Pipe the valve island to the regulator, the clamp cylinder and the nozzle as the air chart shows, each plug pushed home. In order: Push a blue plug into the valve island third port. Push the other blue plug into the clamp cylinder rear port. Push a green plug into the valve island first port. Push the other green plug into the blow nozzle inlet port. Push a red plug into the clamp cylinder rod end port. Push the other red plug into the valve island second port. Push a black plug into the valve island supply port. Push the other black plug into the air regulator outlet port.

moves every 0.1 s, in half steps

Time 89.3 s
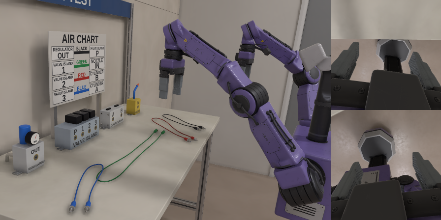C515 R590546564500600500548500588094e662534569 L508555497500600500548500588094e566544454

hold
R500496500 L500496500e500496500
R500484500e500484500 L500484500e500484500
R500466500e500466500 L500466500e500466500
R501448498e500450497 L500448500e498456503
R501434498e497440488 L500432500e494452511
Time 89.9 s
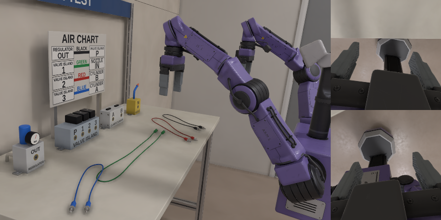C515 R590542564500600500548500588094e662530569 L508551497500600500548500588094e566540454

R501428498e497436485 L500428500e496448512
R500430500e497434490 L500430500e498444509
R500434500e498438496 L500434500e500440503
R500438500e500440503 L500438500e498440499
R500438500e500440500 L500438500e498440499
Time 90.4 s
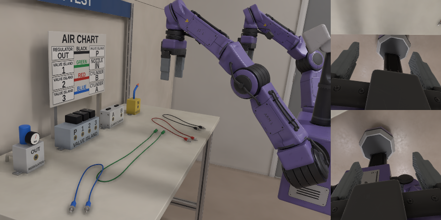C515 R590529564500600500548500588094e661517567 L508538497500600500548500588094e565529455

R500440500e500440503 L500440500e498440499
R500448500e503444510 L500448500e503436492
R500464500e503458515 L500462500e506442489
hold
hold
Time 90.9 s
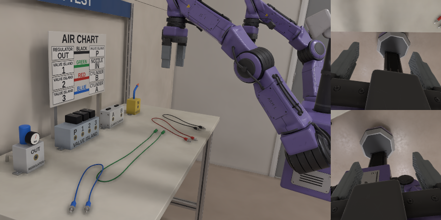C515 R590520564500600500548500588094e662508569 L508528497500600500548500588094e566517454

hold
hold
R500498500
hold
hold
B501500502
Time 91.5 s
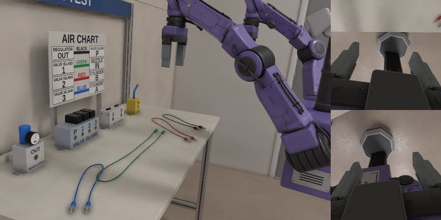C515 R590519564500600500548500588094e662507569 L508528497500600500548500588094e566517454

B503500508
B507500517
B511500527
B516501537
R494500498 L495502496 B519501546
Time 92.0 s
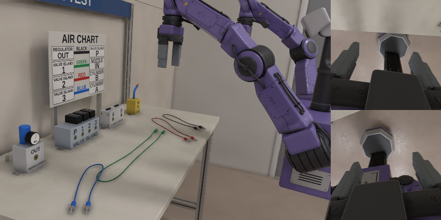C515 R580519561500600500542500591094e651507572 L504528488500600500542500591094e564517450

B523501553
B526501560
B529502568
B531502574
L498500496 B533502577
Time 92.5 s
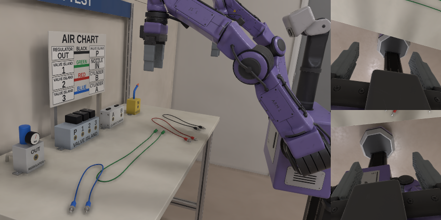C515 R549519548500600500520500598094e617507574 L492528460500600500520500598094e560517436

R498500496 B534503580
B535503583
B535503583
B535503582
B535503583
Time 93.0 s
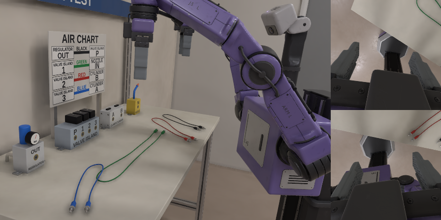C515 R516519521500600500490500599094e572507566 L487528419500600500490500599094e559517417

B535503580
B533503576
B531502571
B528502565
B525502559
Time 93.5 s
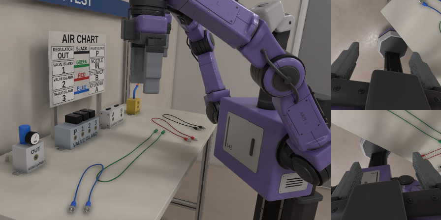C515 R493519488500600500463500593094e535507547 L493528383500600500463500593094e563517400

B522502552
R503498502 B519501543
L500500503 B515501535
R501500506 B511501527
L501498506 B507501517
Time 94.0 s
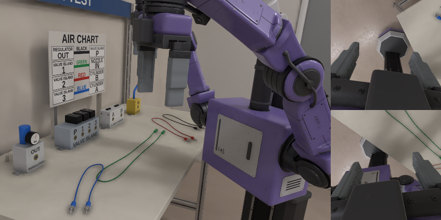C515 R485519468500600500450500586094e517507533 L501528364500600500450500586094e567517392

B503501507
L499498504
hold
hold
R500500500
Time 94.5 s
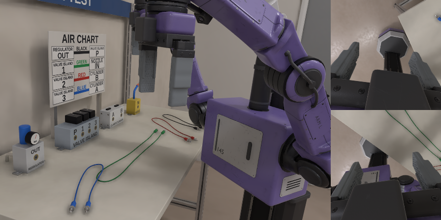C515 R484519467500600500449500586094e516507532 L501528363500600500449500586094e567517391

hold
hold
hold
R492520491499492502460 B500500500
R479544478496482505460
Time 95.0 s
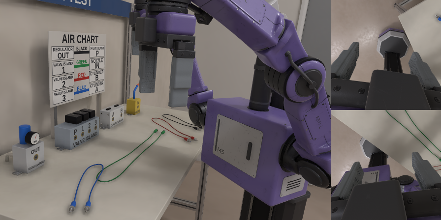C515 R484520467500600500448500585077e515507532 L501528363500600500449500586094e567517391

R466576463494470508460
R453598453493462509480e401564516
R448614447491456511500e393576513
R444620441489452511500
R446624440486452512500
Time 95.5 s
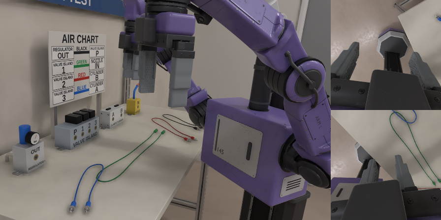C515 R476538458495600495429500570034e498519534 L501528363500600500449500586094e567517391

R444624438484450510500
R446626440485450509500e422590495
R445626437485450509500e429592490
R447626438484450508500e436594488
R447626438484450508500e444592487
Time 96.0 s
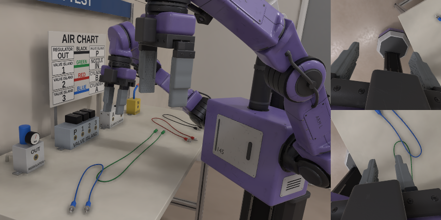C515 R465563446492598484410500543034e482536533 L501528363500600500449500586094e567517391

R447626438483450505500e451592485
R448626439483452505500e458590482
R450626438485452503500e463590479
R450626438485452503500
R450622438486454502500
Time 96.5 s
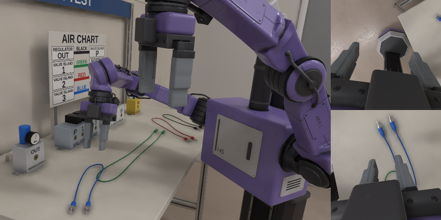C515 R455587434497596472401500511034e474553529 L501528363500600500449500586094e567517391

R448614439486458502500
R452596445490464500500
R459574452494474501500e491548453
R472546468497484500500
R486524482
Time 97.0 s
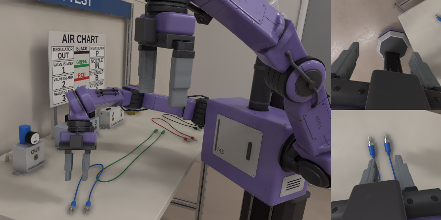C515 R446605424505594467401501488034e471564520 L501528363500600500449500586094e567517391

hold
hold
hold
hold
R500522490500500500494
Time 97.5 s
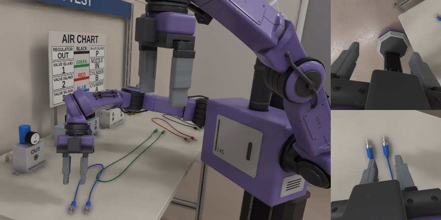C515 R445606423505594466401500487034e471565519 L501528363500600500449500586094e567517391

R501544483
R502560478
R503562477499500502500
R503556480e498528486
R504550482e499528489
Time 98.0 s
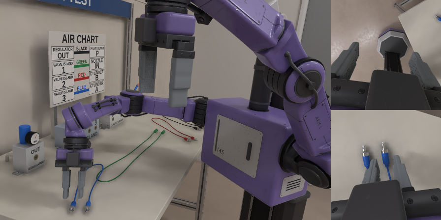C515 R446616419505594466401500486028e471569517 L501528363500600500449500586094e567517391

R501532488
R501518493
hold
hold
hold
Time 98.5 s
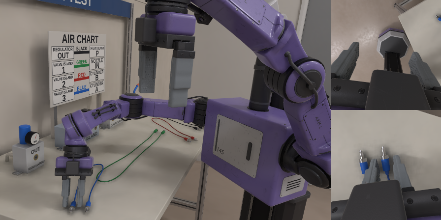C515 R446620417504594466401500487028e471571515 L501528363500600500449500586094e567517391

R500500500500500500472
hold
hold
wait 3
R500470516500508500500
R500440536500514500500
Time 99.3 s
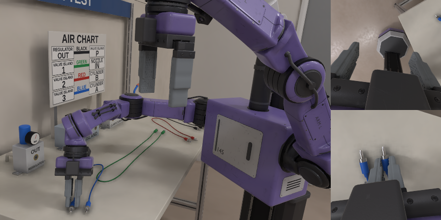C515 R446620418504594466401500487013e471571516 L501528363500600500449500586094e567517391

R501418570500528500500
R504416599500538500500e510460601
R503432626501548498500e518468623
R503452642501556498500e528480633
R501474651501560498500e538488636
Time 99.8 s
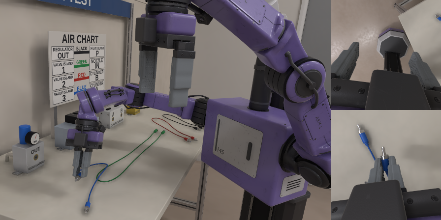C515 R446606436495594465401499513013e473564535 L501528363500600500449500586094e567517391

R503488655501562498500e548500637
R504498658501564498500
R504502661501564498500
R504504661501564498500
R504504661501564498500
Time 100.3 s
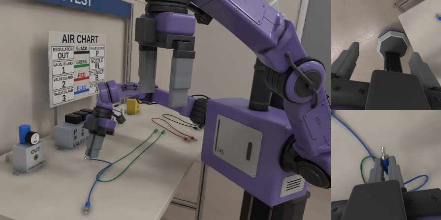C515 R446604467481594470415500553013e484565561 L501528363500600500449500586094e567517391

R504504661501566498500
R504504661501566498500
R504502661501566498500
R504502661501564498500
R504504663502564497500
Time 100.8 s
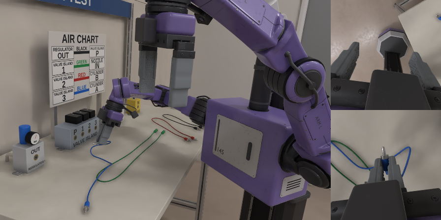C515 R447605498471594480446500584013e502573580 L501528363500600500449500586094e567517391

R504504663501564498500e602538554
R506504665501566498500
R507504663503566500500
R502504659503566500500
R494508650503566500500
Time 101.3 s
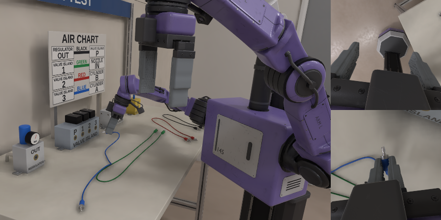C515 R447605529466594494486501599013e522580589 L501528363500600500449500586094e567517391

R479516628501564498500
R462524600501560498500
R451528569501554498500
R447530545503546500500
R460522525
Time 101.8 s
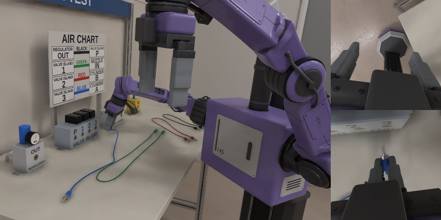C515 R441610548467594508525501597013e525580590 L501528363500600500449500586094e567517391

R476512512502516501500
hold
hold
hold
hold
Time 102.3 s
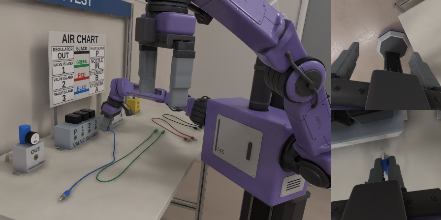C515 R438611550467594511532500595013e523579590 L501528363500600500449500586094e567517391

hold
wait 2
R498498503
R492498507
R490498510
R488500509
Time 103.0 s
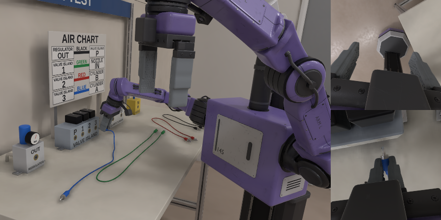C515 R437611550468594511532500595013e523579589 L501528363500600500449500586094e567517391

R487500507
R487500507
R485498506
R486498505
R485498503
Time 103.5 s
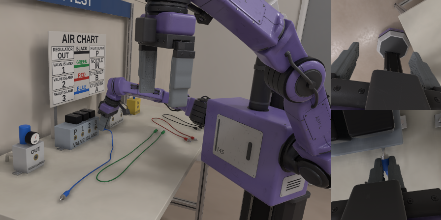C515 R434611552468594511532500595013e521579589 L501528363500600500449500586094e567517391

R485500503
R483498505
R483498505
R483498505
R483498505
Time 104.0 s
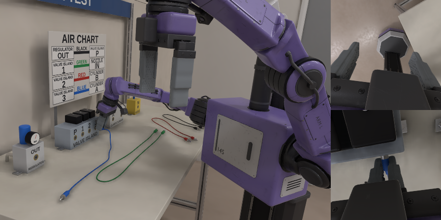C515 R432611552469594511532500595013e519578588 L502528363500600500449500586094e567517391

R482500506
R481500505
R481500505
R483500505
R497502500502500501500
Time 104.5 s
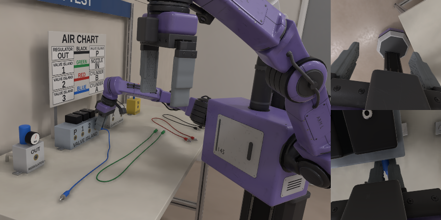C515 R431611553469595511532500595013e518578588 L502528363500600500449500586094e567517391

R497500500500500503500
hold
hold
hold
hold
R500500500
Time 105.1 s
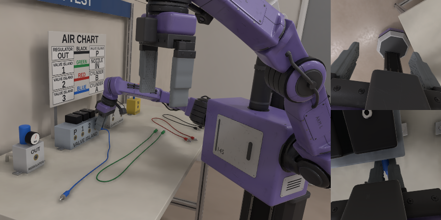C515 R431611553468594511532500595013e519578588 L501528363500600500449500586094e567517391

R502500497500500503500
hold
hold
hold
hold
R504496498498498499521
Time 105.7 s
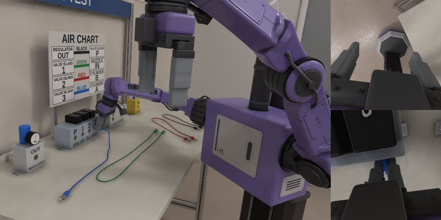C515 R431611553467594511532500595013e519578588 L501528363500600500449500586094e567517391

R505490497
R510476497
R516460492501498498500
R524438478501494498500
R529426457501486498500
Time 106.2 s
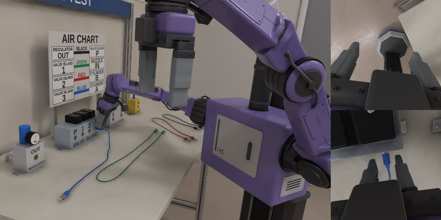C515 R433606552468594510531500595034e519578588 L501528363500600500449500586094e567517391

R524436420500468500500
R515460387500452500500
R506484362500440500500
R500496350500434500500
R500502345500430500500
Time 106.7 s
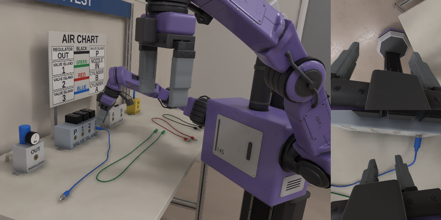C515 R436598531466594501501500600034e511575585 L501528363500600500449500586094e567517391

R501504343498430499500
R502504342498430499500
R502504344498430499500
R502504344497430500500
R502504344499428502500
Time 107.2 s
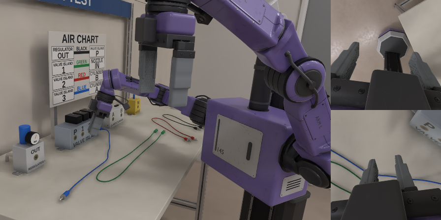C515 R436598500470594485455500589034e497570576 L501528363500600500449500586094e567517391

R502504344499428502500
R504504343499428502500
R502504344497430500500e429484406
R502504344497430500500e432490399
R504506346497432500500e437494392
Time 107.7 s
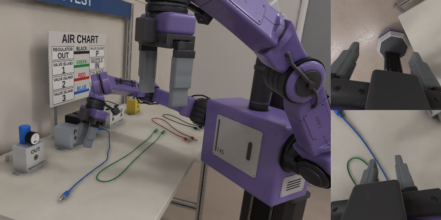C515 R437599470481594473419500558034e483565559 L501528363500600500449500586094e567517391

R505510347497434500500e443496384
R506518352497442500500e452502386
R508528364497452500500e461508388
R506534382497464500500e471512404
R504534407499474502500e480514421
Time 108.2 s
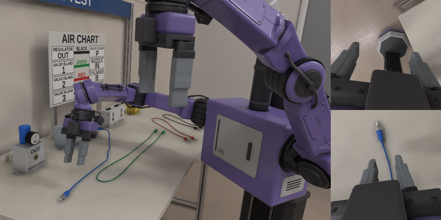C515 R438603442493594467403501524034e473565537 L501528363500600500449500586094e567517391

R503524441
R502512468
hold
R500502497
hold
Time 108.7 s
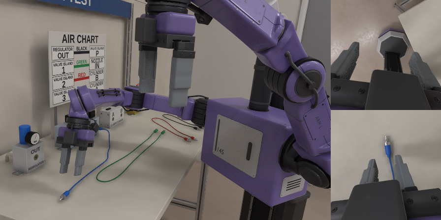C515 R438606435494594467402500517034e472566530 L501528363500600500449500586094e567517391

hold
R495522493500500500494
R491542485
R489560481499500502500
R489562479
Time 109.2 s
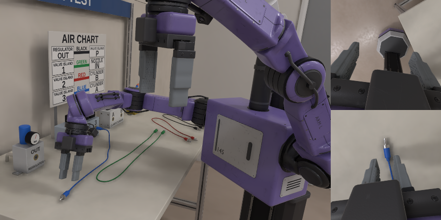C515 R437611433494594467402500517028e471568529 L501528363500600500449500586094e567517391

R492558481
R495550483e497526485
R499534489
hold
R500508497
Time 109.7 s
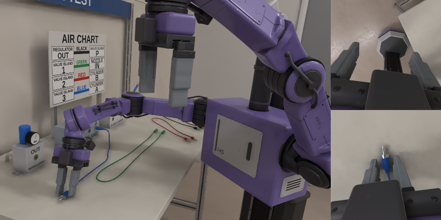C515 R436620430494594466402500517028e471572526 L501528363500600500449500586094e567517391

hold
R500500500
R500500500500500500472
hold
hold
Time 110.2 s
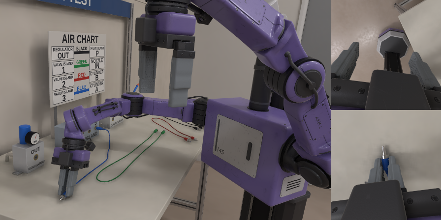C515 R436620430494594466402500518013e471572526 L501528363500600500449500586094e567517391

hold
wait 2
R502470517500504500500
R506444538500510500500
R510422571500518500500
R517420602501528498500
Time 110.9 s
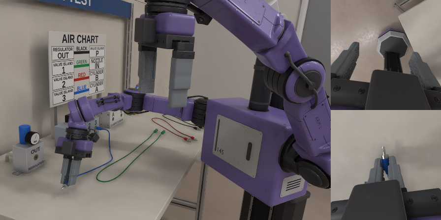C515 R437612436491594466403499523014e472569531 L501528363500600500449500586094e567517391

R520432627501534498500e533476614
R523448642501540498500e544486626
R524470651501542498500e554500629
R525486654501544498500e565508627
R525496657501544498500
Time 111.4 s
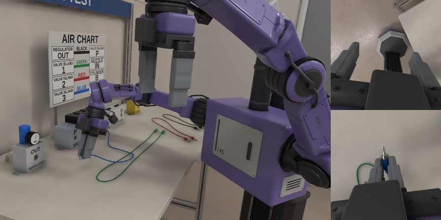C515 R441604464482594469413500549013e480566555 L501528363500600500449500586094e567517391

R526500658501544498500
R526502658501544498500
R526502658501546498500
R526504658502546497500
R526504658502546497500
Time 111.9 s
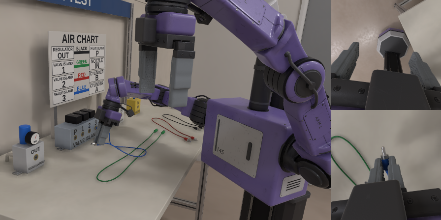C515 R446604495474594476431500573013e499571577 L501528363500600500449500586094e567517391

R526504658501546498500
R526504658501544498500e623532563
R525502659501544498500
R527502661501546498500
R527502661501546498500
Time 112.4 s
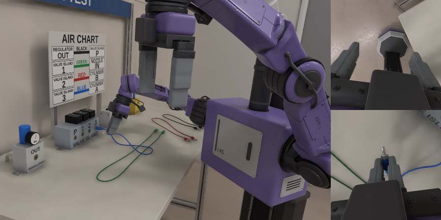C515 R450604526469594484456500590013e522578589 L501528363500600500449500586094e567517391

R527504661501546498500
R527502661501546498500
R527502661501546498500
R528502662501546498500
R530504660501546498500e583520494
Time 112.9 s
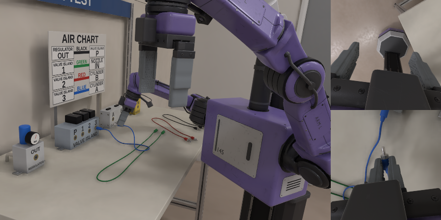C515 R455605557466594494485501599013e544583592 L501528363500600500449500586094e567517391

R525504659501546498500
R517506650503546500500
R497514630503548500500
R477522604503548500500
R456528572501546498500e471494505
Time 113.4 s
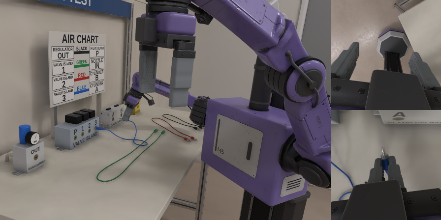C515 R456607583467594505517500599013e553584591 L501528363500600500449500586094e567517391

R447530548502540501500
R458524528502528501500
R475512513
hold
R497500500
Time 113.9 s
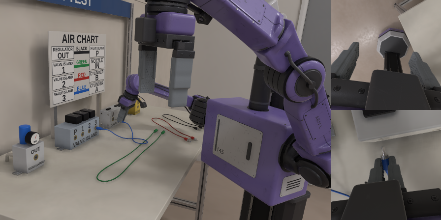C515 R450611588467594511532500595013e547583592 L501528363500600500449500586094e567517391

hold
hold
hold
R499500504
R497500508498500499500
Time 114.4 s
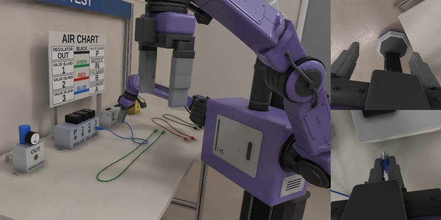C515 R450611588467594511532500595013e547583592 L501528363500600500449500586094e567517391

R494500511
R490500510
R487500507
R485498506
R486498505
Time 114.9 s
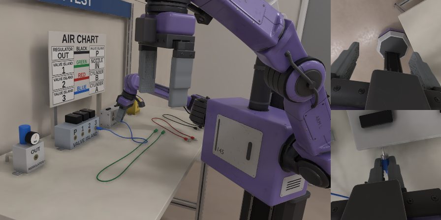C515 R447611590468594510532500595013e545583592 L501528363500600500449500586094e567517391

R486500505
R483500505
R479500507
R496504502500500500500
R496502502500500503500
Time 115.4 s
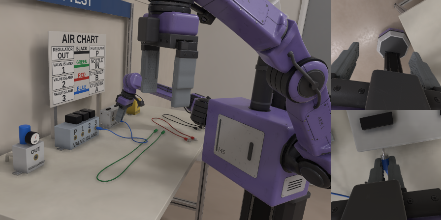C515 R447611590470595510531500595013e543582592 L502528363500600500449500586094e567517391

hold
hold
hold
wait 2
R494500501502500504500
hold
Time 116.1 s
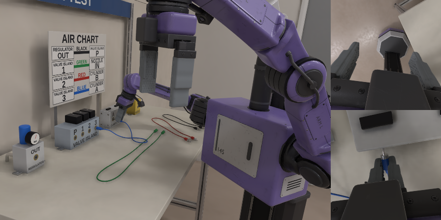C515 R447611590469594510531500595013e544582592 L502528363500600500449500586094e567517391

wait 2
R493500502
R494500501
R494500498
R494498498
R494496501
hold
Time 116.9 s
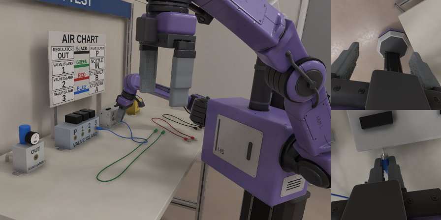C515 R447611590469594510531500595013e545583592 L501528363500600500449500586094e567517391

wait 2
R496496502
R496496505
hold
R496498505
R496500502
hold
R495502503
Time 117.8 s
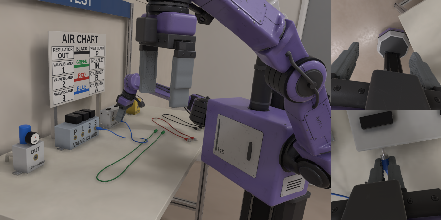C515 R447611590468594510531500595013e545583592 L502528363500600500449500586094e567517391

R496502502
R494502501
R494502498
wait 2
R494500498
R494500495
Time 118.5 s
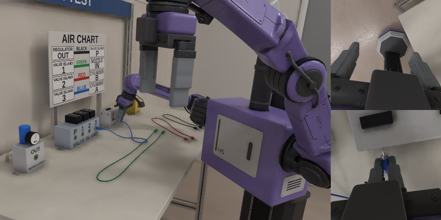C515 R447611590468594511532500595013e545583592 L502528363500600500449500586094e567517391

R494498495
R494496498
R494494498
hold
R494492498
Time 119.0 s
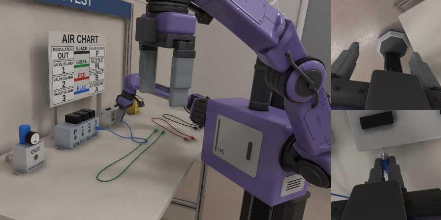C515 R447611589469594511532500595013e544582592 L501528363500600500449500586094e567517391

R496492499
R496490502
hold
R495494503
R496498505
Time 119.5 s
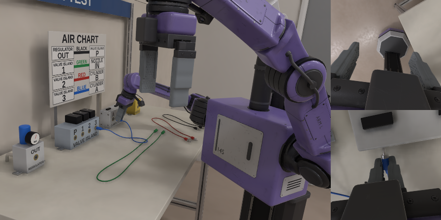C515 R447610589469594510531500595013e544582592 L502528363500600500449500586094e567517391

R498500506
R497504508
R497506508
R497508510
R498508509 L498500503
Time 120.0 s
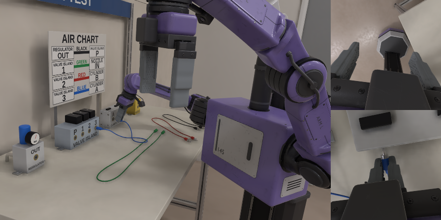C515 R447611590468594510531500595013e545583592 L502528363500600500449500586094e567517391

R498508506500502500500
R498502503
R498502503500502500500
R496500502497502500500
R495502503496502502500
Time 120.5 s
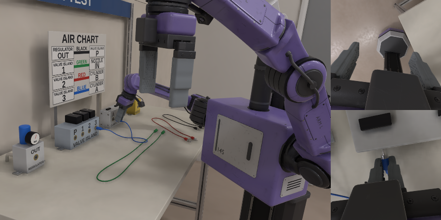C515 R447611590468594509531501595013e545583592 L501528363500600500449500586094e567517391

R495500503496502502500
R493502502498500503500
R493500502499498502500
R493500502499498502500
R493500502499498502500
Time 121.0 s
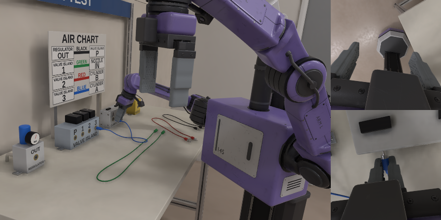C515 R446611590467594507530504595013e545583592 L501528363500600500449500586094e567517391

R493500502499498502500
R493500502
R490500503
R490502503499498502500
R492502501
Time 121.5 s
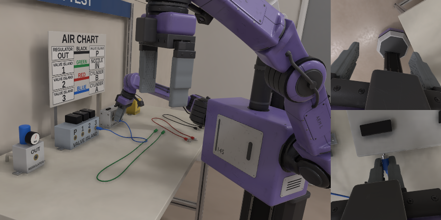C515 R446611590467594506529504595013e544583592 L501528363500600500449500586094e567517391

hold
R492502501
L497500500
R489500501
hold
R488502503499498502500
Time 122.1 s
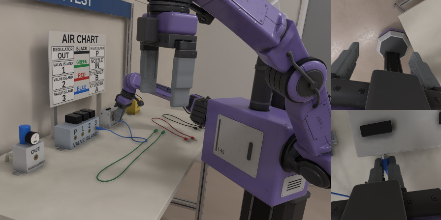C515 R446611590467594505529505596013e543583592 L502528363500600500449500586094e567517391

R488502503499498502500
R488502503500498500500
R486502502500500500500
R486502502498500499500
R486504502498500499500
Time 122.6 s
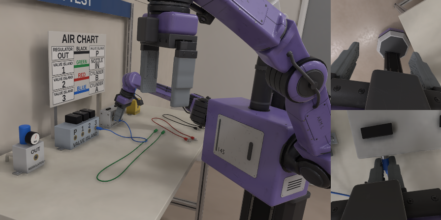C515 R445611591469595504528505596013e542582592 L502528363500600500449500586094e567517391

R486504502498500499500
R486504502500500497500
R485504503
R485504503498498499500
R485504503498498499500
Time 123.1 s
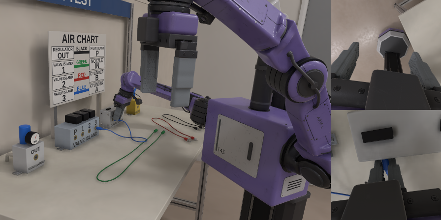C515 R444611591472596504529505596013e540581592 L502528363500600500449500586094e567517391

hold
R490504503498500499500
R489504501
R488504503500500500500
hold
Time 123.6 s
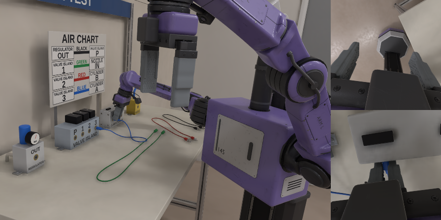C515 R444610591473596503528505596013e539580592 L502528363500600500449500586094e567517391

R486504505500500500500
R496504502500500500500
hold
hold
hold
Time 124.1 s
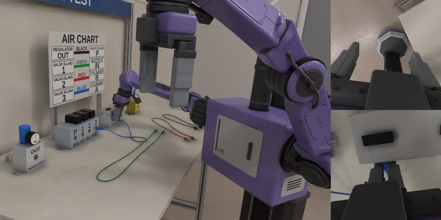C515 R444610591474597503529505596013e539580592 L502528363500600500449500586094e567517391

hold
R500504500
R504504498
hold
hold
hold
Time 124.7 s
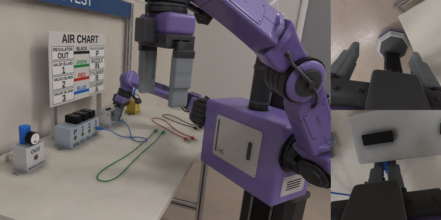C515 R444611591473596503529505596013e540581592 L501528363500600500449500586094e567517391

hold
R504500498502502504521
R504494498504502511500
R510472497506504512500
R519448495505502509500
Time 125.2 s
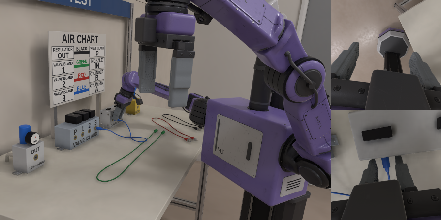C515 R445609591468595505530505595034e542582592 L501528363500600500449500586094e567517391

R533426490505502504500
R548412484504502501500
R566408478
R582408473504500498500
R591416472e555468498
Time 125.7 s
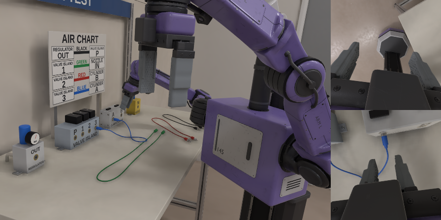C515 R456592587467594508531502595034e548577592 L501528363500600500449500586094e567517391

R591424472502500497500e556468493
R579436473502502497500
R564448479
R542468485
R523482493501500498500
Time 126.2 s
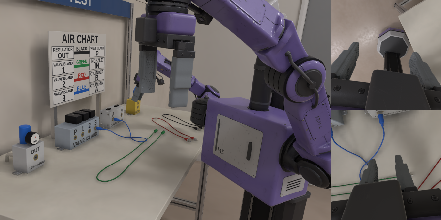C515 R469581583468594510531500595034e558571591 L501528363500600500449500586094e567517391

hold
hold
R500500500
hold
hold
B500500493
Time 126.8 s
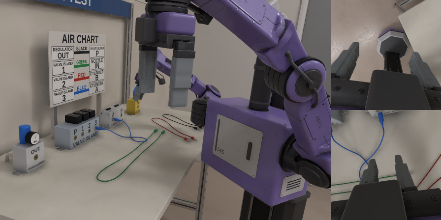C515 R470580583469594511531500595034e559570591 L501528363500600500449500586094e567517391

B500500482
B500500468
L499500504 B500500456
R502500504 B500500445
R503500502 L498500503 B500500436
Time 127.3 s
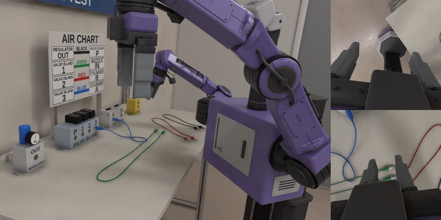C515 R487580599471594515545500589034e573570594 L486528377500600500462500592094e557517395

R503500502 B500500429
B500500424
B500500422
R502500501 B500500421
B500500423
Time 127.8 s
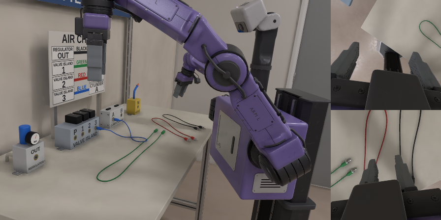C515 R525581623476594523568500574034e606570594 L462528410500600500489500599094e536517407

B500500427
B500500433
B500500442
B500500452
R497500498 B500500464
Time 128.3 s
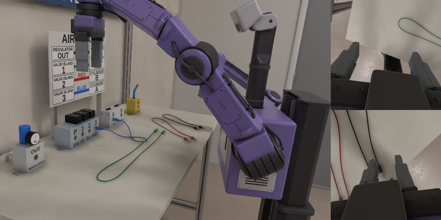C515 R559581634481594527582500557034e633571587 L451528439500600500510500599094e521517421

L500500497 B500500476
L501500496 B500500489
R497498498
R497498498
hold
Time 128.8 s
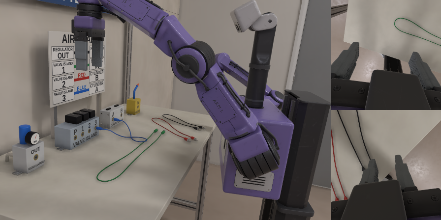C515 R563580634482594528584500555034e637570585 L450528443500600500513500599094e519517424

hold
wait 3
R498500499
R490506497496500502500
R472518491492500504500e489512514
R448532482485500509500e478522528
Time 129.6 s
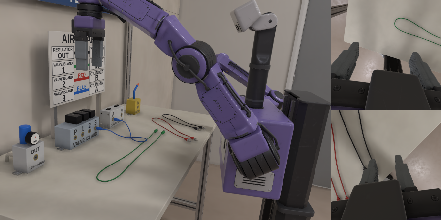C515 R561581634481595526584501555034e637570586 L450528443500600500513500599094e519517424

R419546470477498513500e464534540
R392556453470498515500e447538552
R365560432465496516500e431542563
R345560409460496515500e413542569
R332554384457494510500e394536574
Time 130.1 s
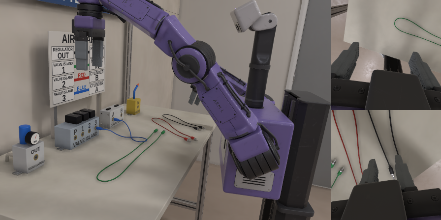C515 R540592624472596507582520554034e626578596 L450528443500600500513500599094e519517424

R329546359456494504500e377526574
R332536335460496496500e362512570
R346526321465498490500e352492559
R366518311474500482500e348466549
R392514314484504475500e349442537
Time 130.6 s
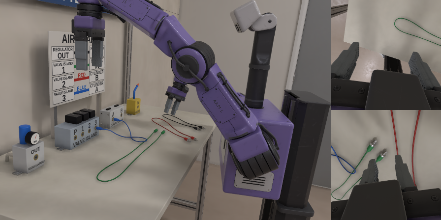C515 R508600594475595481582531549034e599579610 L450528443500600500513500599094e519517424

R420516326495512471500e353424519
R447518347507520468500e368404503 Le504496498
R470522375517530468500e386386487
R488522412529538469500e405368472
R501520453538548474500e428362459
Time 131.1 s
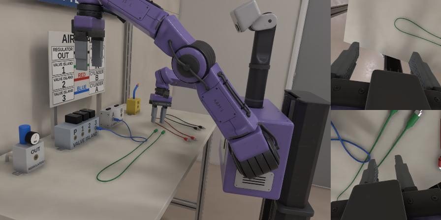C515 R497603564494599488592510538034e573560611 L450528443500600500513500599094e519517424

R510516487542556479500e451364449
R515510517544560486500e472370442
R518504539545562492500e488378437
R521496554542560498500e501392437
R520488562537558501500e510408439
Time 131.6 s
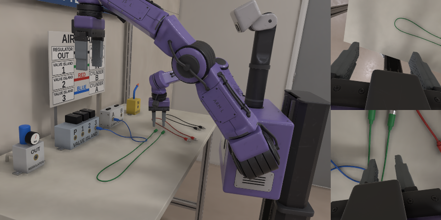C515 R499606566506598516600494500034e567535600 L450528443500600500513500599094e519517424

R519484560533552503500e515424445
R517482554528542504500e513440454
R514484541522532504500e513456464
R509488527515520504500e508472476
hold
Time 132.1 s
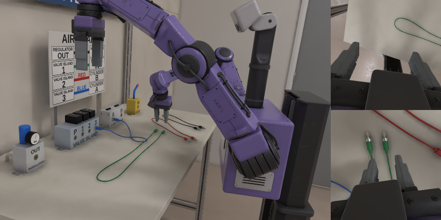C515 R502603576510594532596499472034e569524591 L450528443500600500513500599094e519517424

hold
hold
hold
R504528508500500500494
R508556516
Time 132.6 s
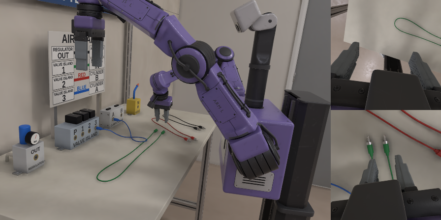C515 R503604577510594533595500470028e569523591 L450528443500600500513500599094e519517424

R510576523e489534527
R510580526e489538530
R509572525e491538528
R507562521
R505542514
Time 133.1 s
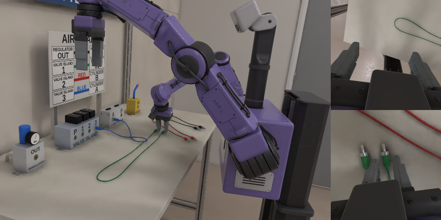C515 R505619582511594533595500470028e567530596 L450528443500600500513500599094e519517424

hold
hold
hold
hold
R500500500498500499472
hold
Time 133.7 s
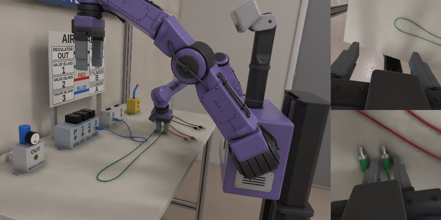C515 R505620582510594533595500470026e567531596 L450528443500600500513500599094e519517424

hold
R501500498500500500500
hold
hold
R500498500
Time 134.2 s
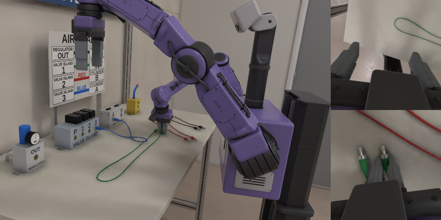C515 R505620582511594532595500470013e567531597 L450528443500600500513500599094e519517424

hold
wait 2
R492470494500496500500
R481440482500488500500e504478485
R457416461500474500500e490470474
R434412438500460500500e469470465
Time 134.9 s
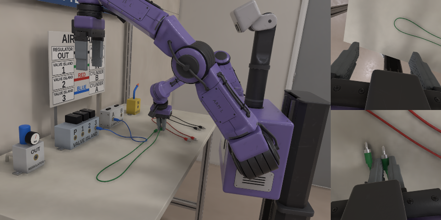C515 R502613580509594533597500475013e567528595 L450528443500600500513500599094e519517424

R410432420500448500500e441476459
R396456406500438500500e422486457
R388480397500432500500e410498455
R384494394499430502500e408508456
R386500393499428502500e408516456
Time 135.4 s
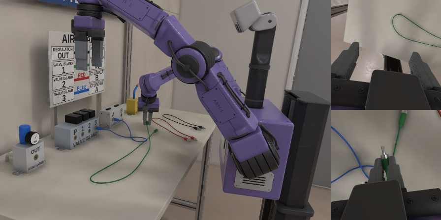C515 R483604563496594535599499515013e552525586 L450528443500600500513500599094e519517424

R384504392498428503500e409522454
R384504392499428502500e412528454
R383506390499428502500e414534451
R383504390499428502500e418540449
R384506392498428503500e421546446
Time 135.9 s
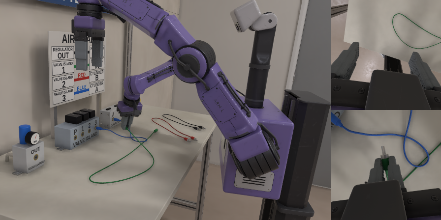C515 R460605542481594529581498559013e535530575 L450528443500600500513500599094e519517424

R385506397498430503500e427552448
R389510408498432503500
R395516433499438502500
R404524460499444502500
R416530488499454502500
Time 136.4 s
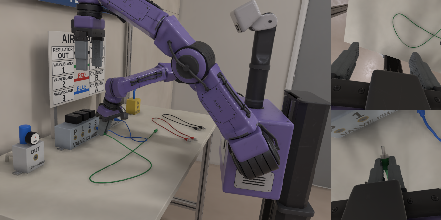C515 R439607525471594517548499588013e521540565 L450528443500600500513500599094e519517424

R429530506499462502500
R450522512500476503500
R473514509500486503500e489526504
hold
R498502503
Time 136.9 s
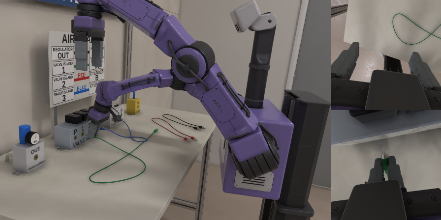C515 R430611526468594511532500595013e518548564 L450528443500600500513500599094e519517424

hold
hold
R499500502
R496500505
R494498508
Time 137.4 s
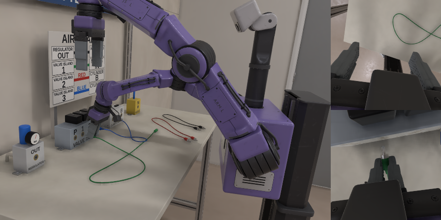C515 R429611526468594511532500595013e517548565 L450528443500600500513500599094e519517424

R493498509
R488498509
R488500506
R486500505
R486500505
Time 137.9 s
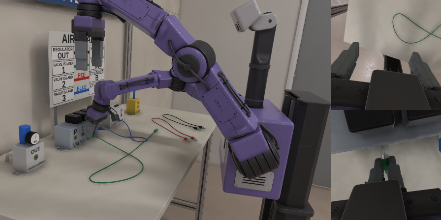C515 R427611528468594511532500595013e517549564 L450528443500600500513500599094e519517424

R485500506
R485498506
R483498505
R482498506
R482498506
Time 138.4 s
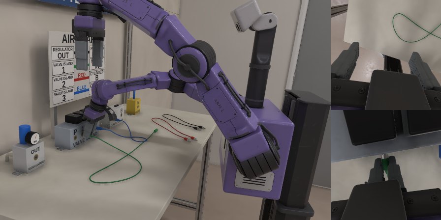C515 R425611529469594511532500595013e516550562 L450528443500600500513500599094e519517424

R483498505
R482498506
R479498507
R479500507
R479500507
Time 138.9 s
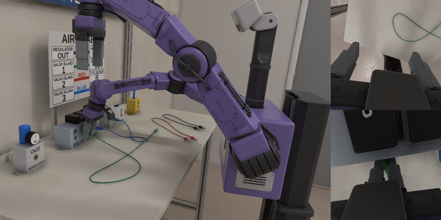C515 R423611529469595511532500595013e515551560 L451528443500600500513500599094e519517424

R497502500500500500500
R497500500500500503500
hold
hold
hold
hold
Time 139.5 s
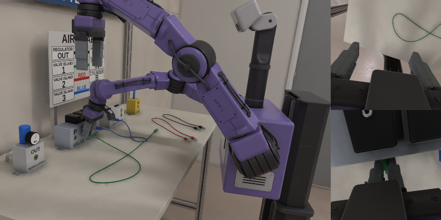C515 R423611529469594511532500595013e515551560 L450528443500600500513500599094e519517424

hold
R500498500500500503500
R503498500
hold
R504498498
hold
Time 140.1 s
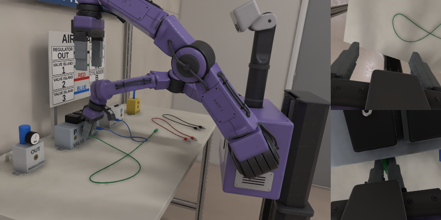C515 R423611529468594511532500595013e515550561 L450528443500600500513500599094e519517424

hold
hold
R504494498500500500521
R505490497
R511474496
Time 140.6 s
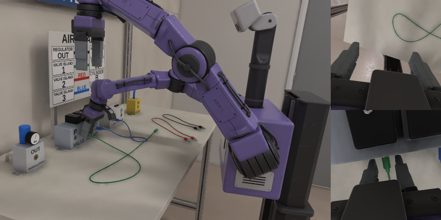C515 R424610529468594511532500595034e516550561 L450528443500600500513500599094e519517424

R520458498500502500500
R538436504500510500500
R558424517500522500500e538444532
R580438540498540499500e550442547
R592462564498558499500e558444553
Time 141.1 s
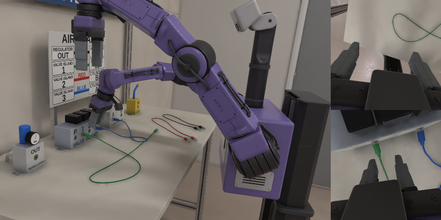C515 R433599532469594515544500590034e521541566 L450528443500600500513500599094e520516424

R600488580498570499500e562448554
R602500590501576498500e563452549
R605506590501578498500
R605506590501578498500
R605506590500580497500
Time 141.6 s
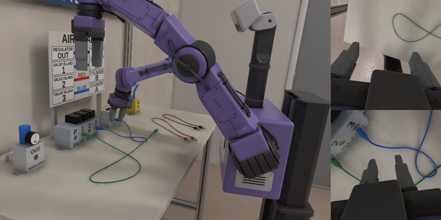C515 R453598549479594528582501558034e533532576 L450528443500600500513500599094e519517424

R607504591500580497500e564468535
R608506589500580497500e566472536
R606506588500578497500e567476535
R607506587500578497500e569478531
R607508587501578498500e571482530
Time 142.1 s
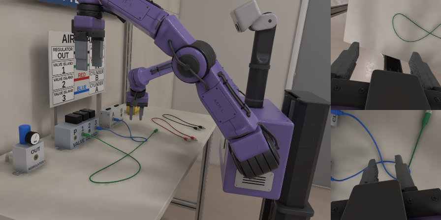C515 R473599566496594533600501509034e547526583 L450528443500600500513500599094e519517424

R610516586501574498500e573488534
R607526584501568498500e571496535
R596534572500554497500e563504536
R578538556500538497500e551510532
R551530535500522497500
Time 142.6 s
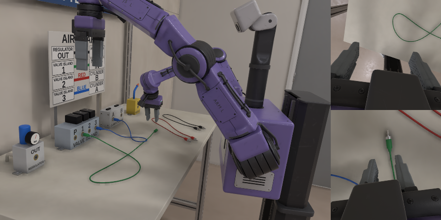C515 R492605580509594532596500471034e560525590 L450528443500600500513500599094e519517424

R526518518
hold
hold
hold
hold
R503522510502500501494
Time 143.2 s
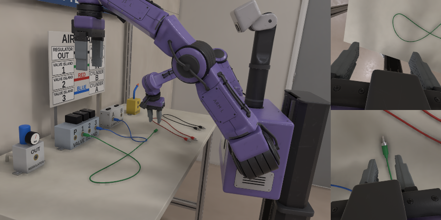C515 R494606582511594532595500468034e562526592 L450528443500600500513500599094e519517424

R503544515
R506560522e491526518
R506562522e490528520
R506556522e492528519
R506548518500500500500e492524517
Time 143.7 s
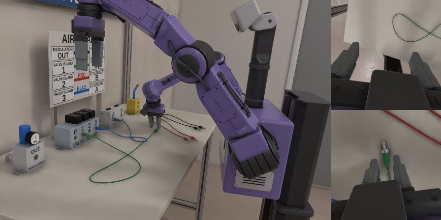C515 R495616585511594532595500468028e561530594 L450528443500600500513500599094e519517424

R506534512e496518512
hold
hold
hold
hold
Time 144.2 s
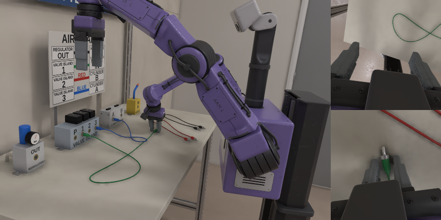C515 R496620587511594532595500468028e560532596 L450528443500600500513500599094e519517424

R500498500500500500472
hold
hold
hold
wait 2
R499466512500494500500
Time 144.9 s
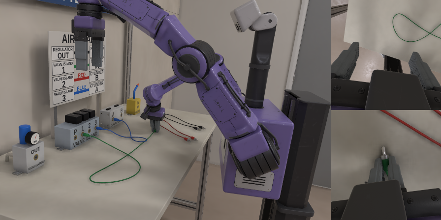C515 R495620587511594532595500468013e560532596 L450528443500600500513500599094e519517424

R496434528500484500500e537496508
R490412561500466500500e560510524
R487412591500450500500e570536540
R483434619501436498500e571570555
R481462632501426498500e567616567
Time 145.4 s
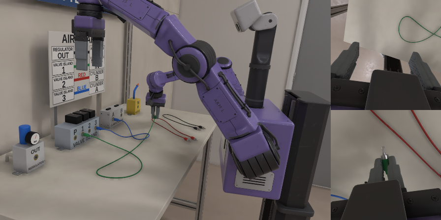C515 R493605601501594533600500496013e571536601 L450528443500600500513500599094e519516424

R478484638503422500500e555654569
R477498640503420500500e547666557
R480502642503422500500e534644537
R484506644503422500500e524608521
R484506644503422500500e515568510
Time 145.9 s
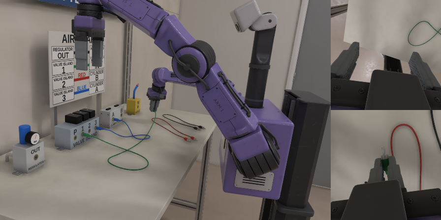C515 R488604628484594529588500548013e580563611 L450528443500600500513500599094e519517424

R483506642503422500500
R478506638503422502500
R473508629502422501500
R462514610503428502500
R449520587503436502500
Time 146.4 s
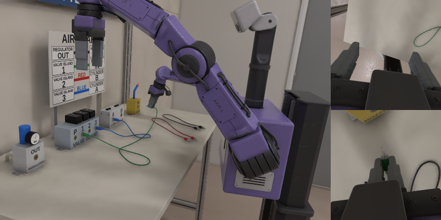C515 R484607653472595517553500585013e577564611 L450528443500600500513500599094e519517424

R439524562503448502500
R436526539503458502500
R448520521
R468512508503486502500
hold
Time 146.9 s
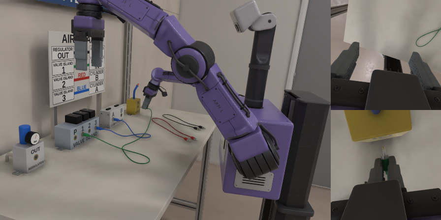C515 R474611660468594511532500595013e563558608 L450528443500600500513500599094e519517424

hold
hold
hold
hold
R498500503
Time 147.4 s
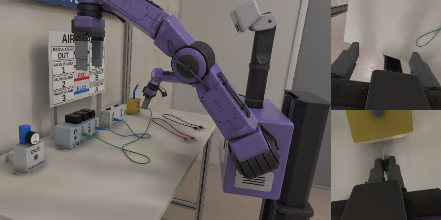C515 R474611660468594511532499595013e562558608 L450528443500600500513500599094e519517424

R497500508499498502500
R493500509
R490500510
R487500507
R485500506
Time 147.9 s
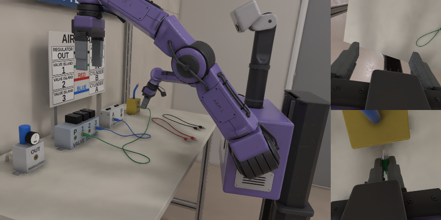C515 R472611661467594511531500595013e559558607 L450528443500600500513500599094e519517424

R485500506
R486500505
R486500505
R485500503
R482500504500500500500
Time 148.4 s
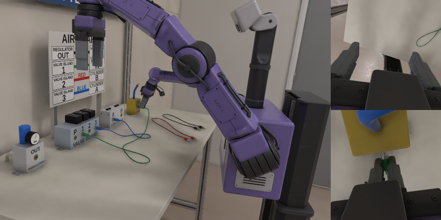C515 R470611662468594511531500595013e555558606 L450528443500600500513500599094e519517424

R481500505
R481500505
R483500505
R481500505
R479500507
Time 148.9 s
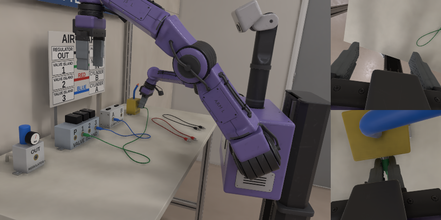C515 R469611663469594510531500595013e550559603 L451528443500600500513500599094e519517424

R478500506
R481500505
R497502500500500500500
R497502500500500503500
hold
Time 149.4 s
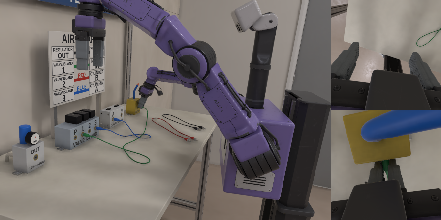C515 R468611663469594510531500595013e548560603 L450528443500600500513500599094e519517424

hold
hold
hold
R500500497500500503500
R502500497
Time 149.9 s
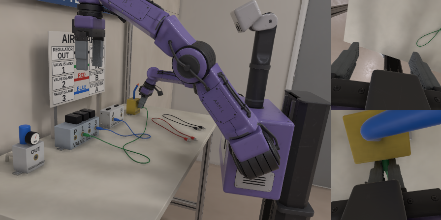C515 R468611663468594510531500595013e549559603 L450528443500600500513500599094e519517424

R504500495
L500500500
R504500495500500500500
hold
hold
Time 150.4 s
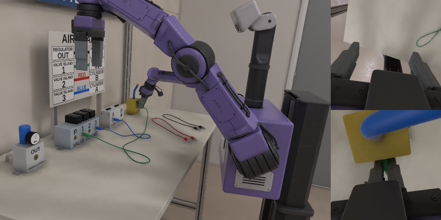C515 R468611663467594511532500595013e552558604 L450528443500600500513500599094e519517424

hold
R505496497497498498521
R508490496498498496500
R514472495
R519454492
R533436477500488500500
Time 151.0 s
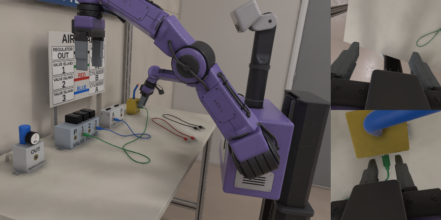C515 R470608663468594510531500595034e553557605 L450528443500600500513500599094e519517424

R546426460500476500500
R558438439500456500500
R564460421498440499500
R565484411498428499500
R565498406498424499500
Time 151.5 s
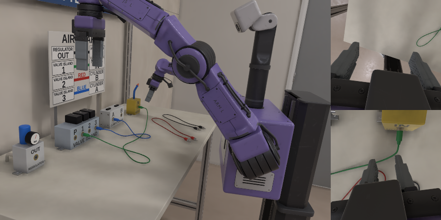C515 R480597651466594501504500600034e571557610 L450528443500600500513500599094e519517424

R564502405497422500500
R565502404497420500500
R567502405497420500500
R567502405498420499500
R568504406500420500500
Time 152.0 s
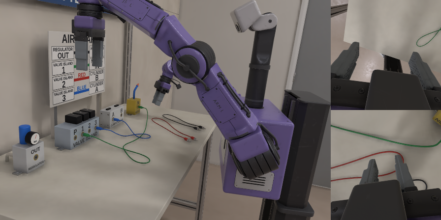C515 R493597633470594483453501588034e583571612 L450528443500600500513500599094e519517424

R568504406500420500500e534550499
R570502407498420499500e531544496
R571502409498420499500e529534495
R571502409498420499500e525532494
R570502410498420499500
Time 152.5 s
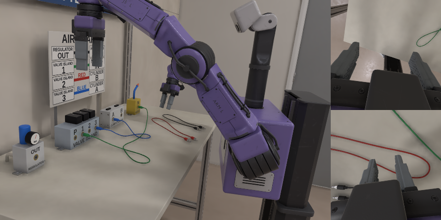C515 R506598615482594471415500552034e590581611 L450528443500600500513500599094e519517424

R570504410498420499500
R572502411498420499500
R572504411498420499500
R572502411498420499500e529496495
R573506410498422499500e532484495
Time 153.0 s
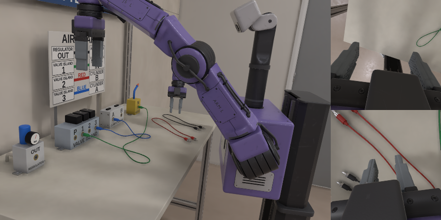C515 R520598598499594466400500501034e595585610 L450528443500600500513500599094e519517424

R574508408498422499500e539476495
R580516405498426499500e545480492
R581526403498432496500e543486490
R575532411498444496500e540496488
R562532427498458499500
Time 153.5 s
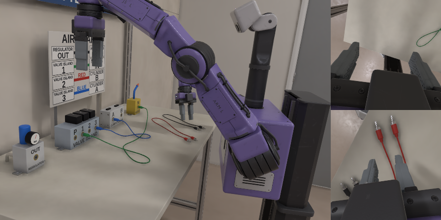C515 R535602580516594470411500455034e603582608 L450528443500600500513500599094e519517424

R541524451498474499500
hold
hold
hold
R501500498
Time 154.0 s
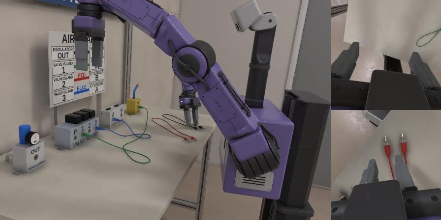C515 R540605574519594471416500445034e606583607 L450528443500600500513500599094e519517424

hold
hold
hold
R502524491500502500494
R504548485
R506564479
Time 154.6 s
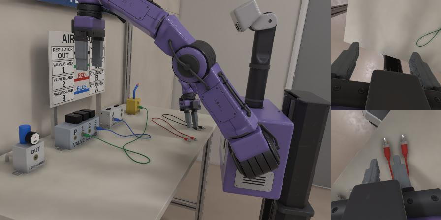C515 R540609572519594471416501446028e606585607 L450528443500600500513500599094e519517424

R509566479
R510560480500500503500
R508552483
R507536488
hold
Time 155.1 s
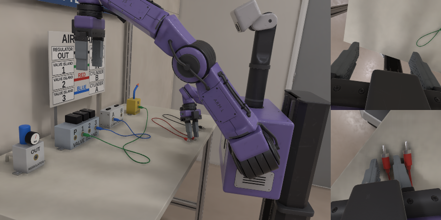C515 R542620569519594471416500446028e610591604 L450528443500600500513500599094e519517424

hold
hold
hold
R500500500500502500472
hold
hold
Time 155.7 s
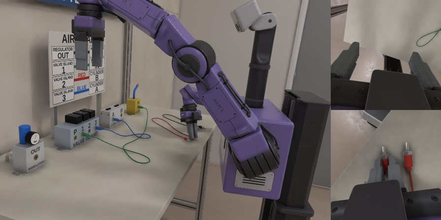C515 R542620569518594471416500446013e610592603 L450528443500600500513500599094e519517424

R500500500500500500500
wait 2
R489468504500508500500
R474436510500518500500
R450416522500538500500
R429418529500556500500
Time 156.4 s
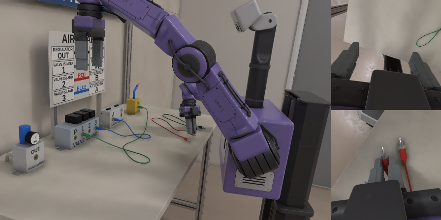C515 R539613570516594470411500454013e608588606 L450528443500600500513500599094e519516424

R414436535500568500500
R408456537500576500500
R406476539500578500500
R408488540500578500500
R407496541502578501500
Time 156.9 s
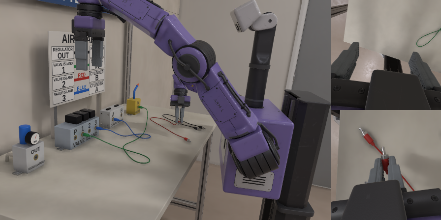C515 R522604577501594466400501501013e599581609 L450528443500600500513500599094e519516424

R408500543500578503500
R408502543500578503500
R407502544500580503500
R409502545502580501500
R409502545502580501500
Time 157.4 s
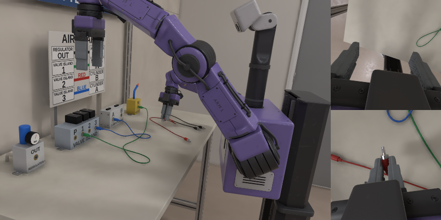C515 R504604585483594470414501551013e592577611 L450528443500600500513500599094e519516424

R409504545502578501500
R410504547502578501500
R410504547502578501500
R412502548502578501500
R413502546502580501500
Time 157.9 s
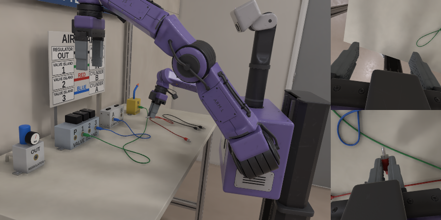C515 R486605594471594483451501587013e583572612 L450528443500600500513500599094e519516424

R413504546502580501500
R412506548502578501500
R410510547502576501500
R414516545502572501500
R418522540502566501500
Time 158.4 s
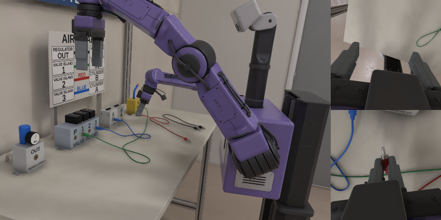C515 R469606603467594500502501600013e570564611 L450528443500600500513500599094e519516424

R427528535503556502500
R437528529503546502500
R457522520502532501500
hold
hold
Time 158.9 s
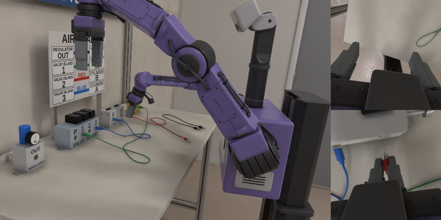C515 R457611608468594510531500595013e559560608 L450528443500600500513500599094e519516424

hold
hold
R500500500
hold
R499500504502500501500
R497500510
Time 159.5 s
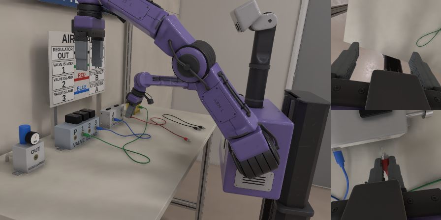C515 R457611609468594511531500595013e558560607 L450528443500600500513500599094e519517424

R496500515
R493500512
R488500509
R486498505
R486498505
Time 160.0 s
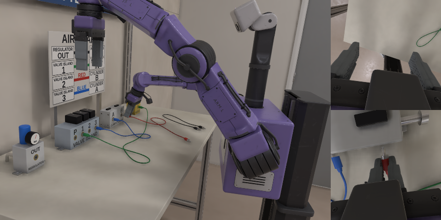C515 R455611611468594511532500595013e557560607 L450528443500600500513500599094e519517424

R486498505
R486500505
R485500506
R483500505
R483500505
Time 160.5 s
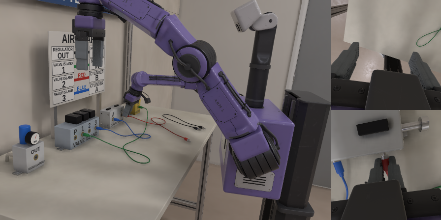C515 R453611612468594511531500595013e554559606 L450528443500600500513500599094e519517424

R482500506
R483500505
R483500505
R482500506500502503500
R481500508
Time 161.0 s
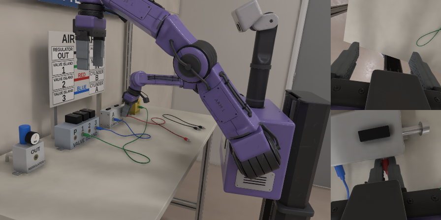C515 R451611612469594511532500595013e552559605 L451528443500600500513500599094e519517424

R481500508
R497502500500500500500
R497502500500500503500
hold
hold
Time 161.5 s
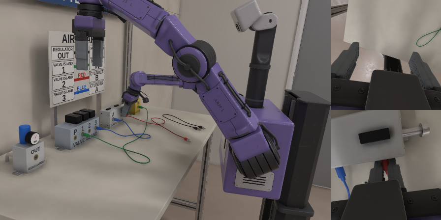C515 R451611612468594511532500595013e552559605 L450528443500600500513500599094e519516424

hold
hold
R497500500502500501500
R500500500
R503500500
R504500498500500503500
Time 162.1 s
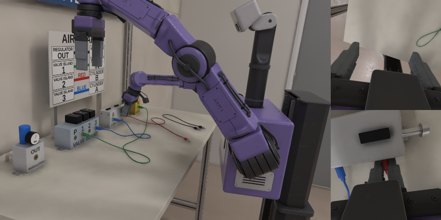C515 R451611612468594511532500595013e552559605 L450528443500600500513500599094e519517424

hold
hold
R506500499
hold
hold
R506496499500500497521 L502498501
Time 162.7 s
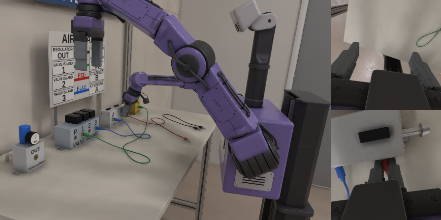C515 R451611612467594511532500595015e554559605 L450528443500600500513500599094e519517424

R507490498498500496500
R511474496
R516458492500498497500 L501500498
R534438483501488498500 L500502497
R550426475500474500500
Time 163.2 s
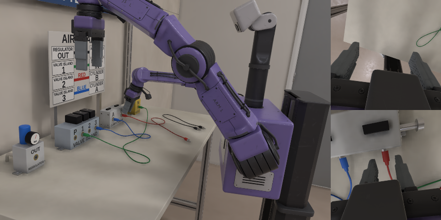C515 R455604611468594510529500596034e555558606 L450528443500600500513500599094e519517424

R566438465500456500500
R570460459498440499500
R573482455498430499500
R571496454498424499500
R573500453498422499500
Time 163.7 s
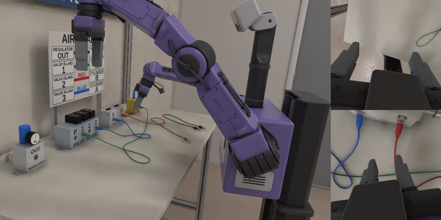C515 R468598603466594496488500599034e568561610 L450528443500600500513500599094e519517424

R573502453498422499500
R575502452500422500500
R575504452500422500500
R574504454498422499500
R574502454498422499500
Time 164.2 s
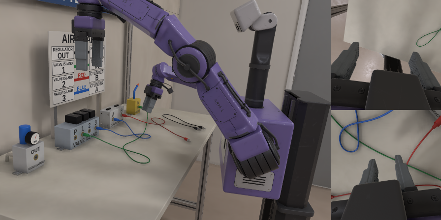C515 R483598594473594480440500580034e578567612 L450528443500600500513500599094e519517424

R576502455498422499500
R577502454498422499500
R577502456498422499500
R577502456498422499500
R577504456498422499500
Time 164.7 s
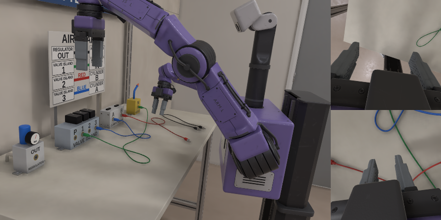C515 R497598585487594469408500540034e584571612 L450528443500600500513500599094e519517424

R577504456498422499500
R579504458498422499500
R579502460498422499500
R580504459500422500500
R583508458500422500500
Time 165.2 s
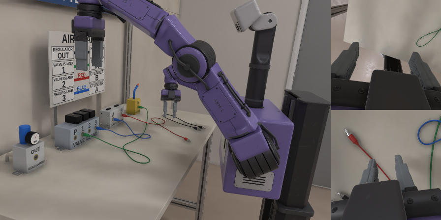C515 R513599577504594466401500489034e588575612 L450528443500600500513500599094e519517424

R586514458500424500500
R587522457500428497500
R583530458500440497500e532520495
R574534464500454497500e536520493
R551528474498472499500
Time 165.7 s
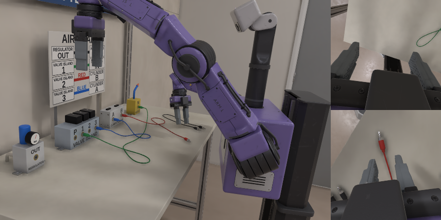C515 R529604569518594471414500450034e594579611 L450528443500600500513500599094e519517424

hold
hold
R504502498
hold
hold
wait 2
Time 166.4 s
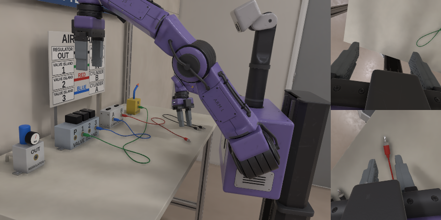C515 R531605568519594471416500446034e596580610 L450528443500600500513500599094e520516424

R503524492500500500494
R507546485
R509562479
R510564480502500501500
R509560482
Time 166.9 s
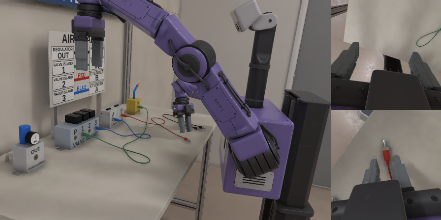C515 R532613566519594471416501446028e598583609 L450528443500600500513500599094e520516424

R510552485
R507536488
hold
hold
hold
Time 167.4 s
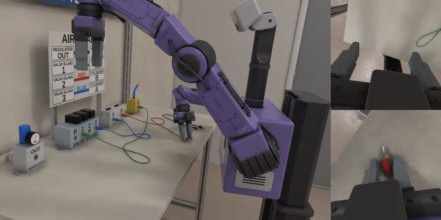C515 R533620563519594471416500446028e600585609 L450528443500600500513500599094e520516424

hold
R500500500500500500472
hold
hold
hold
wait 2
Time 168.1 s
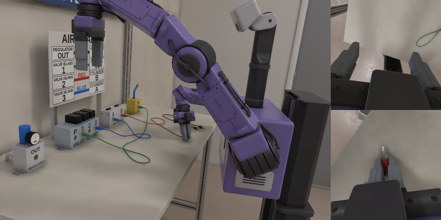C515 R533620563519594471416500446013e600586609 L450528443500600500513500599094e520516424

R488468496500508500500
R470438489500518500500
R442416477500538500500
R416416468500556500500
R400432460497568500500
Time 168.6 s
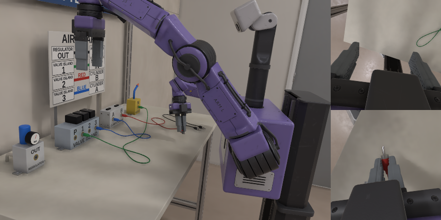C515 R524608560513594469406501465013e593579611 L450528443500600500513500599094e520516424

R391454458499574502500
R390474459499578502500
R388488461499580502500
R388496461499580502500
R388502461500578503500
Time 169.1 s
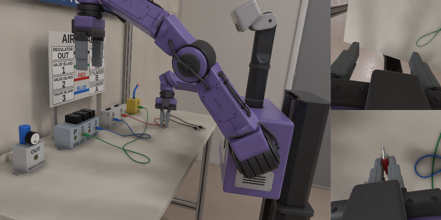C515 R503604552496594466401502516013e578567612 L450528443500600500513500599094e520516424

R387502463500578503500
R389502464500578503500
R389502464499580504500
R390504465499580504500
R390504465500580503500e417452463
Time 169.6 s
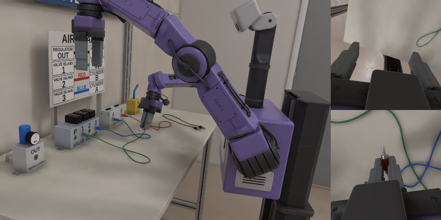C515 R481604545479594474423501564013e563556608 L450528443500600500513500599094e520516424

R392502466500578503500
R392502466499578502500
R392502466499578502500
R393502467500580503500
R393502467500580503500e410452417
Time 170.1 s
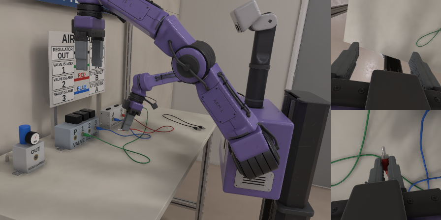C515 R460605538469594488466501594013e546546597 L450528443500600500513500599094e519517424

R394504473500580503500e413460409
R395510479500578503500e414472405
R401516491500572503500
R408522501502564501500
R420526511500556503500
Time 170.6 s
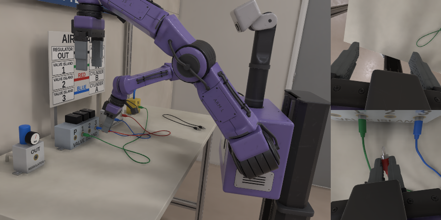C515 R441607535467594504515501599013e530540579 L450528443500600500513500599094e520516424

R432528518502546501500
R454522517500532503500
hold
hold
hold
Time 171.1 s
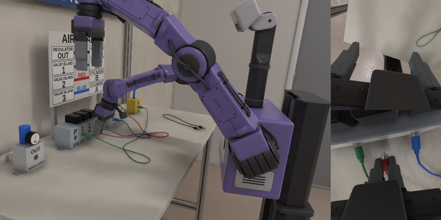C515 R433611537467594510532501595013e524541571 L450528443500600500513500599094e520516424

hold
hold
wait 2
R499500504501500498500
R497500510
R495502513
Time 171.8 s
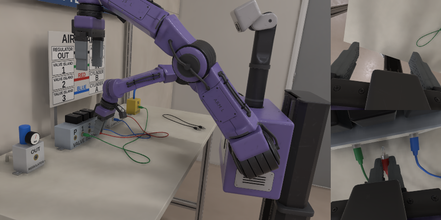C515 R433611538468594511532500595013e523542571 L450528443500600500513500599094e520516424

R491502511503500500500
R488502509
R488500506
R486500505
R486498505e493514499
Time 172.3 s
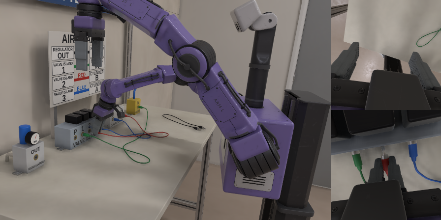C515 R431611540468594512532499595013e522542570 L450528443500600500513500599094e520516424

R485498506e491514498
R485498506
R485500506
R482500506
R482500506
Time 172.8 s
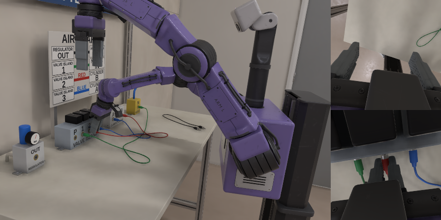C515 R428611541468594511532499595013e521545569 L450528443500600500513500599094e520516424

R483500505
R482500506
R481500508
R479500507
R481500508
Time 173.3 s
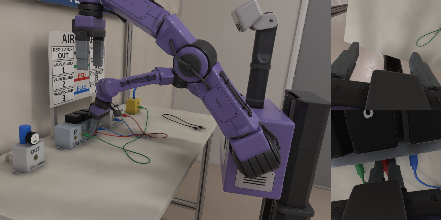C515 R427611541469594511532499595013e520546568 L451528443500600500513500599094e520516424

R482500506
R498502503500500503500
hold
hold
hold
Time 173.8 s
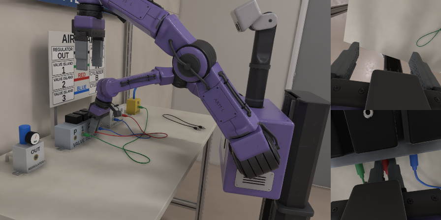C515 R427611541469594511532499595013e520545568 L450528443500600500513500599094e520516424

hold
hold
R499502502
R502502501
R503502500
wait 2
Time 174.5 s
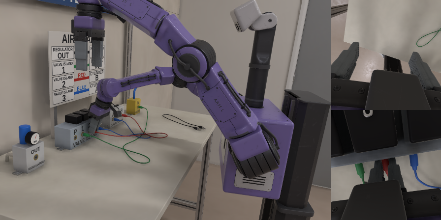C515 R427611541468594512532499595013e520545569 L450528443500600500513500599094e520516424

hold
R503498500498500499521
R506492499
R512474497
R521454496500498500500
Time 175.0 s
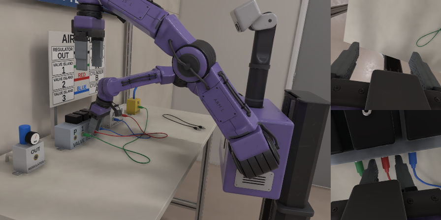C515 R428609541468594511532500595034e521544569 L450528443500600500513500599094e520516424

R540434501500490500500
R559424508500478500500e554464555
R579438529500458500500
R595462547500442500500
R603484560500430500500
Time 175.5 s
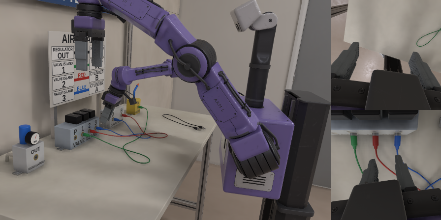C515 R441598545466594504510499600034e532539580 L450528443500600500513500599094e520516424

R605498564498424499500e603544618
R606502565498422499500e605558610
R608504564500420497500e606564595
R609502565500420500500e608566582
R611504566500420500500e605568567
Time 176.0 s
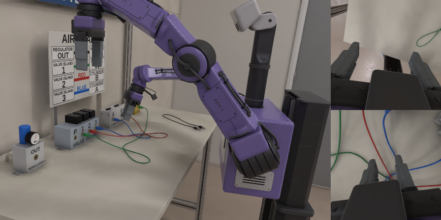C515 R462598558468594486458500591034e552548602 L450528443500600500513500599094e520516424

R609502568500420500500e599570555
R609504568500420497500
R611504569500420497500
R611504569500422497500
R613504570500422500500
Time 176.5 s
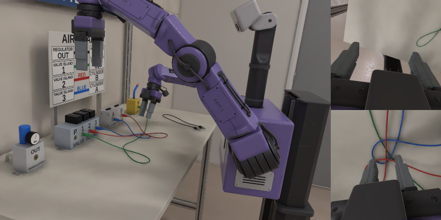C515 R483598572480594472418500557034e571562611 L450528443500600500513500599094e520516424

R613504570500420500500
R613504570500420500500
R613504570500420497500
R613504573500420497500
R613504573501420498500
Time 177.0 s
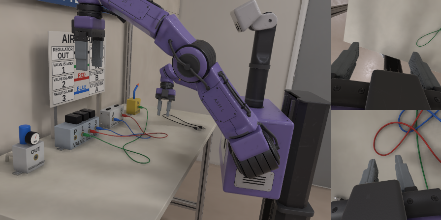C515 R505599585497594465400500508034e585573612 L450528443500600500513500599094e520516424

R612504575501420498500
R610504573501422498500
R599504568501430498500
R586506559501440498500
R575508554500450500500
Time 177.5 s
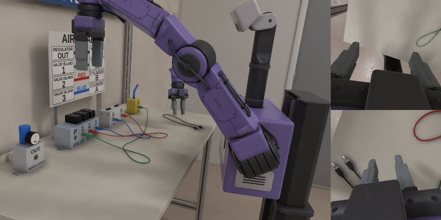C515 R525600598513594468408499461034e595580610 L450528443500600500513500599094e520516424

R578514553501454498500
R592522561501452498500
R598528564501454498500
R592530561501462498500
R571524548501474498500
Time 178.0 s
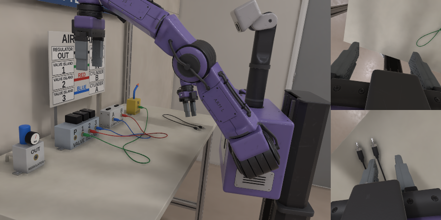C515 R542605610521594473423499436034e608574607 L450528443500600500513500599094e520516424

R543516529501484498500e532486485
hold
hold
hold
hold
hold
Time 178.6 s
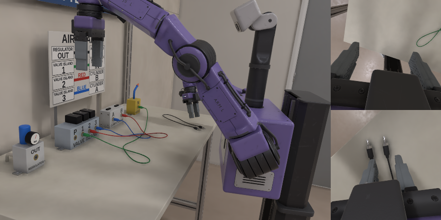C515 R546606613523594475426500432034e612572605 L450528443500600500513500599094e520516424

R505522494500500500494
R510544487e516520492
R514560483e520524488
R514562483e523520487
R512556484e523516487
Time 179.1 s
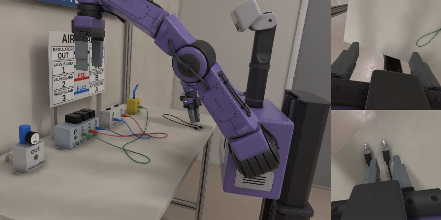C515 R548614610524594475426500432028e615576604 L450528443500600500513500599094e520516424

R513550487e519510489
R507534491e513504493
hold
hold
hold
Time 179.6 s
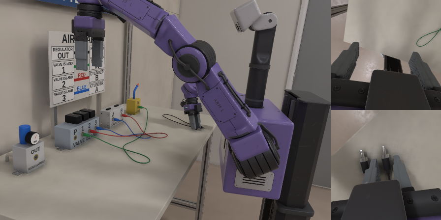C515 R549620609523594475426500432028e617577602 L450528443500600500513500599094e519516424

hold
R501500498500500500472
hold
hold
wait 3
R487470490500506500500
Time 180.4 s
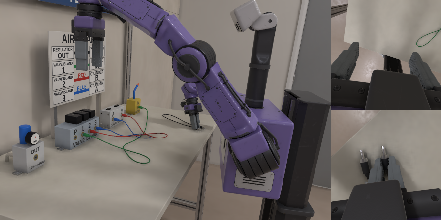C515 R549620609523594475426500432013e617577602 L450528443500600500513500599094e519516424

R473444476502512501500
R447422451502528501500
R424420428500542500500
R405432410498554499500
R392450401497562500500
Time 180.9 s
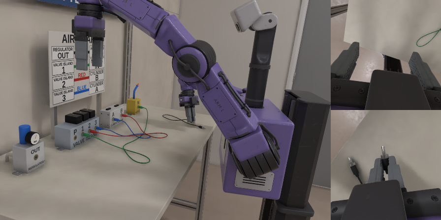C515 R539608599518594472415501448013e611571606 L450528443500600500513500599094e519516424

R386470396497566500500
R383484393499570502500
R381494392499572502500
R380498394499574502500
R379500392499574502500
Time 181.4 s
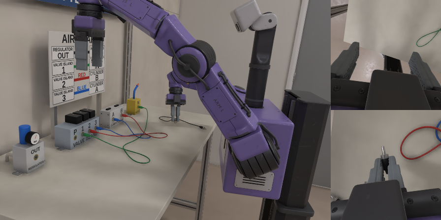C515 R516604579504594466400501492013e595571611 L450528443500600500513500599094e519516424

R380500394499574502500
R380500394500574503500
R379500395500574503500
R379500395499574504500
R379500395499574504500
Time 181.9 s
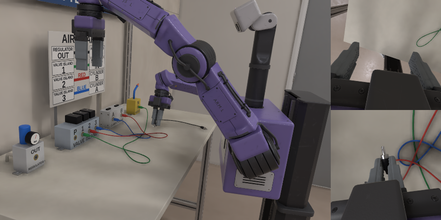C515 R493604558487594469408501540013e573571612 L450528443500600500513500599094e519516424

R380502396499574504500e368500471
R379502398500574503500
R379500398500574503500
R379500398500574503500
R381500399500574503500e368478419
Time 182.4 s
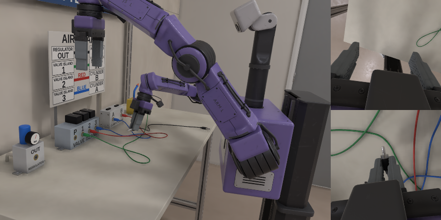C515 R470605538474594479439501579013e546570603 L450528443500600500513500599094e519517424

R382500400500574503500e373476406
R382500400500574503500e378470390
R384502402502574504500e386466376
R385504407502572504500e400470368
R388506420502572504500e414476364
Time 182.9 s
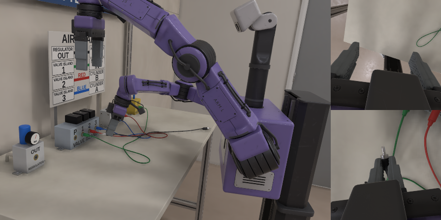C515 R447605519468594494484501599013e522564582 L450528443500600500513500599094e520516424

R395514446502568504500
R404520473502562504500
R417526499502554504500
R431526514502544504500
R454518517500530503500
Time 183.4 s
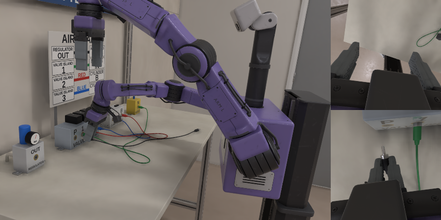C515 R429609512468594508524500597013e512562560 L450528443500600500513500599094e520516424

R475510513
hold
hold
hold
hold
hold
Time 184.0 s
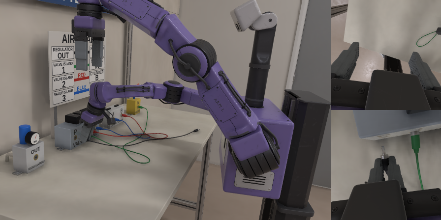C515 R426610514467594510531500595013e511563558 L450528443500600500513500599094e520516424

R496500505
R494502508502502501500
R491502511
R491504511
R491502511
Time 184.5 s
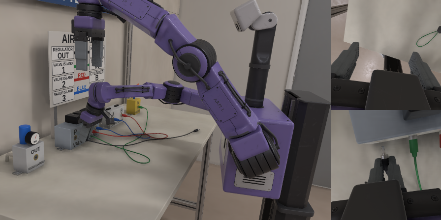C515 R424611515467594511532500595013e511563557 L450528443500600500513500599094e520516424

R488500509e495508491
R487500507e495512491
R485500506e494512488
R485500506e494504485
R485500506e495502486
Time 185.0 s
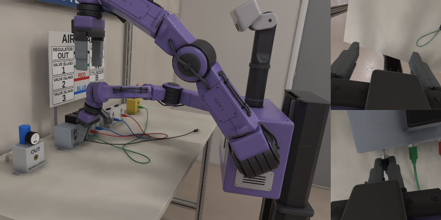C515 R422611516467594511532500595013e510565556 L450528443500600500513500599094e520516424

R485498506
R482498506
R482500506
R483500505
R482500506
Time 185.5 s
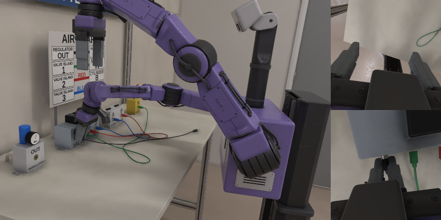C515 R420611517468594511532500595013e510565553 L451528443500600500513500599094e520516424

R481500508
R478500508
R481500508
R497502500500500500500
R497500500500500503500
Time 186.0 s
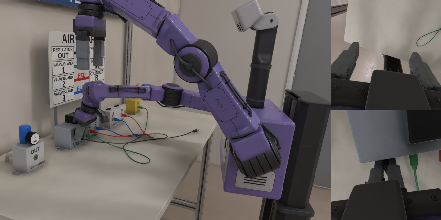C515 R419611517469594511532500595013e510565551 L451528443500600500513500599094e520516424

hold
hold
hold
hold
R500500500
R503500500
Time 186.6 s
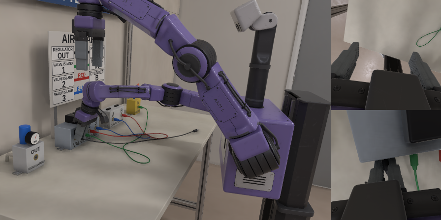C515 R419611517468594511532500595013e510565552 L450528443500600500513500599094e520516424

hold
R503500500502500501500
hold
hold
hold
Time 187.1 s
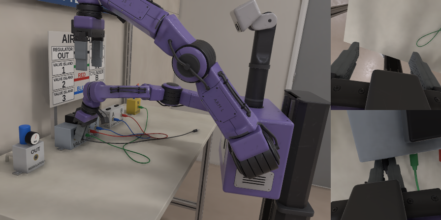C515 R419611517467594512532500595013e510564553 L450528443500600500513500599094e520516424

R504496498498500499521
R504490498
R510476497
R517460495
R533438500
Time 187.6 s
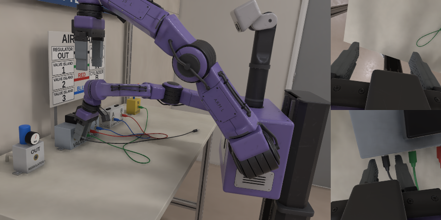C515 R420608517468594511532500595034e510563554 L450528443500600500513500599094e520516424

R550422511e520462549
R573432539500496500500e532468589
R589454567501494498500e550478618
R601476592501492498500e565488635
R605488603500492497500e576494633
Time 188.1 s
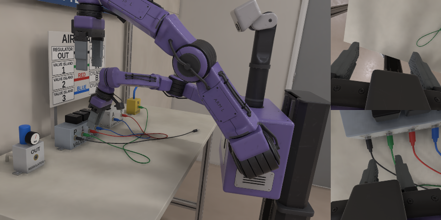C515 R434597525467594510529500596034e517557571 L450528443500600500513500599094e520516424

R608494605500492497500e587504629
R608496605500492497500e596508621
R610496606501492498500e603514611
R609496608501492498500e609518601
R609496608500492497500
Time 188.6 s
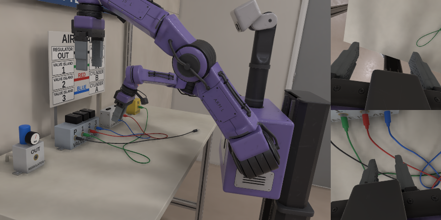C515 R454596545466594508524500597034e536559595 L450528443500600500513500599094e520516424

R607498607500492497500
R608498605500492497500
R608498605500492497500
R608496605500492497500
R605496603501492498500
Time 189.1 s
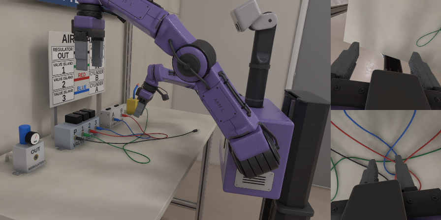C515 R475595566466594506518500598034e561563609 L450528443500600500513500599094e520516424

R597498596501492498500
R587498586
R573498569500494497500
R555498553
R534500534
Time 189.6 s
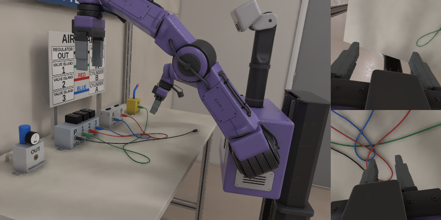C515 R492594582466594505514500599034e583570612 L450528443500600500513500599094e520516424

hold
hold
hold
hold
hold
B500500494
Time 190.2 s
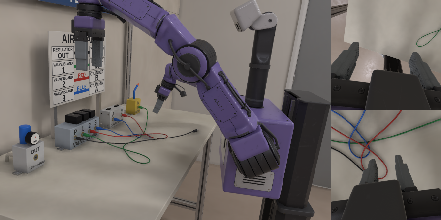C515 R494594584466594504514500599034e585571612 L450528443500600500513500599094e520516424

B500500484
B500500472
R503500502 B500500462
L502498504 B500500452
R503498502 L500500503 B500500442
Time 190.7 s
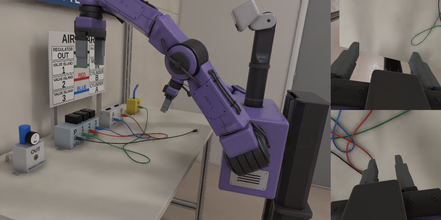C515 R506594594467594508524500597034e600571612 L447528458500600500524500597094e514516431

L500500503 B500500434
L500500503 B500500428
R502500501 B500500424
B500500420
R503500500 B500500418
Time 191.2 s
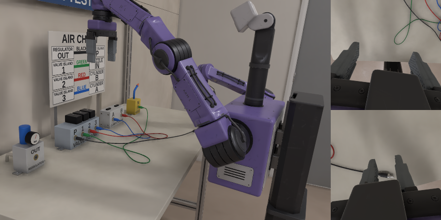C515 R540594612470594516549500587034e635571604 L448528497500600500548500587094e505516453

B500500418
B500500420
B500500423
B500500428
B500500434
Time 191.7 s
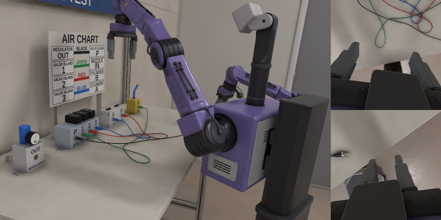C515 R581594621476594524571500570034e670571586 L459528536500600500571500570094e502516478

B500500442
B500500451
R497500500 B500500461
B500500471
R496500499 L497500498 B500500483
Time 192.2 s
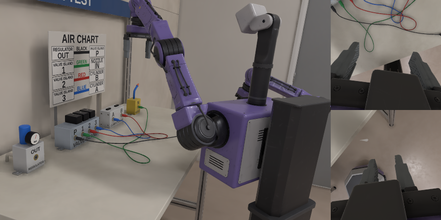C515 R605594620480594528582500557034e687571571 L471528557500600500582500557094e504516493

R496500499 L495500496
hold
hold
hold
hold
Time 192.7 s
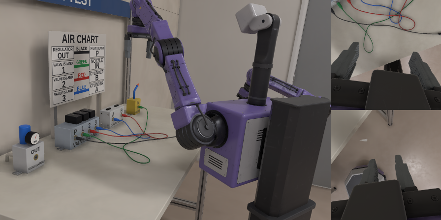C515 R606594620481594528583500556034e688571570 L471528558500600500583500556094e504516493

L518518509502510501460
L534540519505522504460
L557568532509536505460
L575588541512546507480
L587602548515554507500
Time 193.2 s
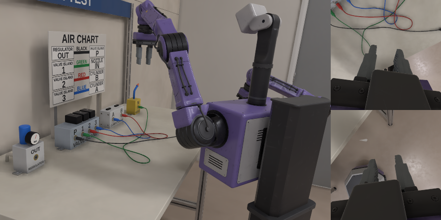C515 R606594620481594528583500556034e688571571 L479537562499600503590500543034e508511487

L592610551516558505500
L595612554518560504500
L598612554516562502500
L599612552517562501500
L602612552517562501500
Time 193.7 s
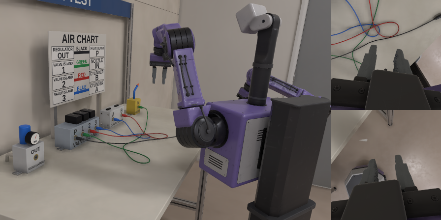C515 R606594620481594528583500556034e688571571 L497559572499599514600500505034e512508482

L602612552517560498500
L602612552518560496500
L602612552517560495500e475526539
L603612553516560492500
L605612551515560491500
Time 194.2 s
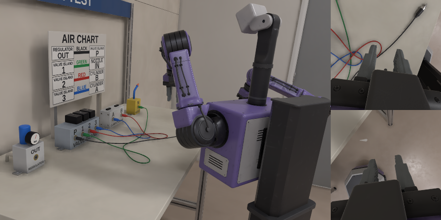C515 R606594620481594528583500556034e688571571 L517581583508597523593500464034e509511488

L605610551515558491500
L604606548512556491500
L603600547511550493500
L592584541508540493500
L578566536505528497500
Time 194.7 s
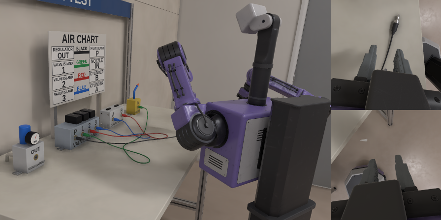C515 R606594620481594528583500556034e688571571 L536601592521595524574500433034e507521501

L553540523502516497500
hold
hold
hold
L502500501
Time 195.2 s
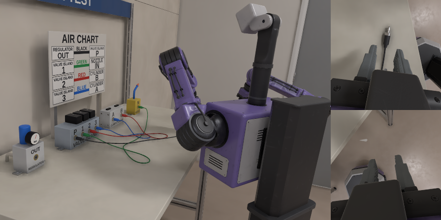C515 R606594620481594528583500556034e688571571 L543606595524594524569500428034e509525506

hold
L502504501500500500494
L506522505
L513544510
L517558514
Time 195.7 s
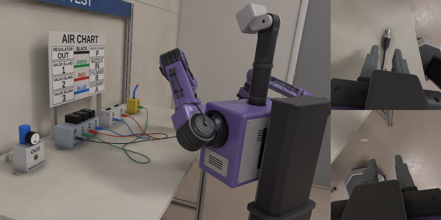C515 R606594620481594528583500556034e688571571 L544610596524594524569500428028e509526508

L519562515
L517556514501500498500
L514550511
L509534507
hold
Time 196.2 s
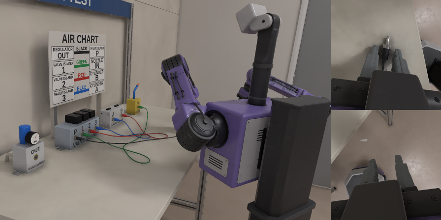C515 R606594620481594528583500556034e688571571 L547620599525594524569500428028e511532513

L502506501500500500500
L500502500
L500500500500500500472
hold
L500500500
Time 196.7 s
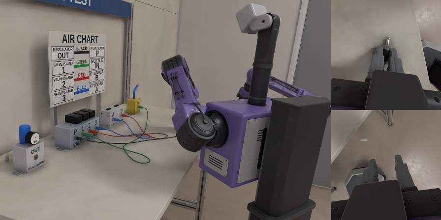C515 R606594620481594528583500556034e688571571 L547620599525594524569500428013e511532513

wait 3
L487474487500496500500
L474448472499490502500
L448426447500480500500
L429424425500472500500
L413434407498466499500
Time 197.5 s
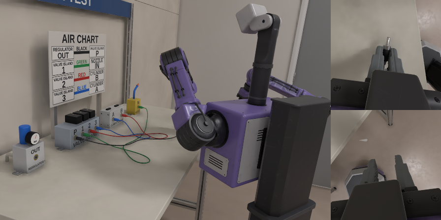C515 R606594620481594528583500556034e688571571 L541611593523594526575500434013e509523505

L402446398497462500500
L399464393497460500500
L394480389497458500500
L393492386497458500500
L392498385497456500500
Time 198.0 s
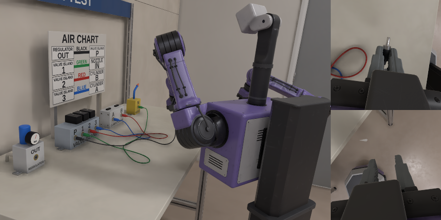C515 R606594620481594528583500556034e688571571 L521604572515594531590500457013e504511483

L392500385497456500500
L393502386499456502500
L397502389499458502500e483488392
L399502388497460500500e425522375
L403502394498460499500e365574354
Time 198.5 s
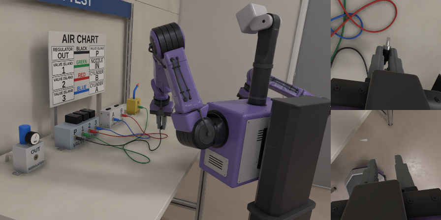C515 R606594620481594528583500556034e688571571 L501604550506594534599500484013e500507461

L403504396498460499500e328632340
L401504400499460502500e328688337
L400504404500460503500
L400502404499458504500
L397502402499458504500
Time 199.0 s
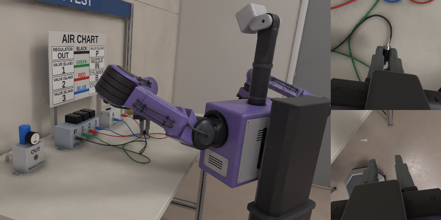C515 R606594620481594528583500556034e688571570 L483604530499594534600498509013e469542429

L395504397499456504500
L391504392498456503500e516742437
L389506385498454503500e545680449
L386506380496452502500e560618443
L386506376496452502500
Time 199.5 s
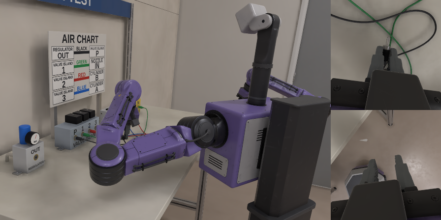C515 R606594620481594528583500556034e688571570 L463604510489594533593499536013e471588416

L386504376496452502500
L388504377496454502500
L390504378496454502500
L391504379497454500500e540536478
L391504379497454500500e532530485
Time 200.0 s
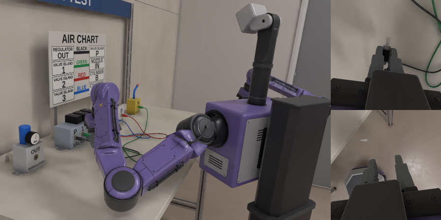C515 R606594620481594528583500556034e688571570 L441604487479594528578499563013e482600408

L393504381497454500500e523522490
L392506388497454500500e517506488
L395510400497452500500e507490488
L400516427497450500500e495484496
L406524455497450500500
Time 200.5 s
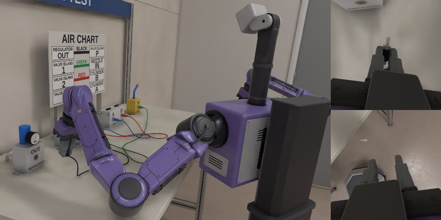C515 R606594620481594528583500556034e688571571 L421606466472594519555499584013e484601406

L417528483499454502500
L430528499499460502500
L454520504500472503500
hold
hold
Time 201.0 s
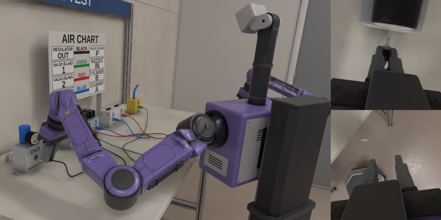C515 R606594620481594528583500556034e688571570 L408610465468594511533500594013e480598408

L497500500499498502500
hold
hold
L498502499
L496502499500498500500
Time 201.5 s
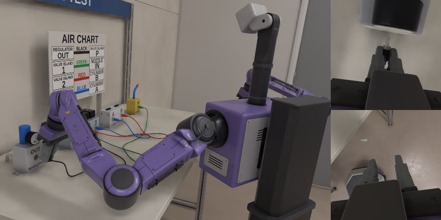C515 R606594620481594528583500556034e688571570 L408611465467594511532500595013e480597408

L490504500
L486502502
L485502503
L486500505
L486500505
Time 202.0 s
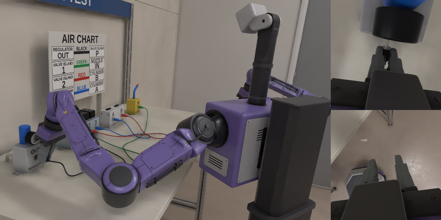C515 R606594620481594528583500556034e688571570 L406611465468594510531500595013e479596408

L486498505
L483500505
L483502505
L482502506
L482502506
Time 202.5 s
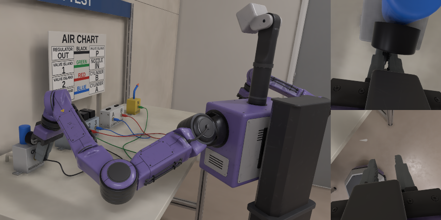C515 R606594620481594528583500556034e688571570 L403611466468594510531501595013e478594409

L483502505
L484502508
L481504508
L481504508
L484502508
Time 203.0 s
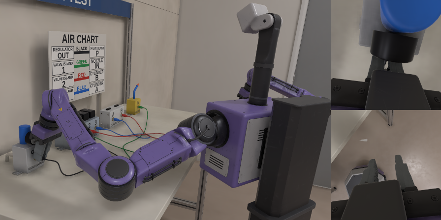C515 R607594620481594528583500556034e688571571 L402611466468594510531501595013e476593410

L497502500500500500500
hold
hold
L498502503
hold
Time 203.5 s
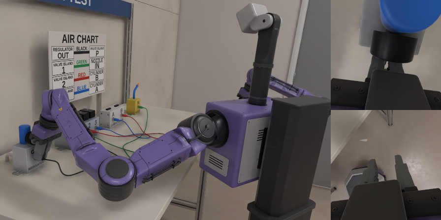C515 R606594620481594528583500556034e688571570 L402611466468594510531501595013e476593410

L498502503502500501500
hold
L503504502
L504504501
hold
hold
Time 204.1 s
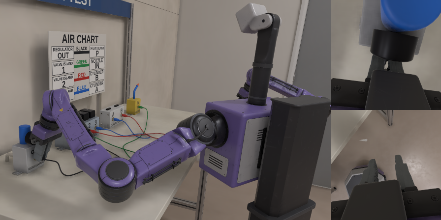C515 R606594620481594528583500556034e688571570 L402611466467594510531501595013e477594410

hold
R500500500 L506500499500502497521
L507494501
L512478497
L518458494501502498536
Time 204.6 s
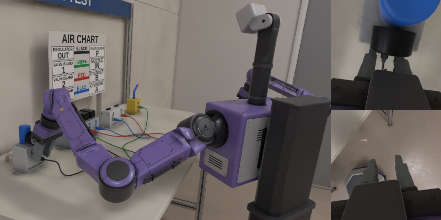C515 R606594620481594528583500556034e688571570 L403609466468594510532500595048e477593410

L530434488
L545416485
L566404481
L585402472
L600404466
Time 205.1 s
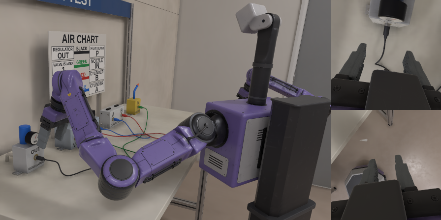C515 R606594620481594528583500556034e688571571 L414593463468594512532499595070e478590407

L606408461e534462456
L605414463e542442446
L601420465e547432446
L588432472e549430450
L570444479e542440462
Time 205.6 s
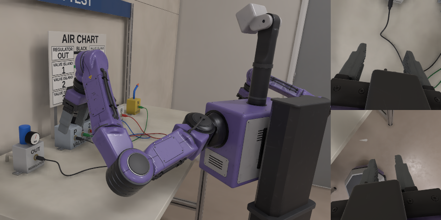C515 R606594620481594528583500556034e688571571 L433577456468594511532500595070e486581398

L545464487e530458475
L523480493
R500500500
hold
hold
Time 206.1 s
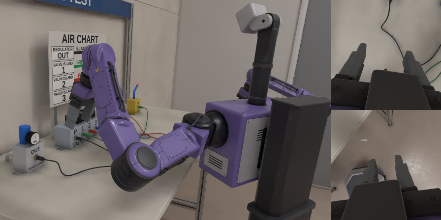C515 R606594620481594528583500556034e688571570 L438573454468594511532500595070e490576395

hold
hold
hold
L501500498
hold
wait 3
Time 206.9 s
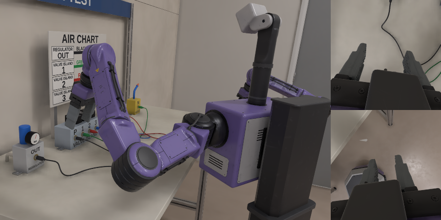C515 R606594620481594528583500556034e688571570 L438573454468594511532500595070e490576395

hold
hold
hold
hold
hold
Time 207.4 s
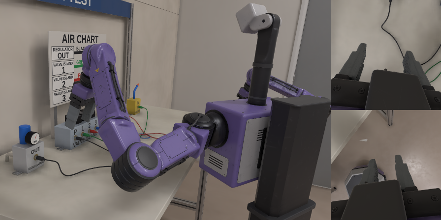C515 R606594620481594528583500556034e688571570 L438573454468594511532500595070e490576395

done
